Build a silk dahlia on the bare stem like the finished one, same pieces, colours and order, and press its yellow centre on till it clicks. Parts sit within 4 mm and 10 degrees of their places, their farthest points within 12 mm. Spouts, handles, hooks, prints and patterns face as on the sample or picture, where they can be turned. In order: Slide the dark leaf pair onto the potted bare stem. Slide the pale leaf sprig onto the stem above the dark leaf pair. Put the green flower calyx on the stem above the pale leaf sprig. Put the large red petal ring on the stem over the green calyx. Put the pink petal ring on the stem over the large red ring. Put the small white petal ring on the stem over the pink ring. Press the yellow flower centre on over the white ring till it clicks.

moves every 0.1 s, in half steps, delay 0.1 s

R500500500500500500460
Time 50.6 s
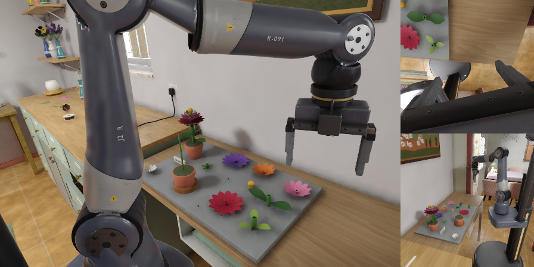C524 R555567353499600500591500459110e475486339

R498508509503496500460
R495520525507492501460
R493534543513486500460
R489546556517478498460
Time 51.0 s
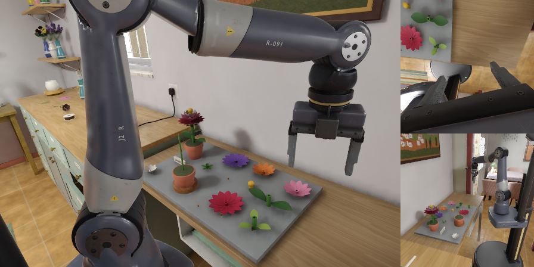C524 R555570357499600504593502463086e476486339

R489552564520474498460
R488554568523472498460
R489554566524474499460
R487554565521474499467
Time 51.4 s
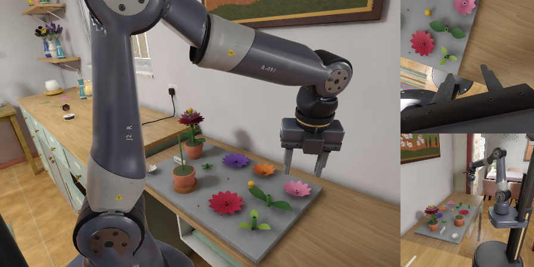C524 R552582371498598519598506482050e479487341

R486556567521472499500
R486554569524472499500
R488554568524474499500
R486554567523474498500
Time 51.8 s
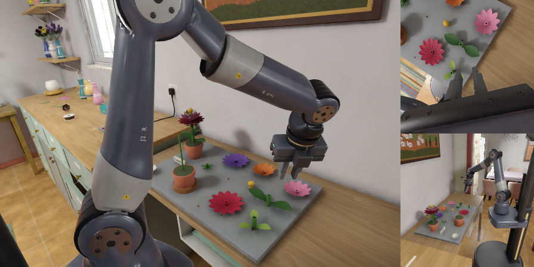C524 R549594386492594534600507504022e487490345

R485554565523472498500
R485554565524472499500
R486556561523474501500
R489560551521476499500
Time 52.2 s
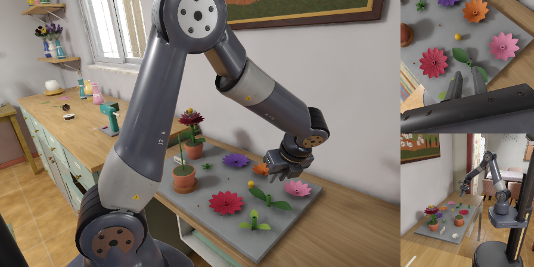C524 R546607400484587547597504525022e498495351

R492556532517480498500
R496546515
R499528504503498500500
hold
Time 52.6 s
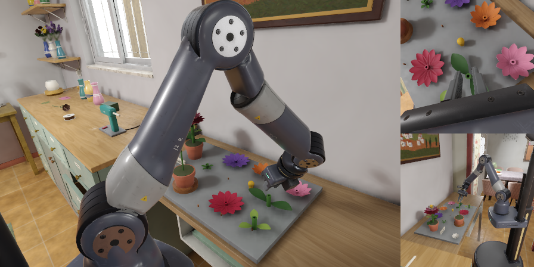C524 R545618407479582553593500537022e508503356

R498500499
hold
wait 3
R500498497
hold
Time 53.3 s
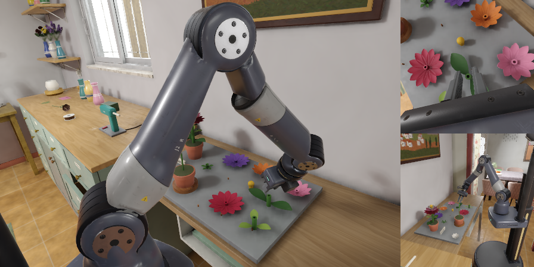C524 R545619407479582553593500537022e509504356

hold
R497502500
R494518501
R493534502501502498500
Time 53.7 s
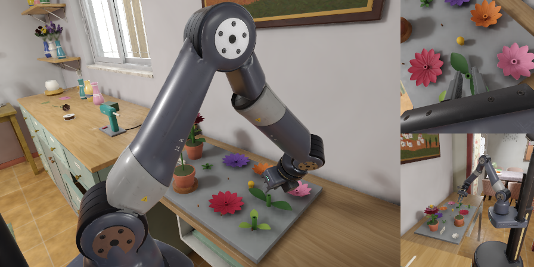C524 R545619406479582553593500536022e509504356

R494536501
R496530499500502500500
R498516499
R500504500
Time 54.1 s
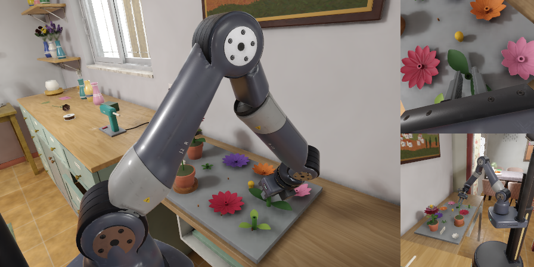C524 R543626407480582554594500535022e513507358

hold
hold
R498498499500500500489
hold
hold
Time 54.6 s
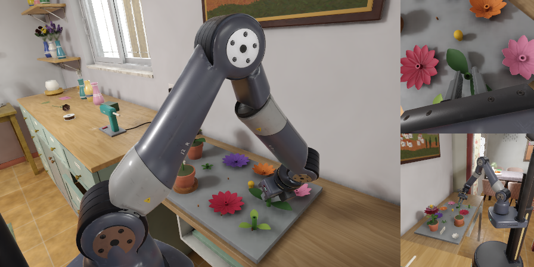C524 R543627407480582554594500535017e513508358

hold
R500496500
R500478500
R497456500
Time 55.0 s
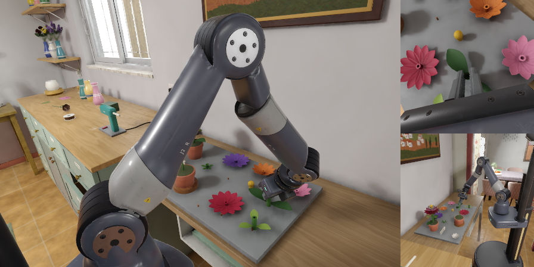C524 R544626407480582554594500535012e513507358

R492438504
R483426512
R461428525500498500500
R442438538
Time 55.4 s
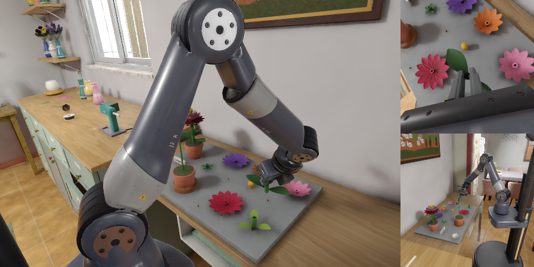C524 R541612409480582554594500535012e504500355

R433440546
R432440547
R433440546
R430440546
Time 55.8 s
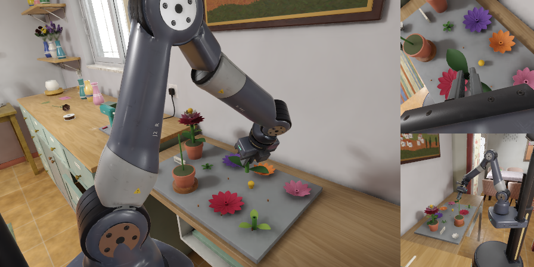C524 R527599419480582553593500536012e489492355

R430440546
R433440546
R433440546502498501500
R432440547
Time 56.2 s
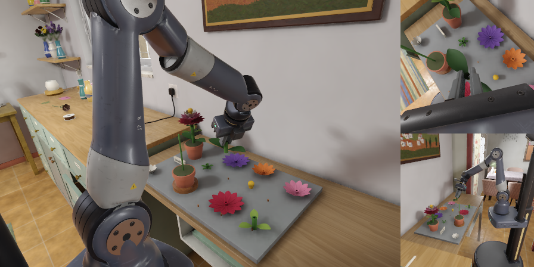C524 R511585429480582553593500536012e475487352

R432440547
R433440546
R436444543
R441448539
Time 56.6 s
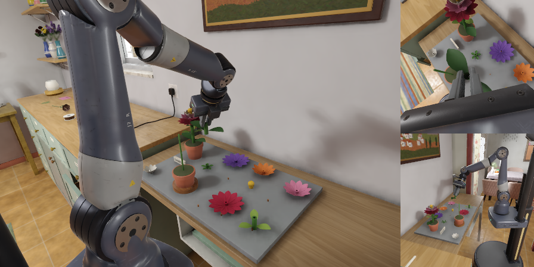C524 R496573439479582553593500536012e465485348

R456460531
R469472521500498500500
R485486508
hold
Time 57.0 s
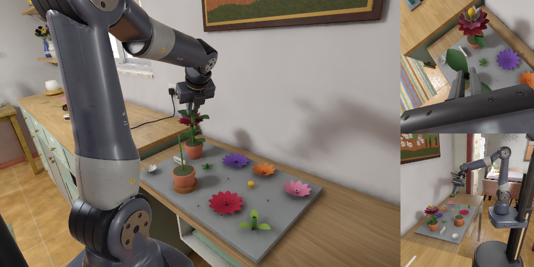C524 R487565445479582553593500537012e462485346

R501500498502500501500
hold
hold
hold
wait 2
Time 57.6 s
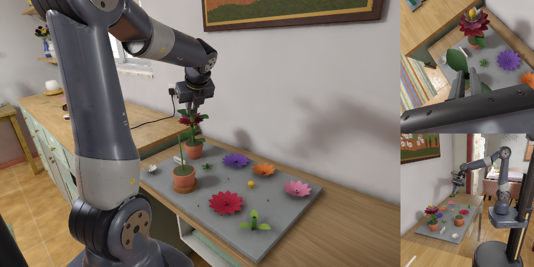C524 R487565445479582554593500537012e462485346

R503500500
hold
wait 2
R482502490
R463504482
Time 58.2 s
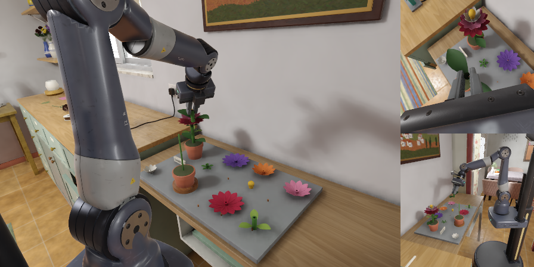C524 R488565446479582553593500537012e462485346

R450506476
R447508476
R460512482
R476516488
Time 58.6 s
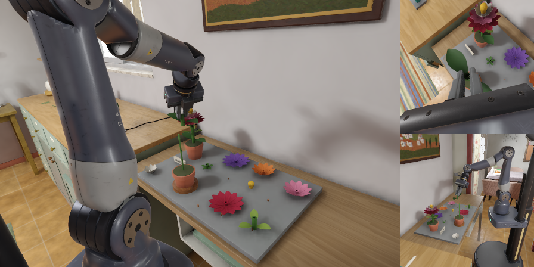C524 R478567441479582554593500537012e458484340

R490510494
R497504497
hold
hold
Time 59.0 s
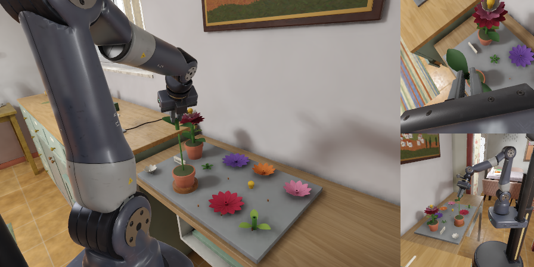C524 R474569440479582554593500537012e457484338

R503510500
R504522498
R501524498
R500522497
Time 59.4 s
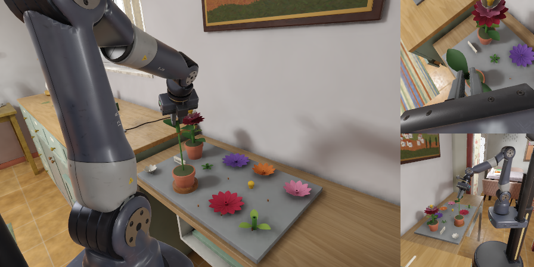C524 R475572440479582553593500537012e457484340

R501514498
hold
hold
hold
R500522500
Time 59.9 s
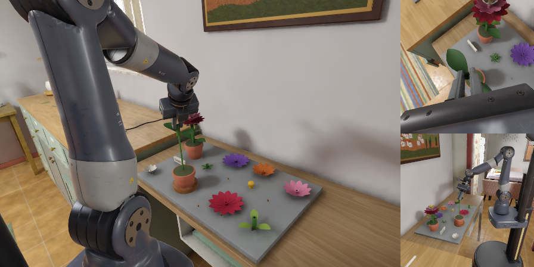C524 R475575440479582554593500537012e458484341

R500548500
R500564500
R501572498
R501578498
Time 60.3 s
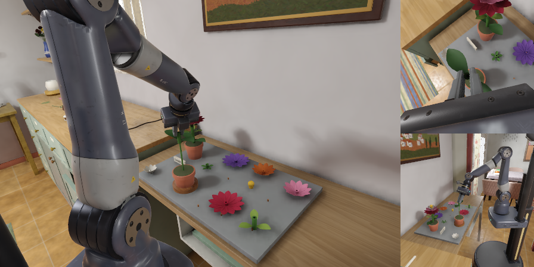C524 R475583440479582553593500537012e460485346

R501578498
R501576498
R501570498
R500552500
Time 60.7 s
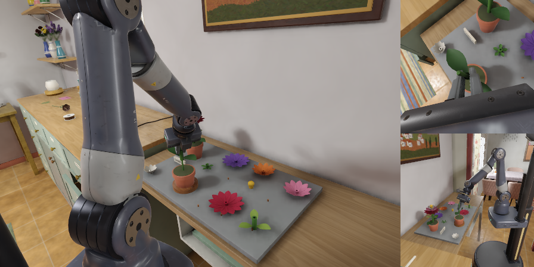C524 R475601440479582553593500537012e466487359

R500534500
R501516498
hold
hold
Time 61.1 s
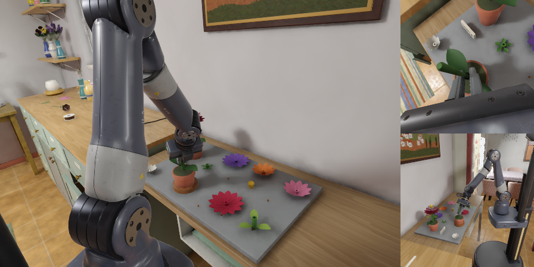C524 R475609440479582553593500537012e469490366

hold
R500498500500500500508
hold
hold
hold
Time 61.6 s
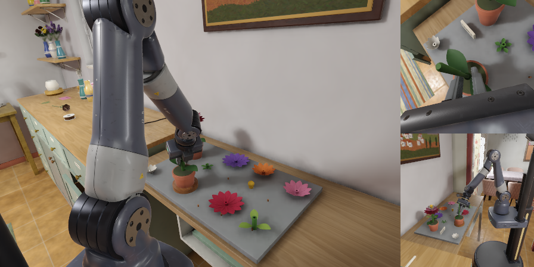C524 R475609440479582553593500537020e469490366

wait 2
R505486481
R514470465
R519456456
R518452453497502500500
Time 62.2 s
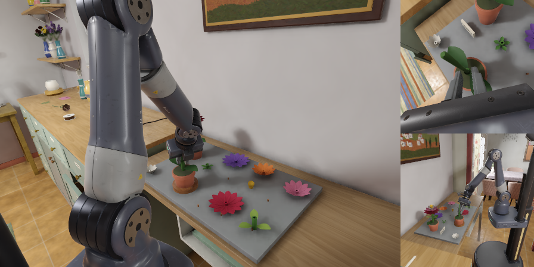C524 R476606436479582553593500537020e468488361

R518458463493504499500
R522468474488506498500
R538490467484510497500
R556512448483512496500
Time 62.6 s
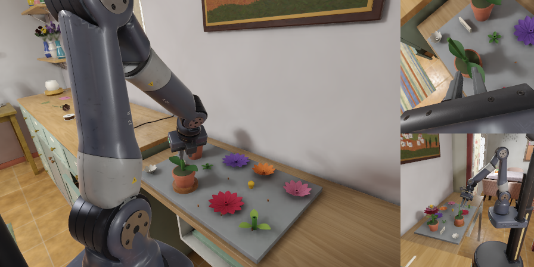C524 R480597428481584550594501534020e463485349

R569524435480514496500
R577526429474518497500
R580526426473518495500
R581528424473518495500
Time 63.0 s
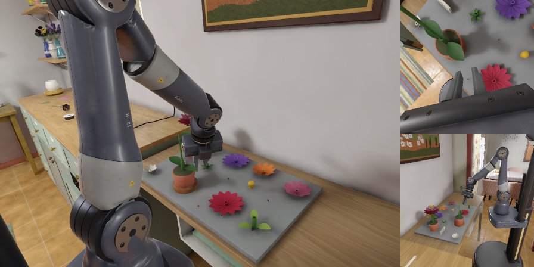C524 R494601415488592538597503524020e466485348

R581528424473518495500
R580526426474518494500
R580526426474516494500
R577528426473516495500
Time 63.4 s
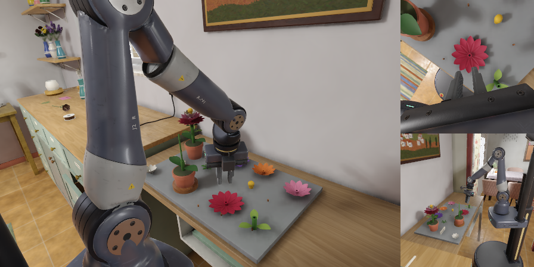C524 R512607399495598520600503509020e472487350

R569536435475516495500
R554542448480514496500
R534542469487508497500
R514538486493504496500
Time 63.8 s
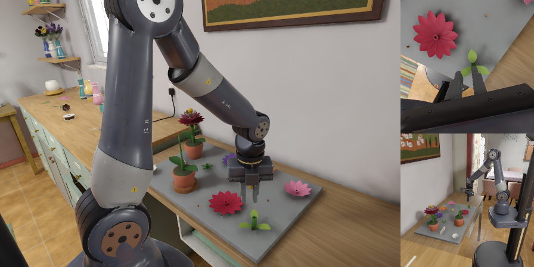C524 R527614385499600503600501497020e483490353

R503524497
hold
hold
hold
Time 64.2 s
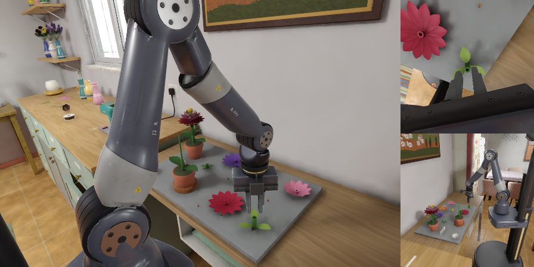C524 R529619383500600500600500496020e487492356

hold
R500518497
R499536494
R501540496
R500530500
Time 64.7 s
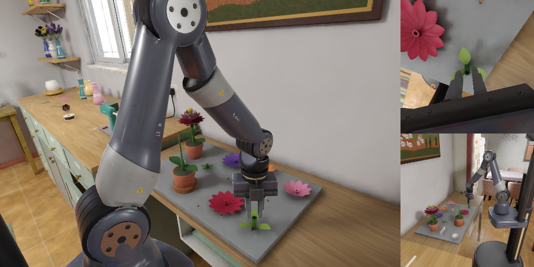C524 R529624383500600500600500496020e490494358

R500518500
hold
hold
hold
R498498499499500502491
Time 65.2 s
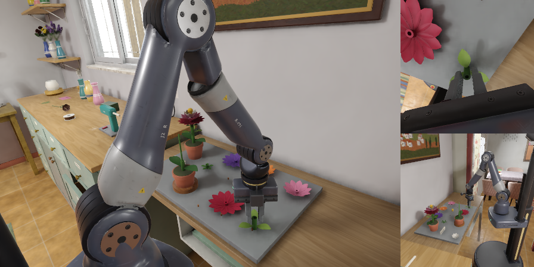C524 R529628383500600500600500496020e494496360

hold
R500500500
hold
R500488500
R498468499
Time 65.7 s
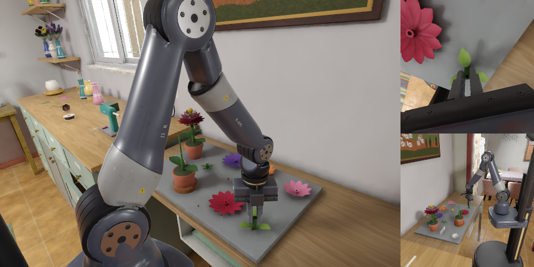C524 R529628383500600499600500496012e494496360

R496446502
R490430509
R475424524
R459432544502498501500
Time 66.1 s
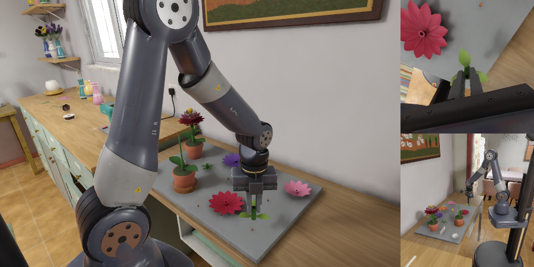C524 R528617384500600499600500496012e485491355

R444440558
R439442564
R439442564500500500500
R440444562
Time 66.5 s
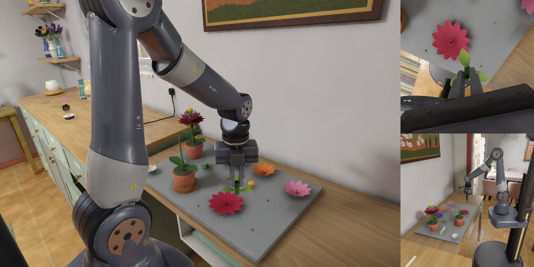C524 R517603395500600500600500497012e472487352

R442444561
R442444561502498501500
R439442564
R439442564
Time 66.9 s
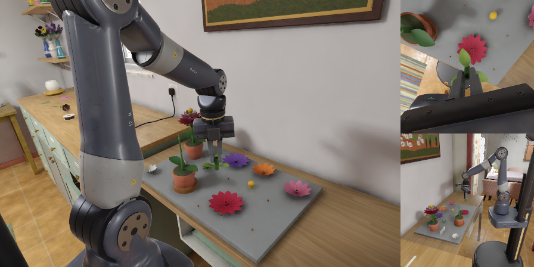C524 R503590409500600500600500497012e465485350

R439442564
R442444561
R442444561502498501500
R440442562
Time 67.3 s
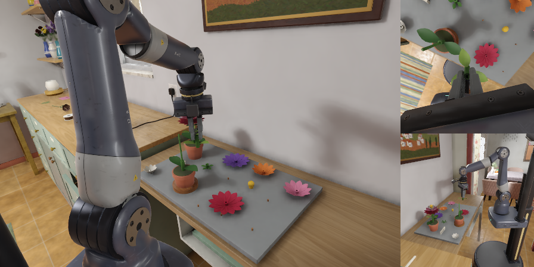C524 R490577423501600500600499498012e462485351

R446448559
R453456550
R465474536
R481502520
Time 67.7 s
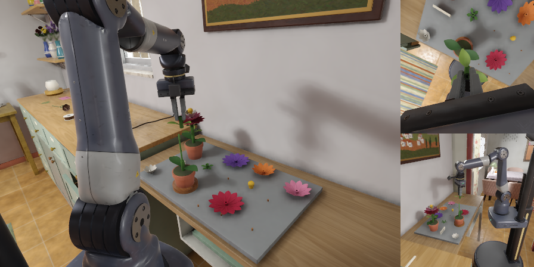C524 R478566436500600500600500498012e460486356

R492512509
R499508502
hold
hold
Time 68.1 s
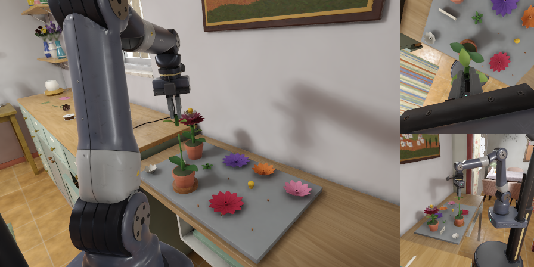C524 R475567439500600500600500498012e460487358

R501510498
R503520497
R503522497
R503518497
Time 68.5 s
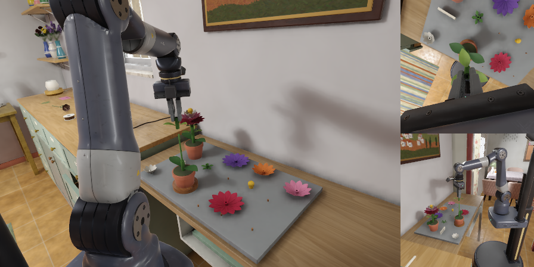C524 R475570439500600500600500498012e460487359

R503514497
R501512498
R500516497
R500524497
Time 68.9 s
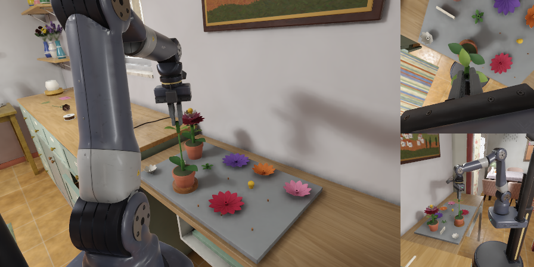C524 R475573439500600500600500498012e460487360

R501534498
R500546500
R501562498
R501570498
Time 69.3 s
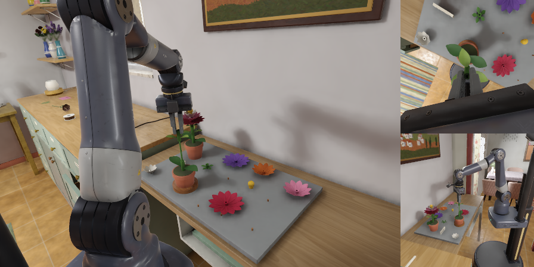C524 R475582438500600500600500498012e461488362

R501572498
R500566500
R501550498
R501532498500498500500
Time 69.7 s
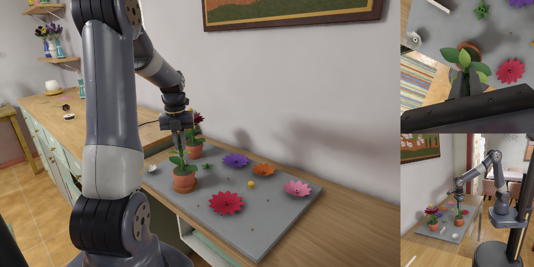C524 R475597439500600500600500498012e462490369

R501512498
R500502497500500500500
hold
hold
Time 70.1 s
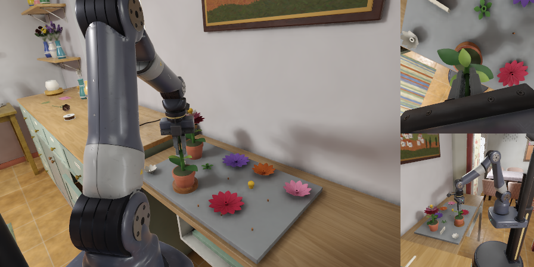C524 R475600438500600500600500499012e463491371

R500500500500500500510
hold
R501498498
hold
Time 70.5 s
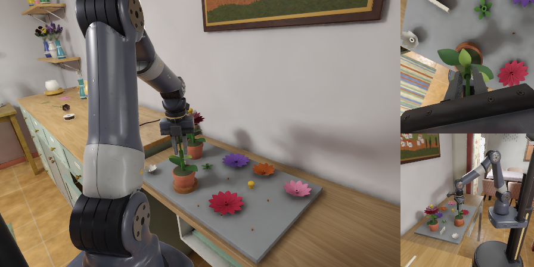C524 R475600439500600500600500499022e463492372

hold
hold
R501478498
R501452498
R500426497
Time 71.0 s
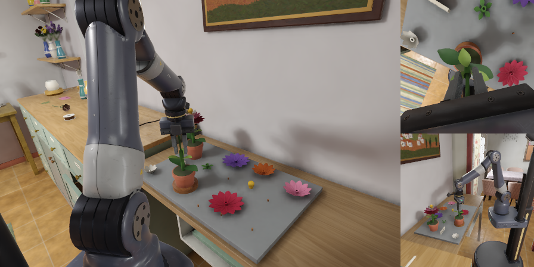C524 R475598439500600500600500499022e463491370

R501408498
R501408498502498501500
R502420501503496500500
R508454509503496500500
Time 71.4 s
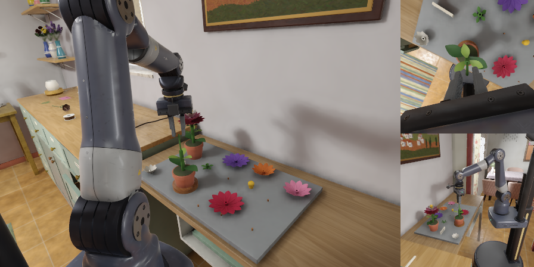C524 R475580439500600501600500499022e461488362

R516488521504496501500
R527530536504496501500
R534558547507494501500
R537572552507492501500
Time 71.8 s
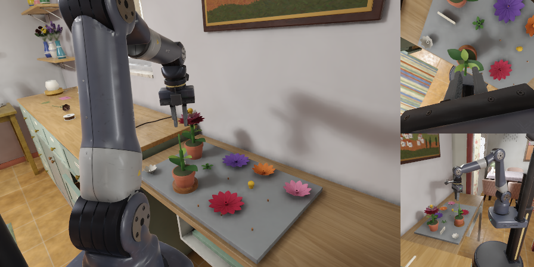C524 R479577443499600504600500503022e462489364

R542578556508492499500
R542578556510492501500
R542578556510492501500
R539580553508492499500
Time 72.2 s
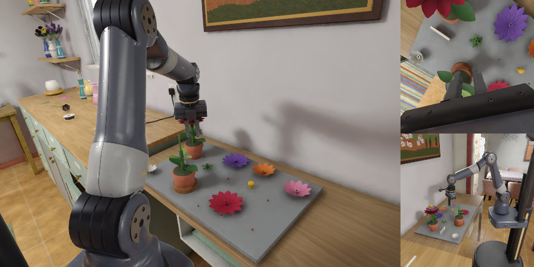C524 R487594456498600509600501509022e468496379

R534584549508494499500
R528586539510494501500
R521584525508494499500
R511568512
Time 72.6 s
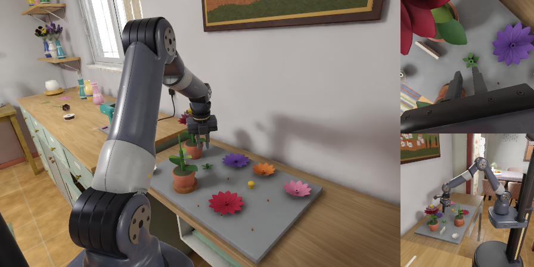C524 R495612467497599515599500514022e475506392

R503546503
R498522499502500501500
R500506497
hold
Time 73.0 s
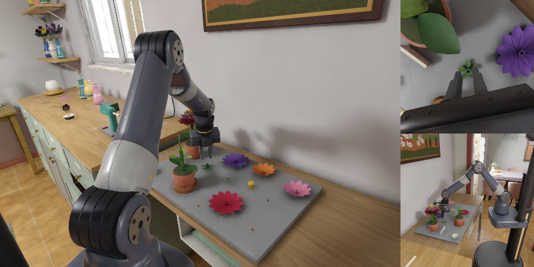C524 R496624469497599517599500515022e477511397

hold
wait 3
R498496499
hold
R500498497
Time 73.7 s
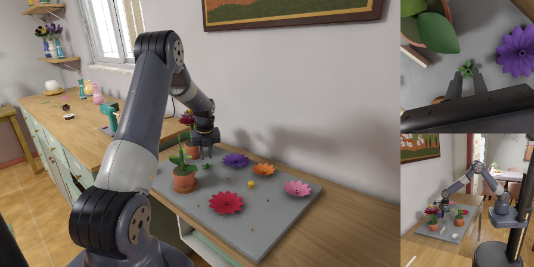C524 R496624469497599517599500515022e477511397

hold
hold
R501518493493500499500
R501536490487500497500
R501540493487500497500
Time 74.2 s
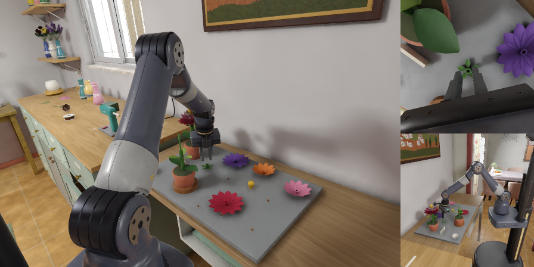C524 R496626468498599513599500516022e477512398

R501530496493500499500
R501518496
R500504497
hold
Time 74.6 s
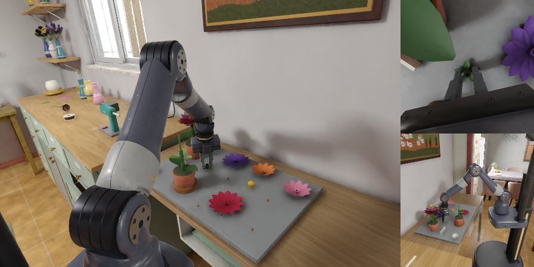C524 R496632467498600508599500516022e478517402

hold
R501498498500500500489
hold
hold
hold
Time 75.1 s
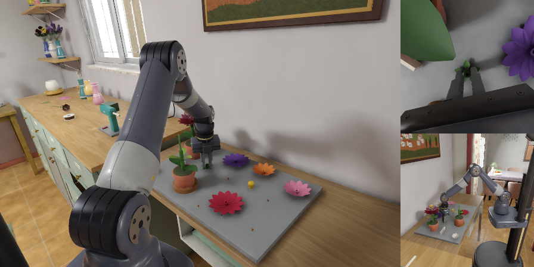C524 R496632467498600508599500516013e478517402

R500496497
R500478497
R498454499500498500500
R498428499500496500500
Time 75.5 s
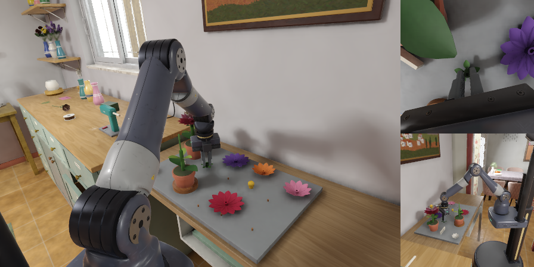C524 R496629467498600508599500516013e478516402

R498408496500494500500
R495400491500492500500
R492402485500492500500
R485402474500492500500
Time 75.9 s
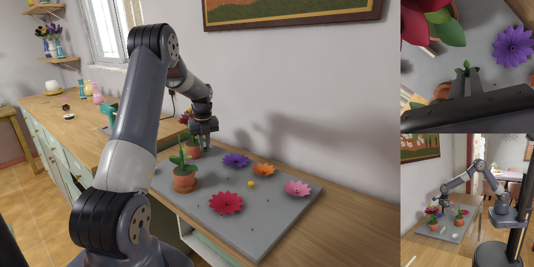C524 R495609466498600508598500521013e475508394

R475406464500492500500
R467414455500492500500
R463418448500492500500
R459424440500492500500
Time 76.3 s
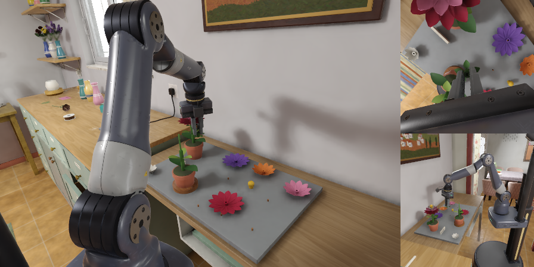C524 R489590458498600509596500527013e470497381

R457430439500492500500
R457434439499492502500
R461440444499492502500
R467458452
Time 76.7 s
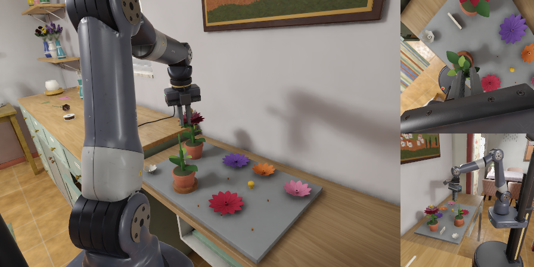C524 R480574445497600509595500532013e463489364

R475484464500496500500
R487510478
R495524491
R498518496
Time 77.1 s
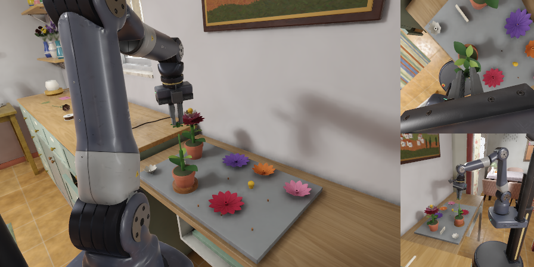C524 R475573438497600509594500535013e460486355

hold
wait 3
R501500498
R503502500
hold
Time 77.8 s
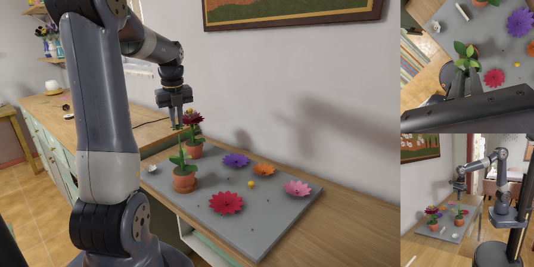C524 R475574438497600509594500535013e460486356

hold
hold
R500508500
R500520500
R498524499
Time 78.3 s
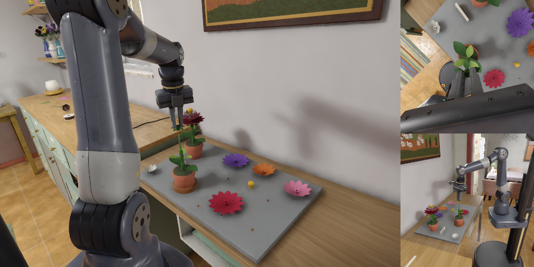C524 R475575438497600509594500535013e460486356

R501524498
R501532498
R501542498
R501552498
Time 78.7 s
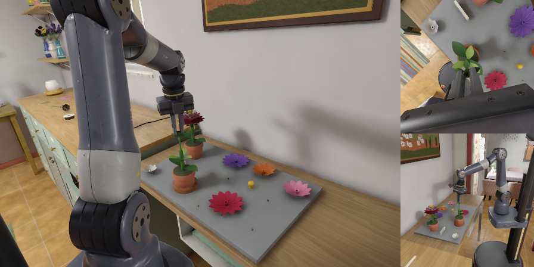C524 R475582438497600508594500535013e461487359

R501558498
R500544500
R498526499500500500500
R500512497
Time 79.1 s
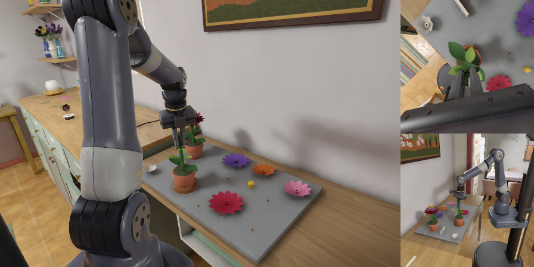C524 R475593439497600508594500535013e462489364

hold
hold
hold
R501498498500500500509
hold
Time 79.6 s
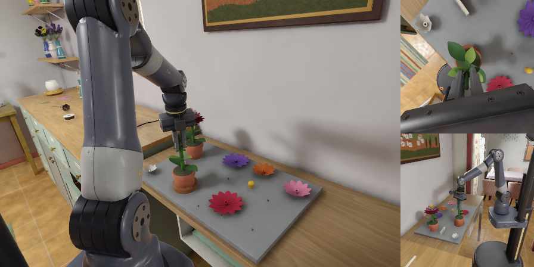C524 R475594438497600508594500535013e462489365

hold
hold
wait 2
R501476498
R501448498
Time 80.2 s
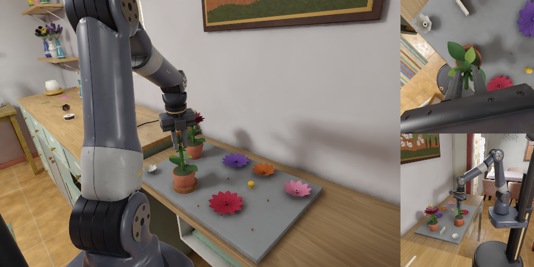C524 R475594438497600508594500535022e462489365

R501428498500502500500
R503422497500504500500
R508448491498508499500
R517484483497514500500
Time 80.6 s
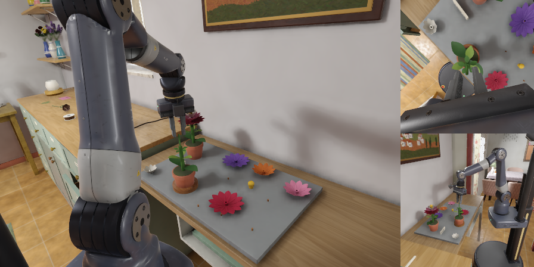C524 R475580438497600508594500533022e461487358

R534526471497520500500
R550556459497526500500
R558572452497530500500
R559576451496532499500
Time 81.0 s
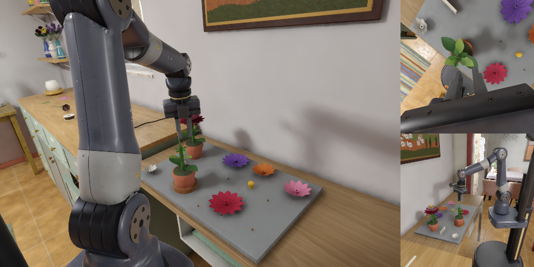C524 R482584432498600507598501519022e462487357

R562580448494532501500
R562578448497532500500
R563578446496534499500
R559576448496532499500
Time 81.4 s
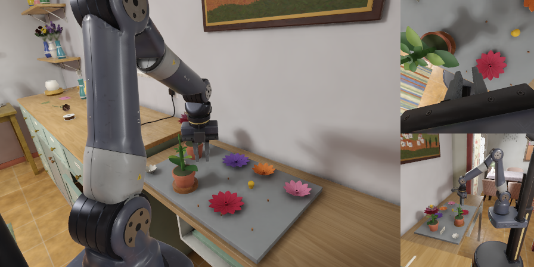C524 R496602421499600504600501494022e468488361

R558576449496530499500
R554572454496528499500
R537560468497522500500
R516544484498512499500
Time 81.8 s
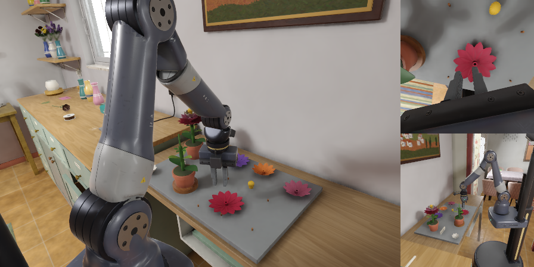C524 R508618411499600501596501471022e479493368

R505522494
hold
hold
hold
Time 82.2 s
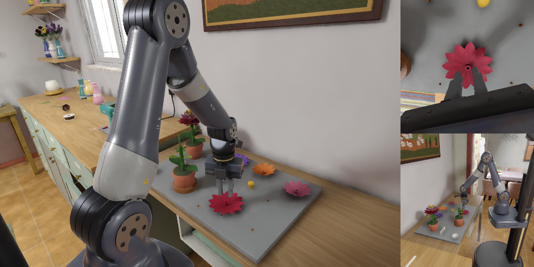C524 R511624409500600500594500466022e483495371

hold
R500518497
R501536496
R501538496
R501530498
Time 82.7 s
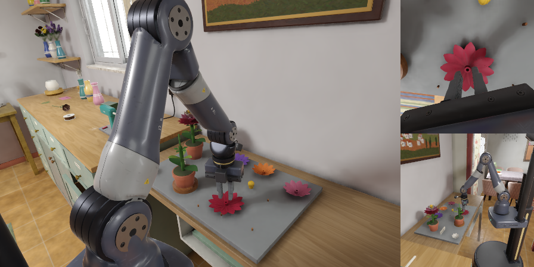C524 R511628408500600500594500466022e485497373

R498518499
hold
hold
R501498498
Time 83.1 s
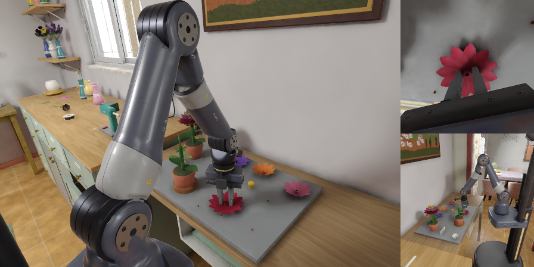C524 R511633408500600500594500466022e487500376

R501498498500500500490
hold
hold
R500500500500500500497
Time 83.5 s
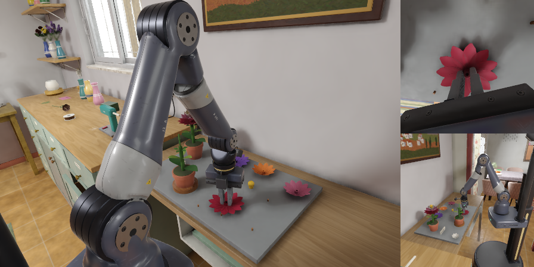C524 R511633408500600500594500466013e487499376

R500496500
R498478499
R500456497500502500500
R500430497
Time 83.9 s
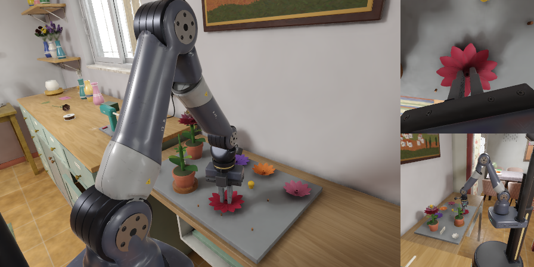C524 R511629408500600500594500466013e486498375

R500412500500504500500
R499402502
R496400502500504500500
R487400510500504500500
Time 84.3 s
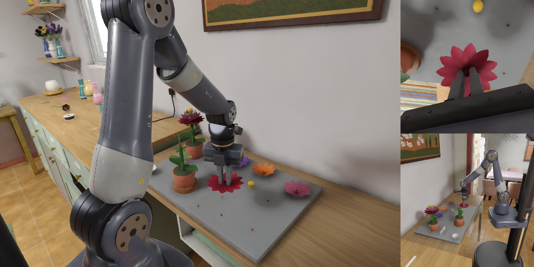C524 R511610408500600500593500464013e477491363

R475404518500504500500
R463414529500504500500
R454424540500504503500
R443436549500504503500
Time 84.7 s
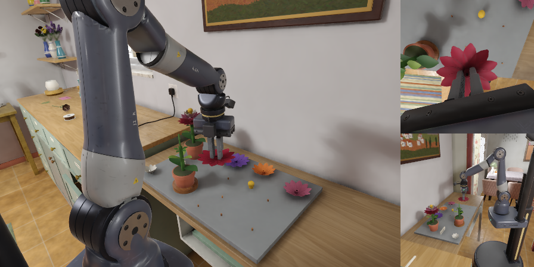C524 R504590414501600500592500461013e467486353

R435446556500504500500
R431450557500504500500
R431452557
R435456556502504501500
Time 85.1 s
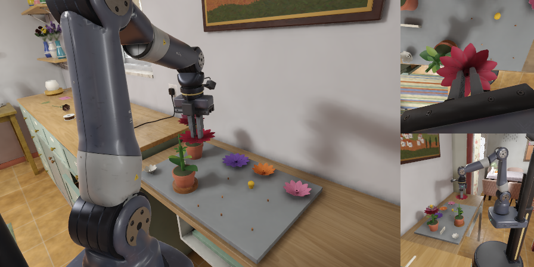C524 R490577426501600500591499458013e463486353

R440460554
R447476545499502502500
R460498532499502502500
R479518519502502501500
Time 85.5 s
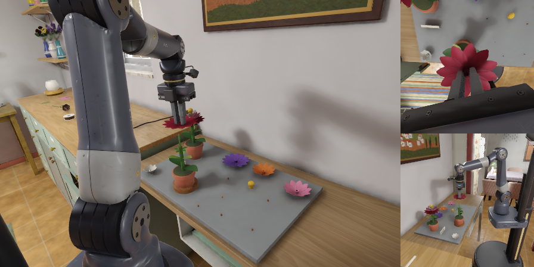C524 R477571437500600499590499456013e461487357

R491528508
R497520500
hold
hold
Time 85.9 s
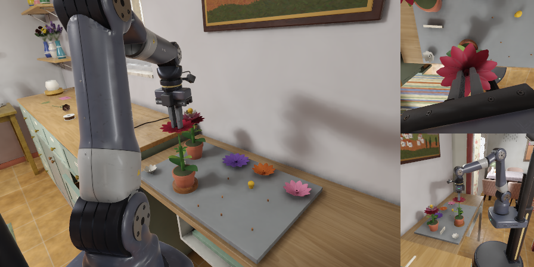C524 R475575439500600500589500455013e460487361

hold
R501508498
R501518498
R501524498
R501524498
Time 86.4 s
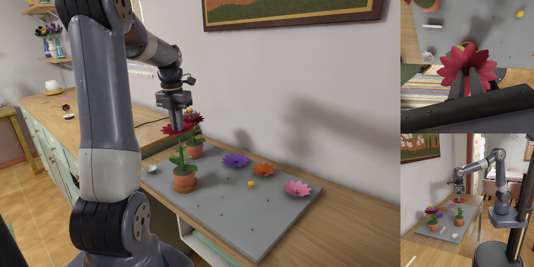C524 R475578439500600500589500455013e461488361

R501526498
R500532500
R500538500
R501540498
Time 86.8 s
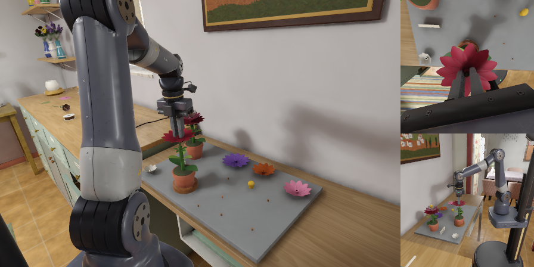C524 R475585439500600500589500455013e461488364

R501532498
R501520498
R501508498
hold
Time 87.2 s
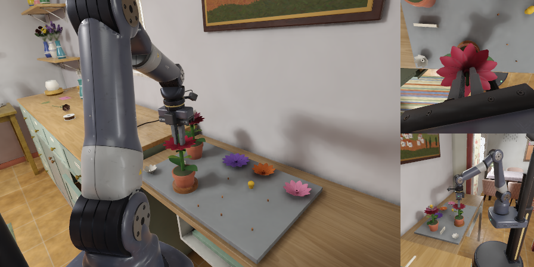C524 R475591439500600500589500455013e462490367

hold
R498498499500500500509
hold
hold
hold
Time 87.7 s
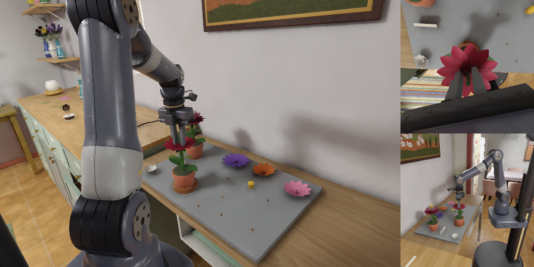C524 R475591439500600500589500455022e462490367

hold
hold
R501476498500500500540
R501450498500500500540
R501428498500500500540
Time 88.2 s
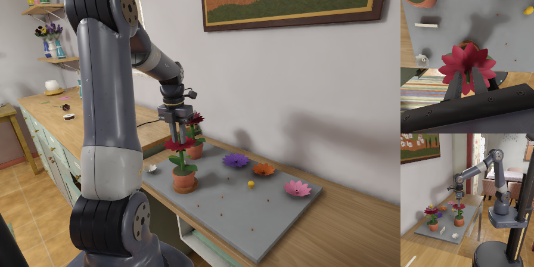C524 R475587439500600500589500455027e462489366

R503420497500500500540
R515436494500502500540
R530464492500502500540
R553502487500502500532
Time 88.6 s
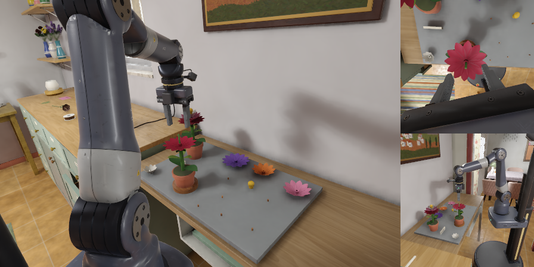C524 R477573438500600500589500455063e461487360

R575528482
R589540478500502500500
R596544476
R597546477500502500500
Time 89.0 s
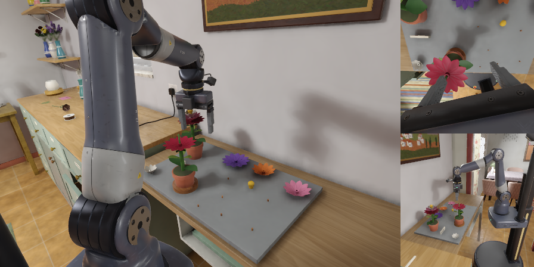C524 R494579434500600500588500453091e465488361

R597546477498504499500
R597546477
R599546475501502498500
R597544477501504498500
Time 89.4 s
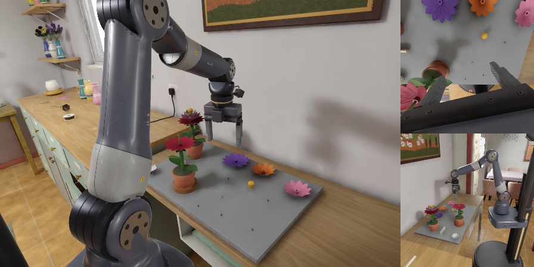C524 R516590430499600500588500452091e474491366

R597546477
R596546479
R597544477500502500500
R596544476500504500500
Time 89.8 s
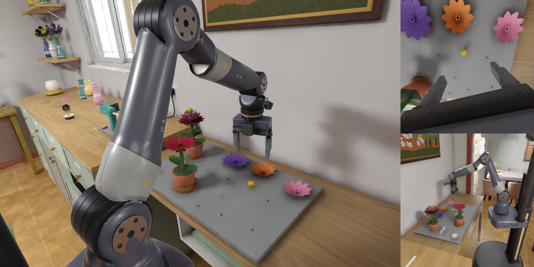C524 R537600425499600500587501450091e487497371

R596546476500504497500
R594544477
R594546477501502498500
R585552480500504500500
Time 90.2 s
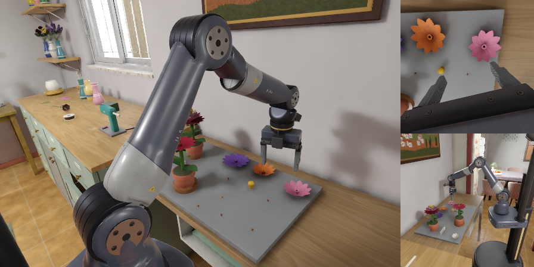C524 R559610420500600500586500448091e501506374

R569556482
R540552489
R514540496
R501520498
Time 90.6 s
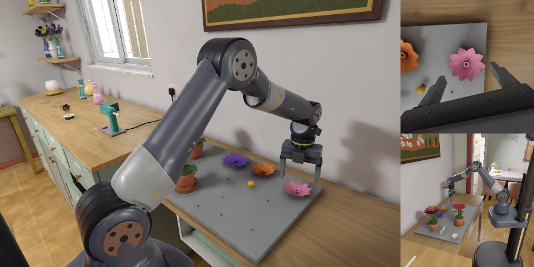C524 R571622417499600500585501447091e513517376

R498506499
hold
hold
hold
hold
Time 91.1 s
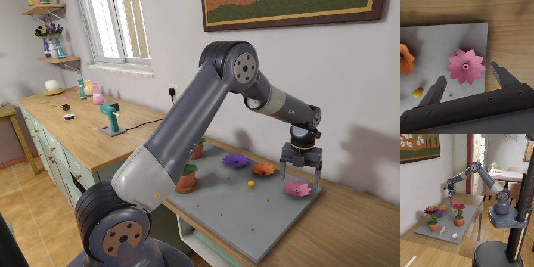C524 R571624417500600500585500447091e514518376

R498496499
R496496499
hold
R498498499
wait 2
R499518502
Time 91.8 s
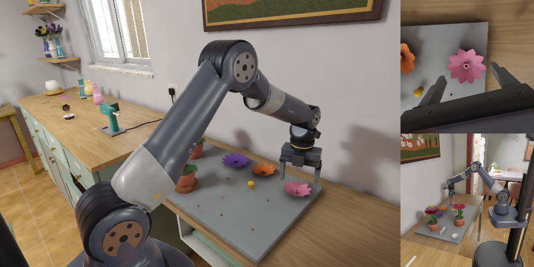C524 R571624417500600500585500447091e514518376

R497536503
R497538503
R499530502
R498516499
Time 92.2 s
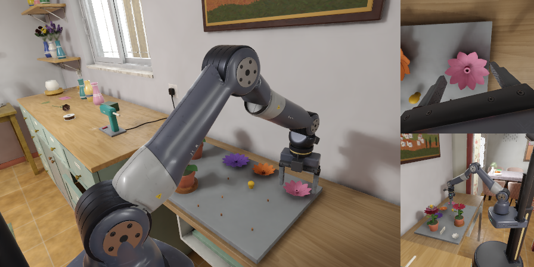C524 R571630418499600500585500447091e516521378

hold
hold
hold
R498498499501500498497
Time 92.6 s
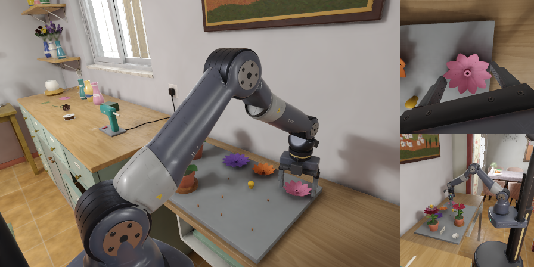C524 R571632418500600500585500447091e516522379

R498498499501500498496
hold
R498500499500500500497
hold
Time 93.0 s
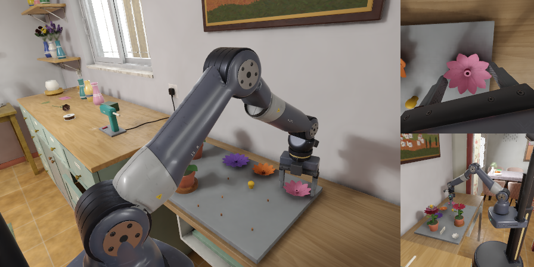C524 R571632418500600500585500447084e516522378

R498498499500500500497
hold
hold
R500496497
R500476497
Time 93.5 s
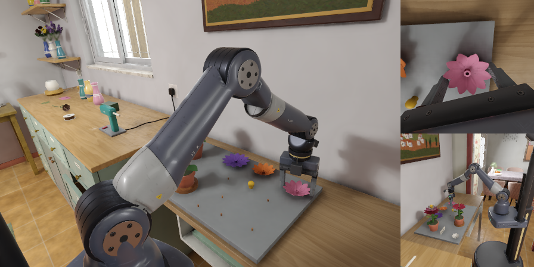C524 R571632418500600500585500447082e516522378

R497454500
R487436503500498500500
R473426504
R445432509
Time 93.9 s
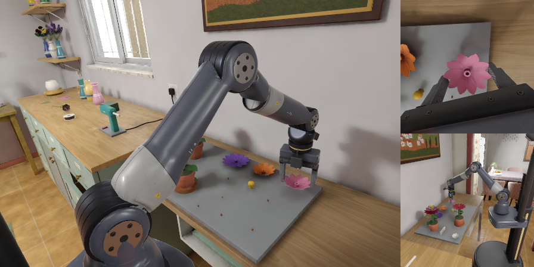C524 R570623418500600500585500447082e513517377

R421446517
R405450520
R404452519
R404452519499498502500
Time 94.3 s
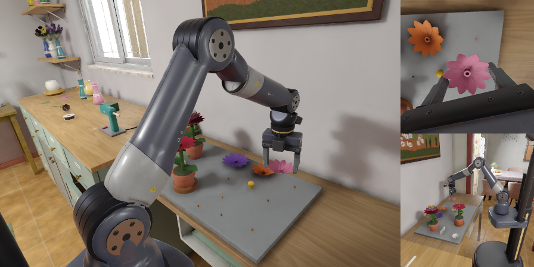C524 R554610422500600500585500448082e501506374

R405452520
R402450520
R404450519502498501500
R405452520
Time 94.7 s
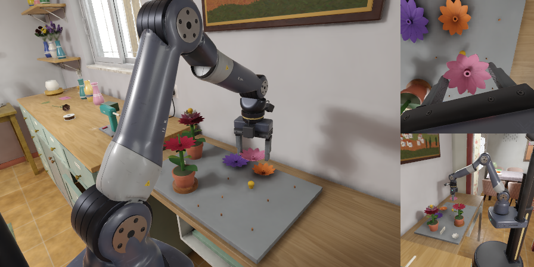C524 R533600426500600499586499448082e486497371

R404452522
R405452520
R405450520
R407452518
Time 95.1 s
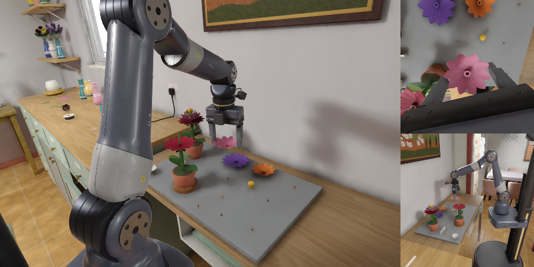C524 R512589431500600500586500449082e474491366

R407454518499498502500
R405452520
R407452518502498501500
R418458517
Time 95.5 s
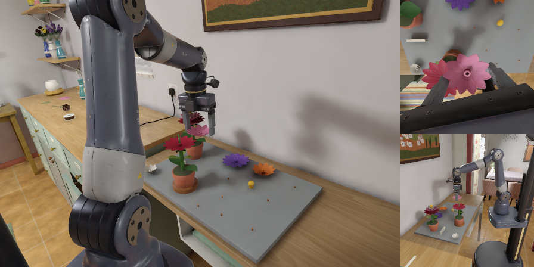C524 R491579435500600499587499450082e465488361

R433468515
R457492508
R478512505
R492512501
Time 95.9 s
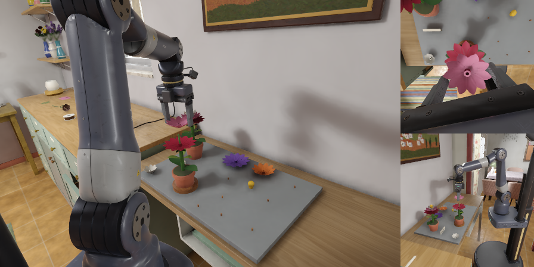C524 R476572438501600500587500450082e460487359

R498504499
hold
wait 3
R504500498
hold
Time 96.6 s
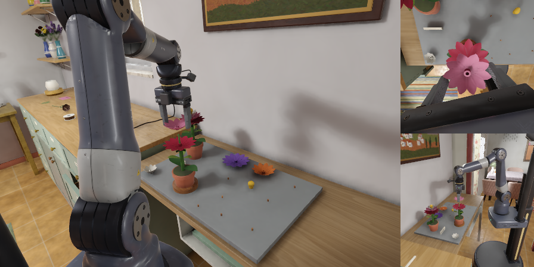C524 R475574439500600500587500450082e460487360

hold
R501500498
hold
R501502498
R501510498
R501518498
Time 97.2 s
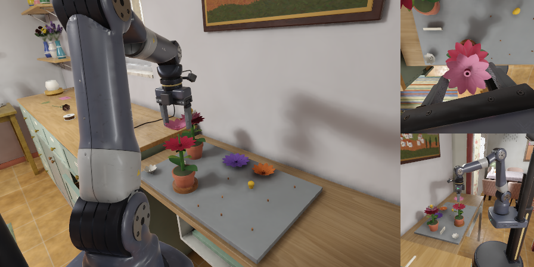C524 R475575439500600500587500450082e460487360

R501522498
R501524498
R500530497
R501538498
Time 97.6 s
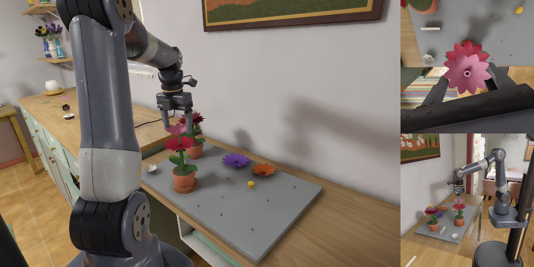C524 R475579438500600500587500450082e461488362

R500534500
R501524498
R501512498
hold
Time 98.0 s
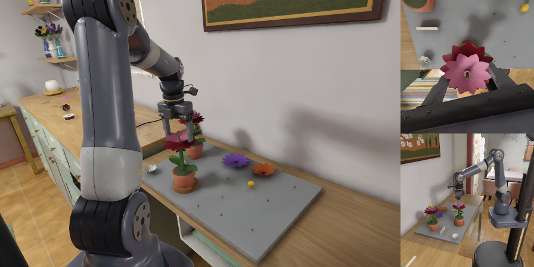C524 R475587439500600500587500450082e461489365

hold
hold
R500498497500500500512
hold
hold
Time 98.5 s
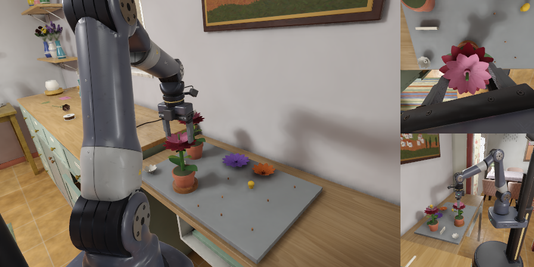C524 R475587438500600500587500450083e461489365

hold
hold
hold
R501476498500500500497
R500452500500498500500
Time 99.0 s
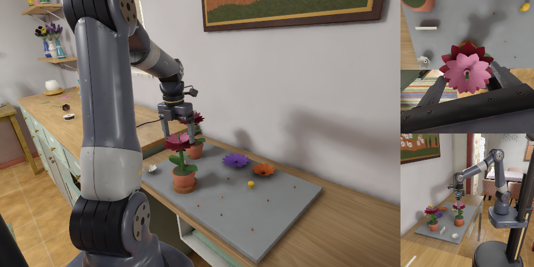C524 R475587438500600500587500450093e461489365

R498434499500496500497
R496430502500494500500
R478454513500494500497
R459484528500494500500
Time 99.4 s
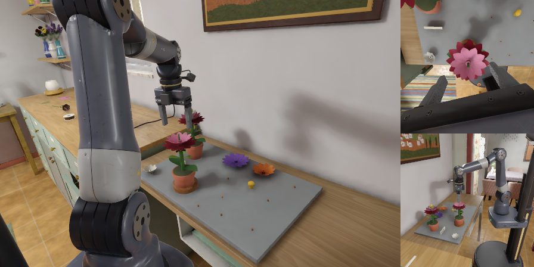C524 R474573439500600500588500453085e460487360

R439508543500492500497
R422522552500490500500
R416530557499488502497
R419532557500488503500
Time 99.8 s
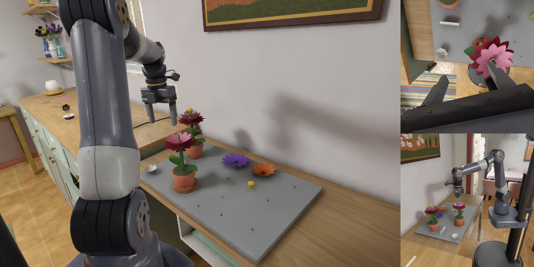C524 R460576449501600500591499459079e457490368

R421540554502490501497
R425554549502490501500
R441572539502488501497
R459586528500488500500
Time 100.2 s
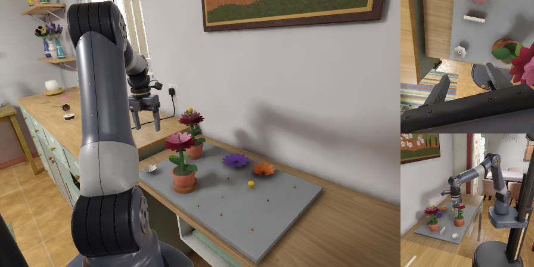C524 R442586461500600500594500467073e452496381

R476600516500490500497
R491604508502494501500
R499600502502496501497
R500594497
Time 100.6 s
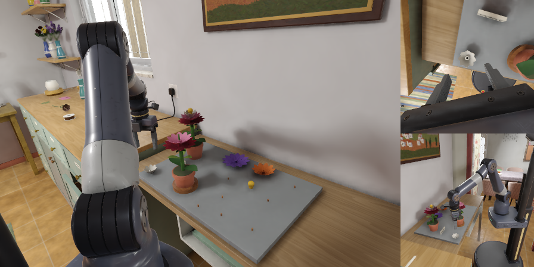C524 R438608465500600499596500473067e448504392

R503572497502500501497
R503546497
R501522498501500498497
hold
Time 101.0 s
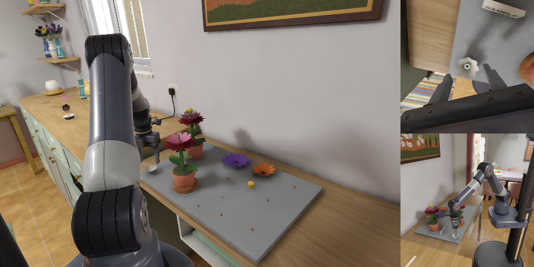C524 R438623465500600500596500474061e447510399

hold
hold
R503498497
hold
R503498497
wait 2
R501516496
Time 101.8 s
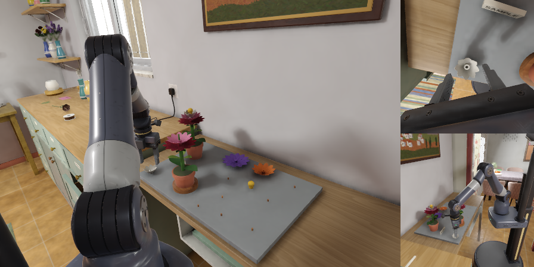C524 R438623465500600500596499474061e447511400

R500534497
R500538497
R500528497502500501500
R500516497
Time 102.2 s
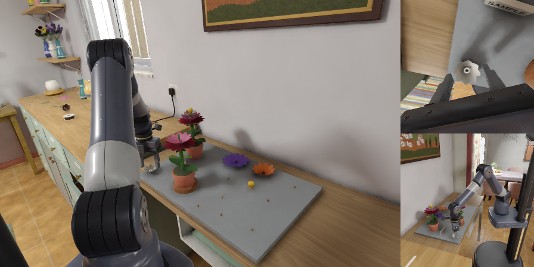C524 R438629464500600500596499474061e447513402

hold
hold
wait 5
R501498498500500500497
hold
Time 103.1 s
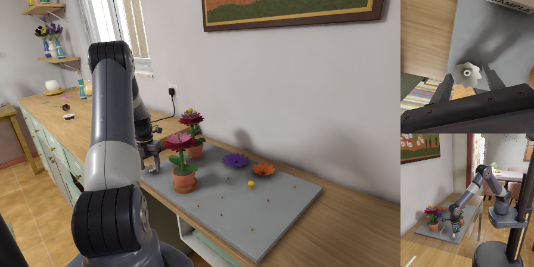C524 R437631464500600500596500474061e446514403

R501498498500500500496
hold
R500498497500500500497
hold
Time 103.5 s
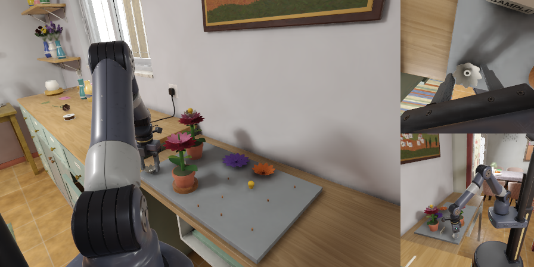C524 R438631464500600500596500474056e446514403

R501498498500500500497
hold
hold
hold
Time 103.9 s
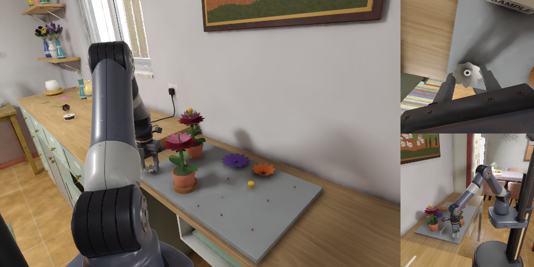C524 R437631465500600500596500474051e446515403

R500486497
R500464497
R501436498500502500500
R503412497500506500500
R504400495500506500500
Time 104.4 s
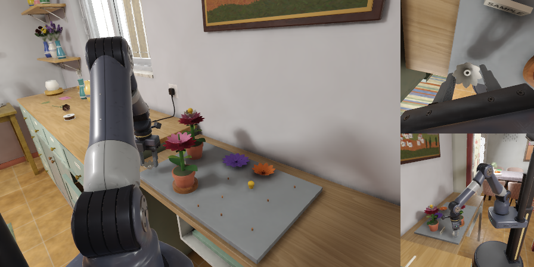C524 R437623465500600500596500473051e447511400

R505394494500506500500
R515394489500508500500
R528400479500508500500
R544408469500506500500
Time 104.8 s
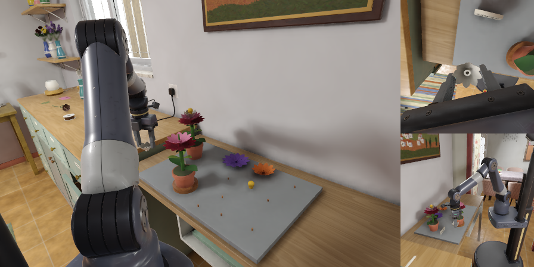C524 R439601463500600500595500468051e449502390

R559418458500506500500
R571434450499506502500
R576448446499506502500
R580454444500506500500
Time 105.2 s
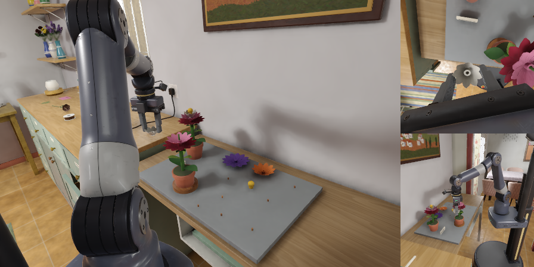C524 R451583455500600500593500463051e454493376

R581454443500506497500
R575460448498506499500
R565466453500506500500
R548482464500504500500
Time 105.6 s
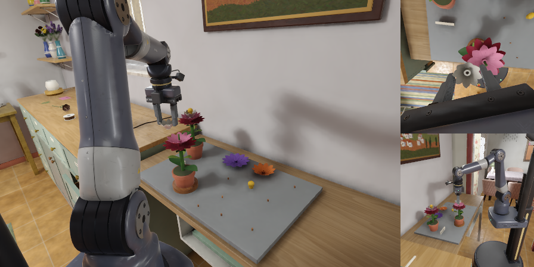C524 R468574443500600500591500459051e459488364

R528504479498502499500
R515516492
hold
hold
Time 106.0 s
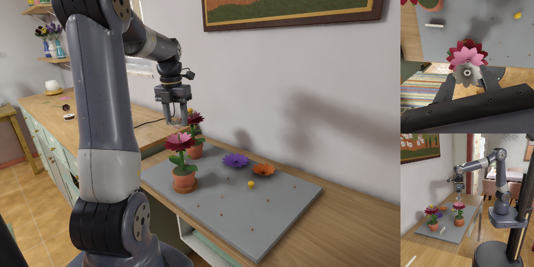C524 R475573438500600500590500457051e460487360

hold
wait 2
R498500499
hold
R501500498
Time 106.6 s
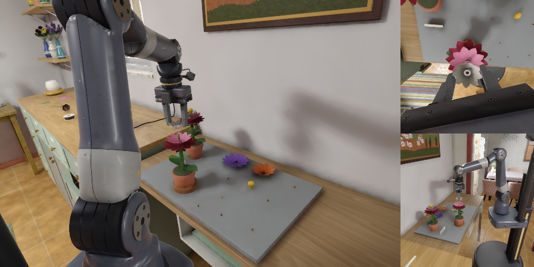C524 R475573438500600500590500457051e460487360

hold
R501500498
R501502498
R501510498
R501518498
R498522499
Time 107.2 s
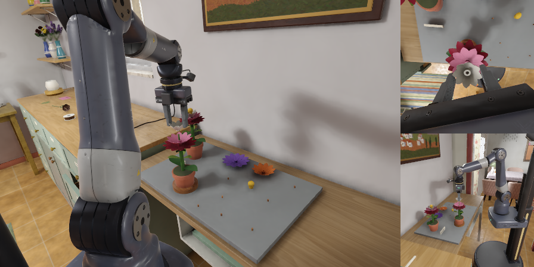C524 R475575439500600500590500457051e461487360

R498522499
R501522498
R501524498
R501518498
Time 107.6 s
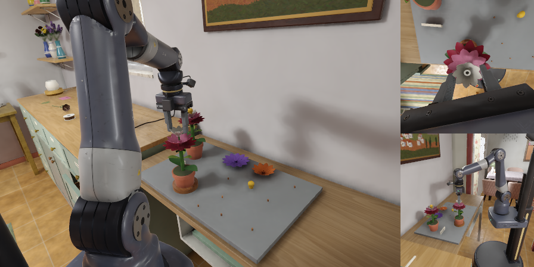C524 R475580438500600500590500457051e461488362

R501512498
R501506498
hold
hold
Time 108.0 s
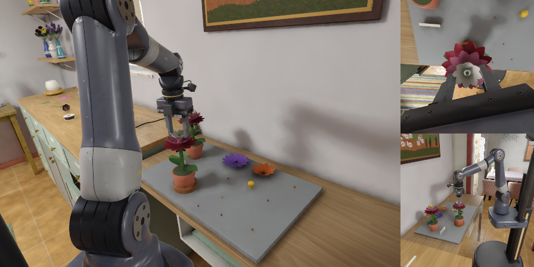C524 R475583439500600500590500457051e461488363

R500500497500500500510
hold
hold
hold
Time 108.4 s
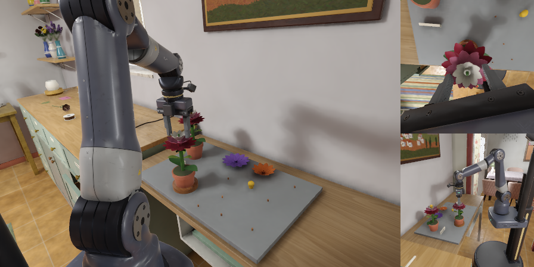C524 R475583438500600500590500457061e461488363

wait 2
R501478498500500500497
R501456498
R504444498500502500497
R513446497
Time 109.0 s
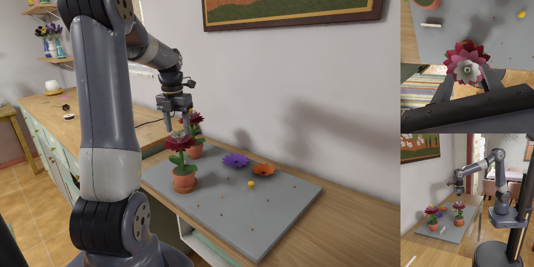C524 R475578438500600500590500457058e461488362

R535470495500500500497
R557500491
R577520489500500500497
R591530487
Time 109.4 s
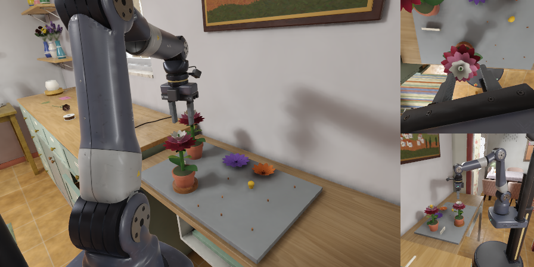C524 R482572438500600500590500457052e462487360

R598534485500502500497
R597534487
R597534487501502498497
R600536487
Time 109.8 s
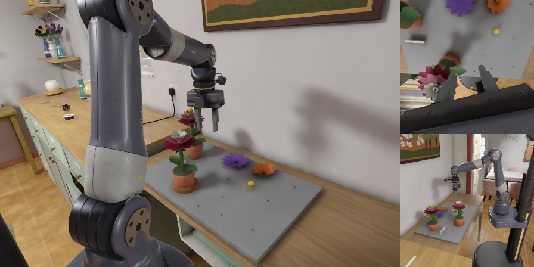C524 R503579435499600500590501456046e470490364

R597538487501500498497
R591546487
R580558488498502499497
R567574491
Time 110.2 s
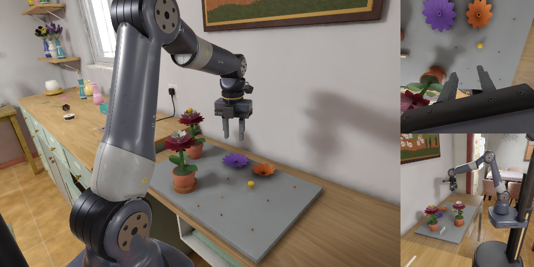C524 R524588433499600500590501455040e480494370

R546586494501500498497
R528594495501500498500
R514596496500502500497
R504588498
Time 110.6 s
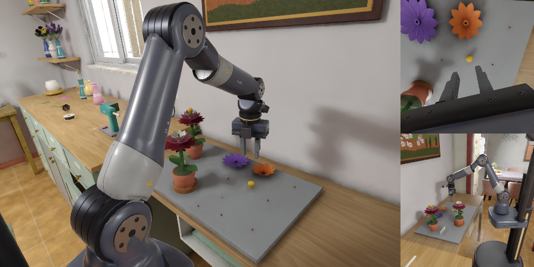C524 R535607431500600500589500455034e490502377

R498568499501500498497
R497544497
R498520499
hold
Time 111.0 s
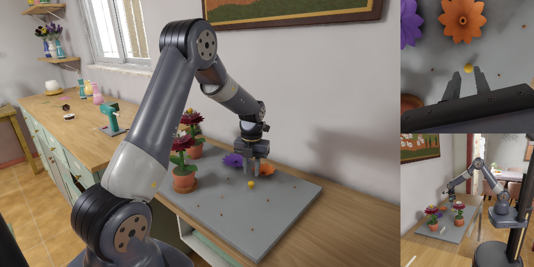C524 R535623431500600500589500454028e495508383

hold
hold
R500500497
R499510494
R498528490
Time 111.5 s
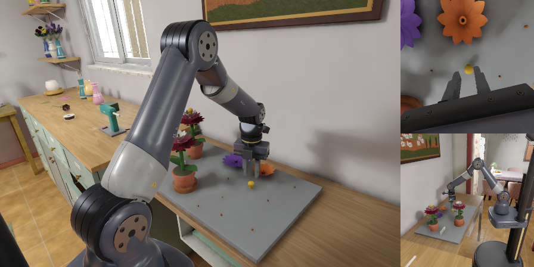C524 R535623431500600500589500454028e495508383

R496538489
R498534493
R500522497
R498510499
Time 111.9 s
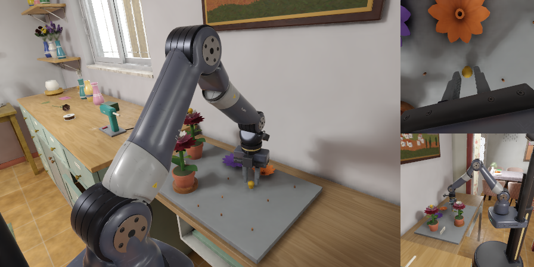C524 R535630430500600500589500454028e498511385

hold
hold
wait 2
R500498500500500500486
hold
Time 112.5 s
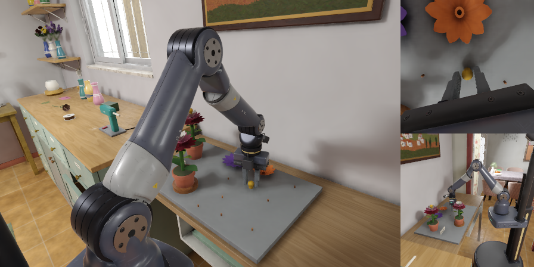C524 R535632430500600500589500454028e498511385

hold
R500498497
R500494497
R500476497500500500494
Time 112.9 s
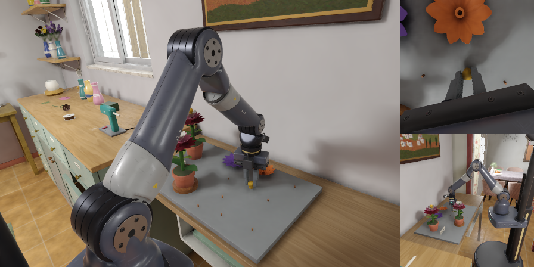C524 R535632430500600500589500454019e498511385

R498452499
R487428500
R472414503
R448414506
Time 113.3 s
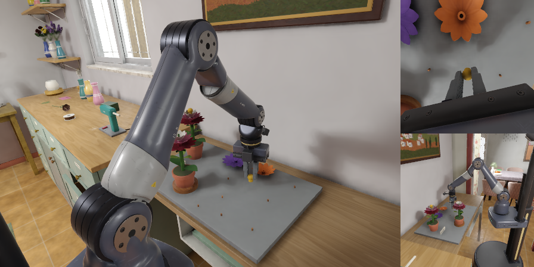C524 R534622430500600500589500454019e494506382

R427420509
R420422512
R419424510
R421426510
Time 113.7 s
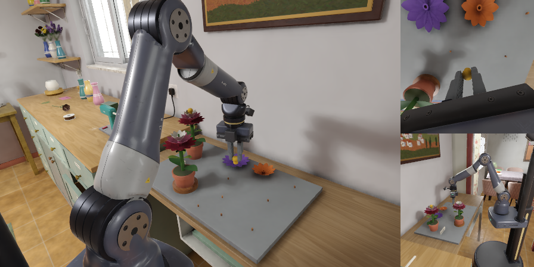C524 R520604432500600500589500454019e482497374

R420424512
R419424510
R419424510
R421424510
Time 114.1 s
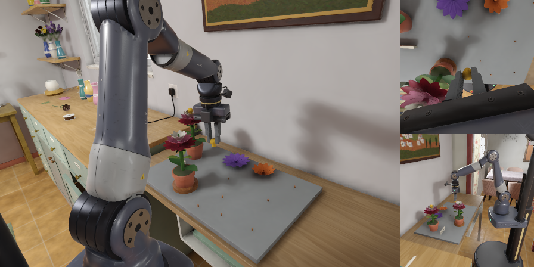C524 R502587435500600500589500454019e470490366

R423424511
R426430511
R431444508
R444476505
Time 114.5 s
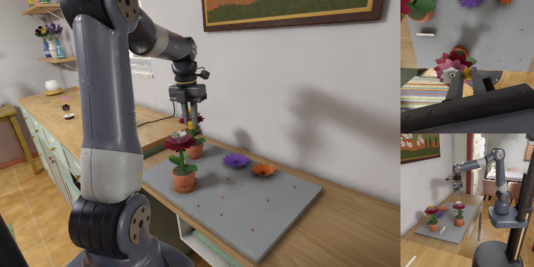C524 R485571437501600500589500454019e463487360

R459508505
R478530505
R492536501
R498526499
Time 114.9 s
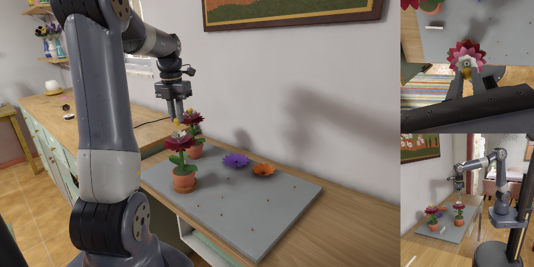C524 R475571439500600500589500454019e460487359

hold
hold
hold
R501510498
R503520500
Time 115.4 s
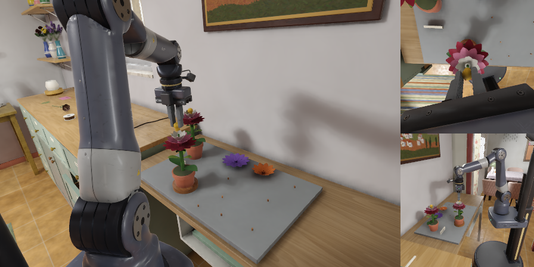C524 R475574439500600500589500454019e460487360

R503524500
R501522498
R500512497
hold
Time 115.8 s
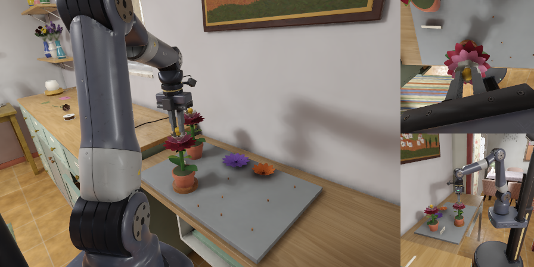C524 R475579439500600500589500454019e461488362

hold
R500508500
R500518500
R501522498
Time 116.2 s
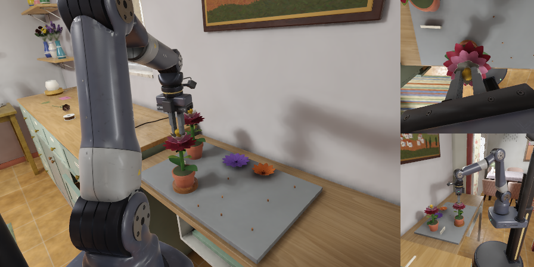C524 R475580439500600500589500454019e461488363

R501528498
hold
hold
R500520500
R498510499
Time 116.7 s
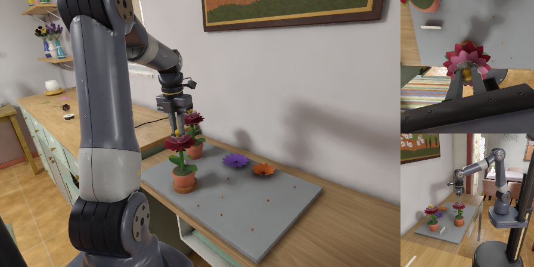C524 R475581439500600501589500454019e461488363

hold
hold
R501502498
R501496498
hold
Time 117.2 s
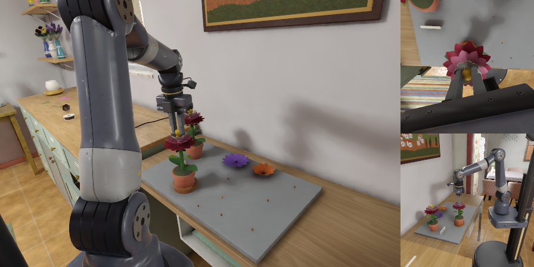C524 R475581439500600500589500454019e461488363

hold
R498498499500500500510
R498498499500500500506
R501500498
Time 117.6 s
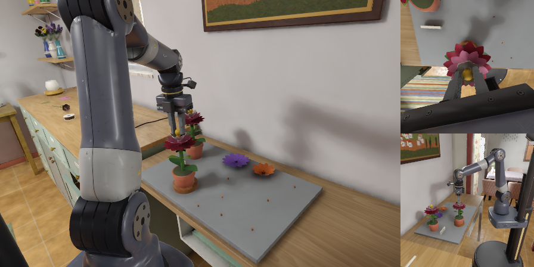C524 R475580439500600500589500454029e461488362

hold
hold
hold
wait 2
R500478497
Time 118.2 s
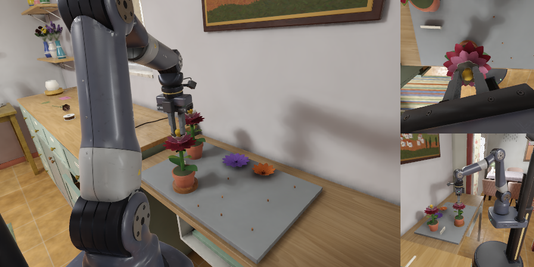C524 R475581439500600500589500454025e461488363

R499454494
R495434488
R490420481
R485416472
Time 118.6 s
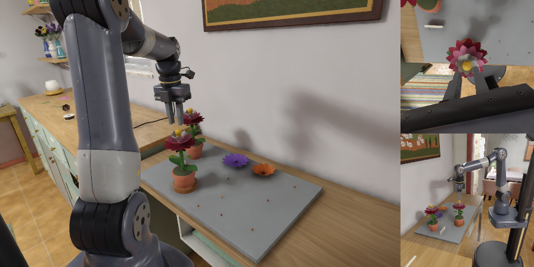C524 R474570437500600500589500454025e460487359

R483424465
R483442467
R488460477
R495482488499500502500
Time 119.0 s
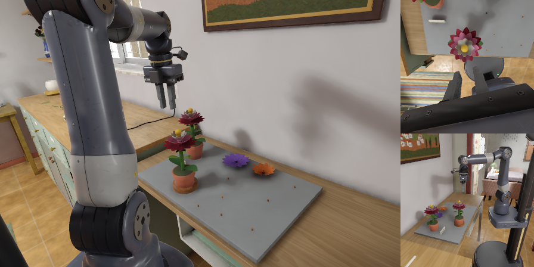C524 R471555431500600500589500454025e458485349

hold
hold
hold
hold
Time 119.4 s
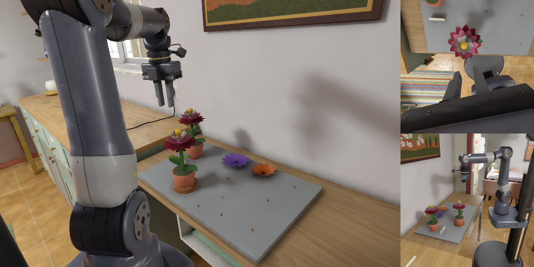C524 R470553430500600500589500454025e458485347

hold
hold
hold
hold
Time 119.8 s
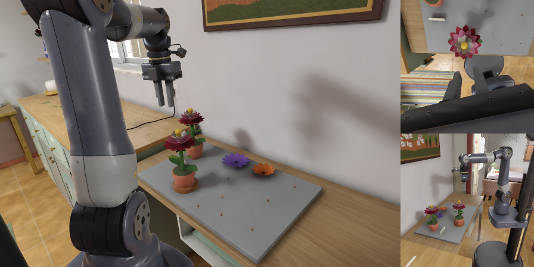C524 R470553430500600500589500454025e458485347

hold
hold
hold
hold
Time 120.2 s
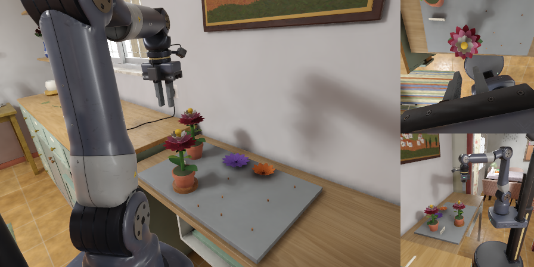C524 R470553430500600500589500454025e458485347

done
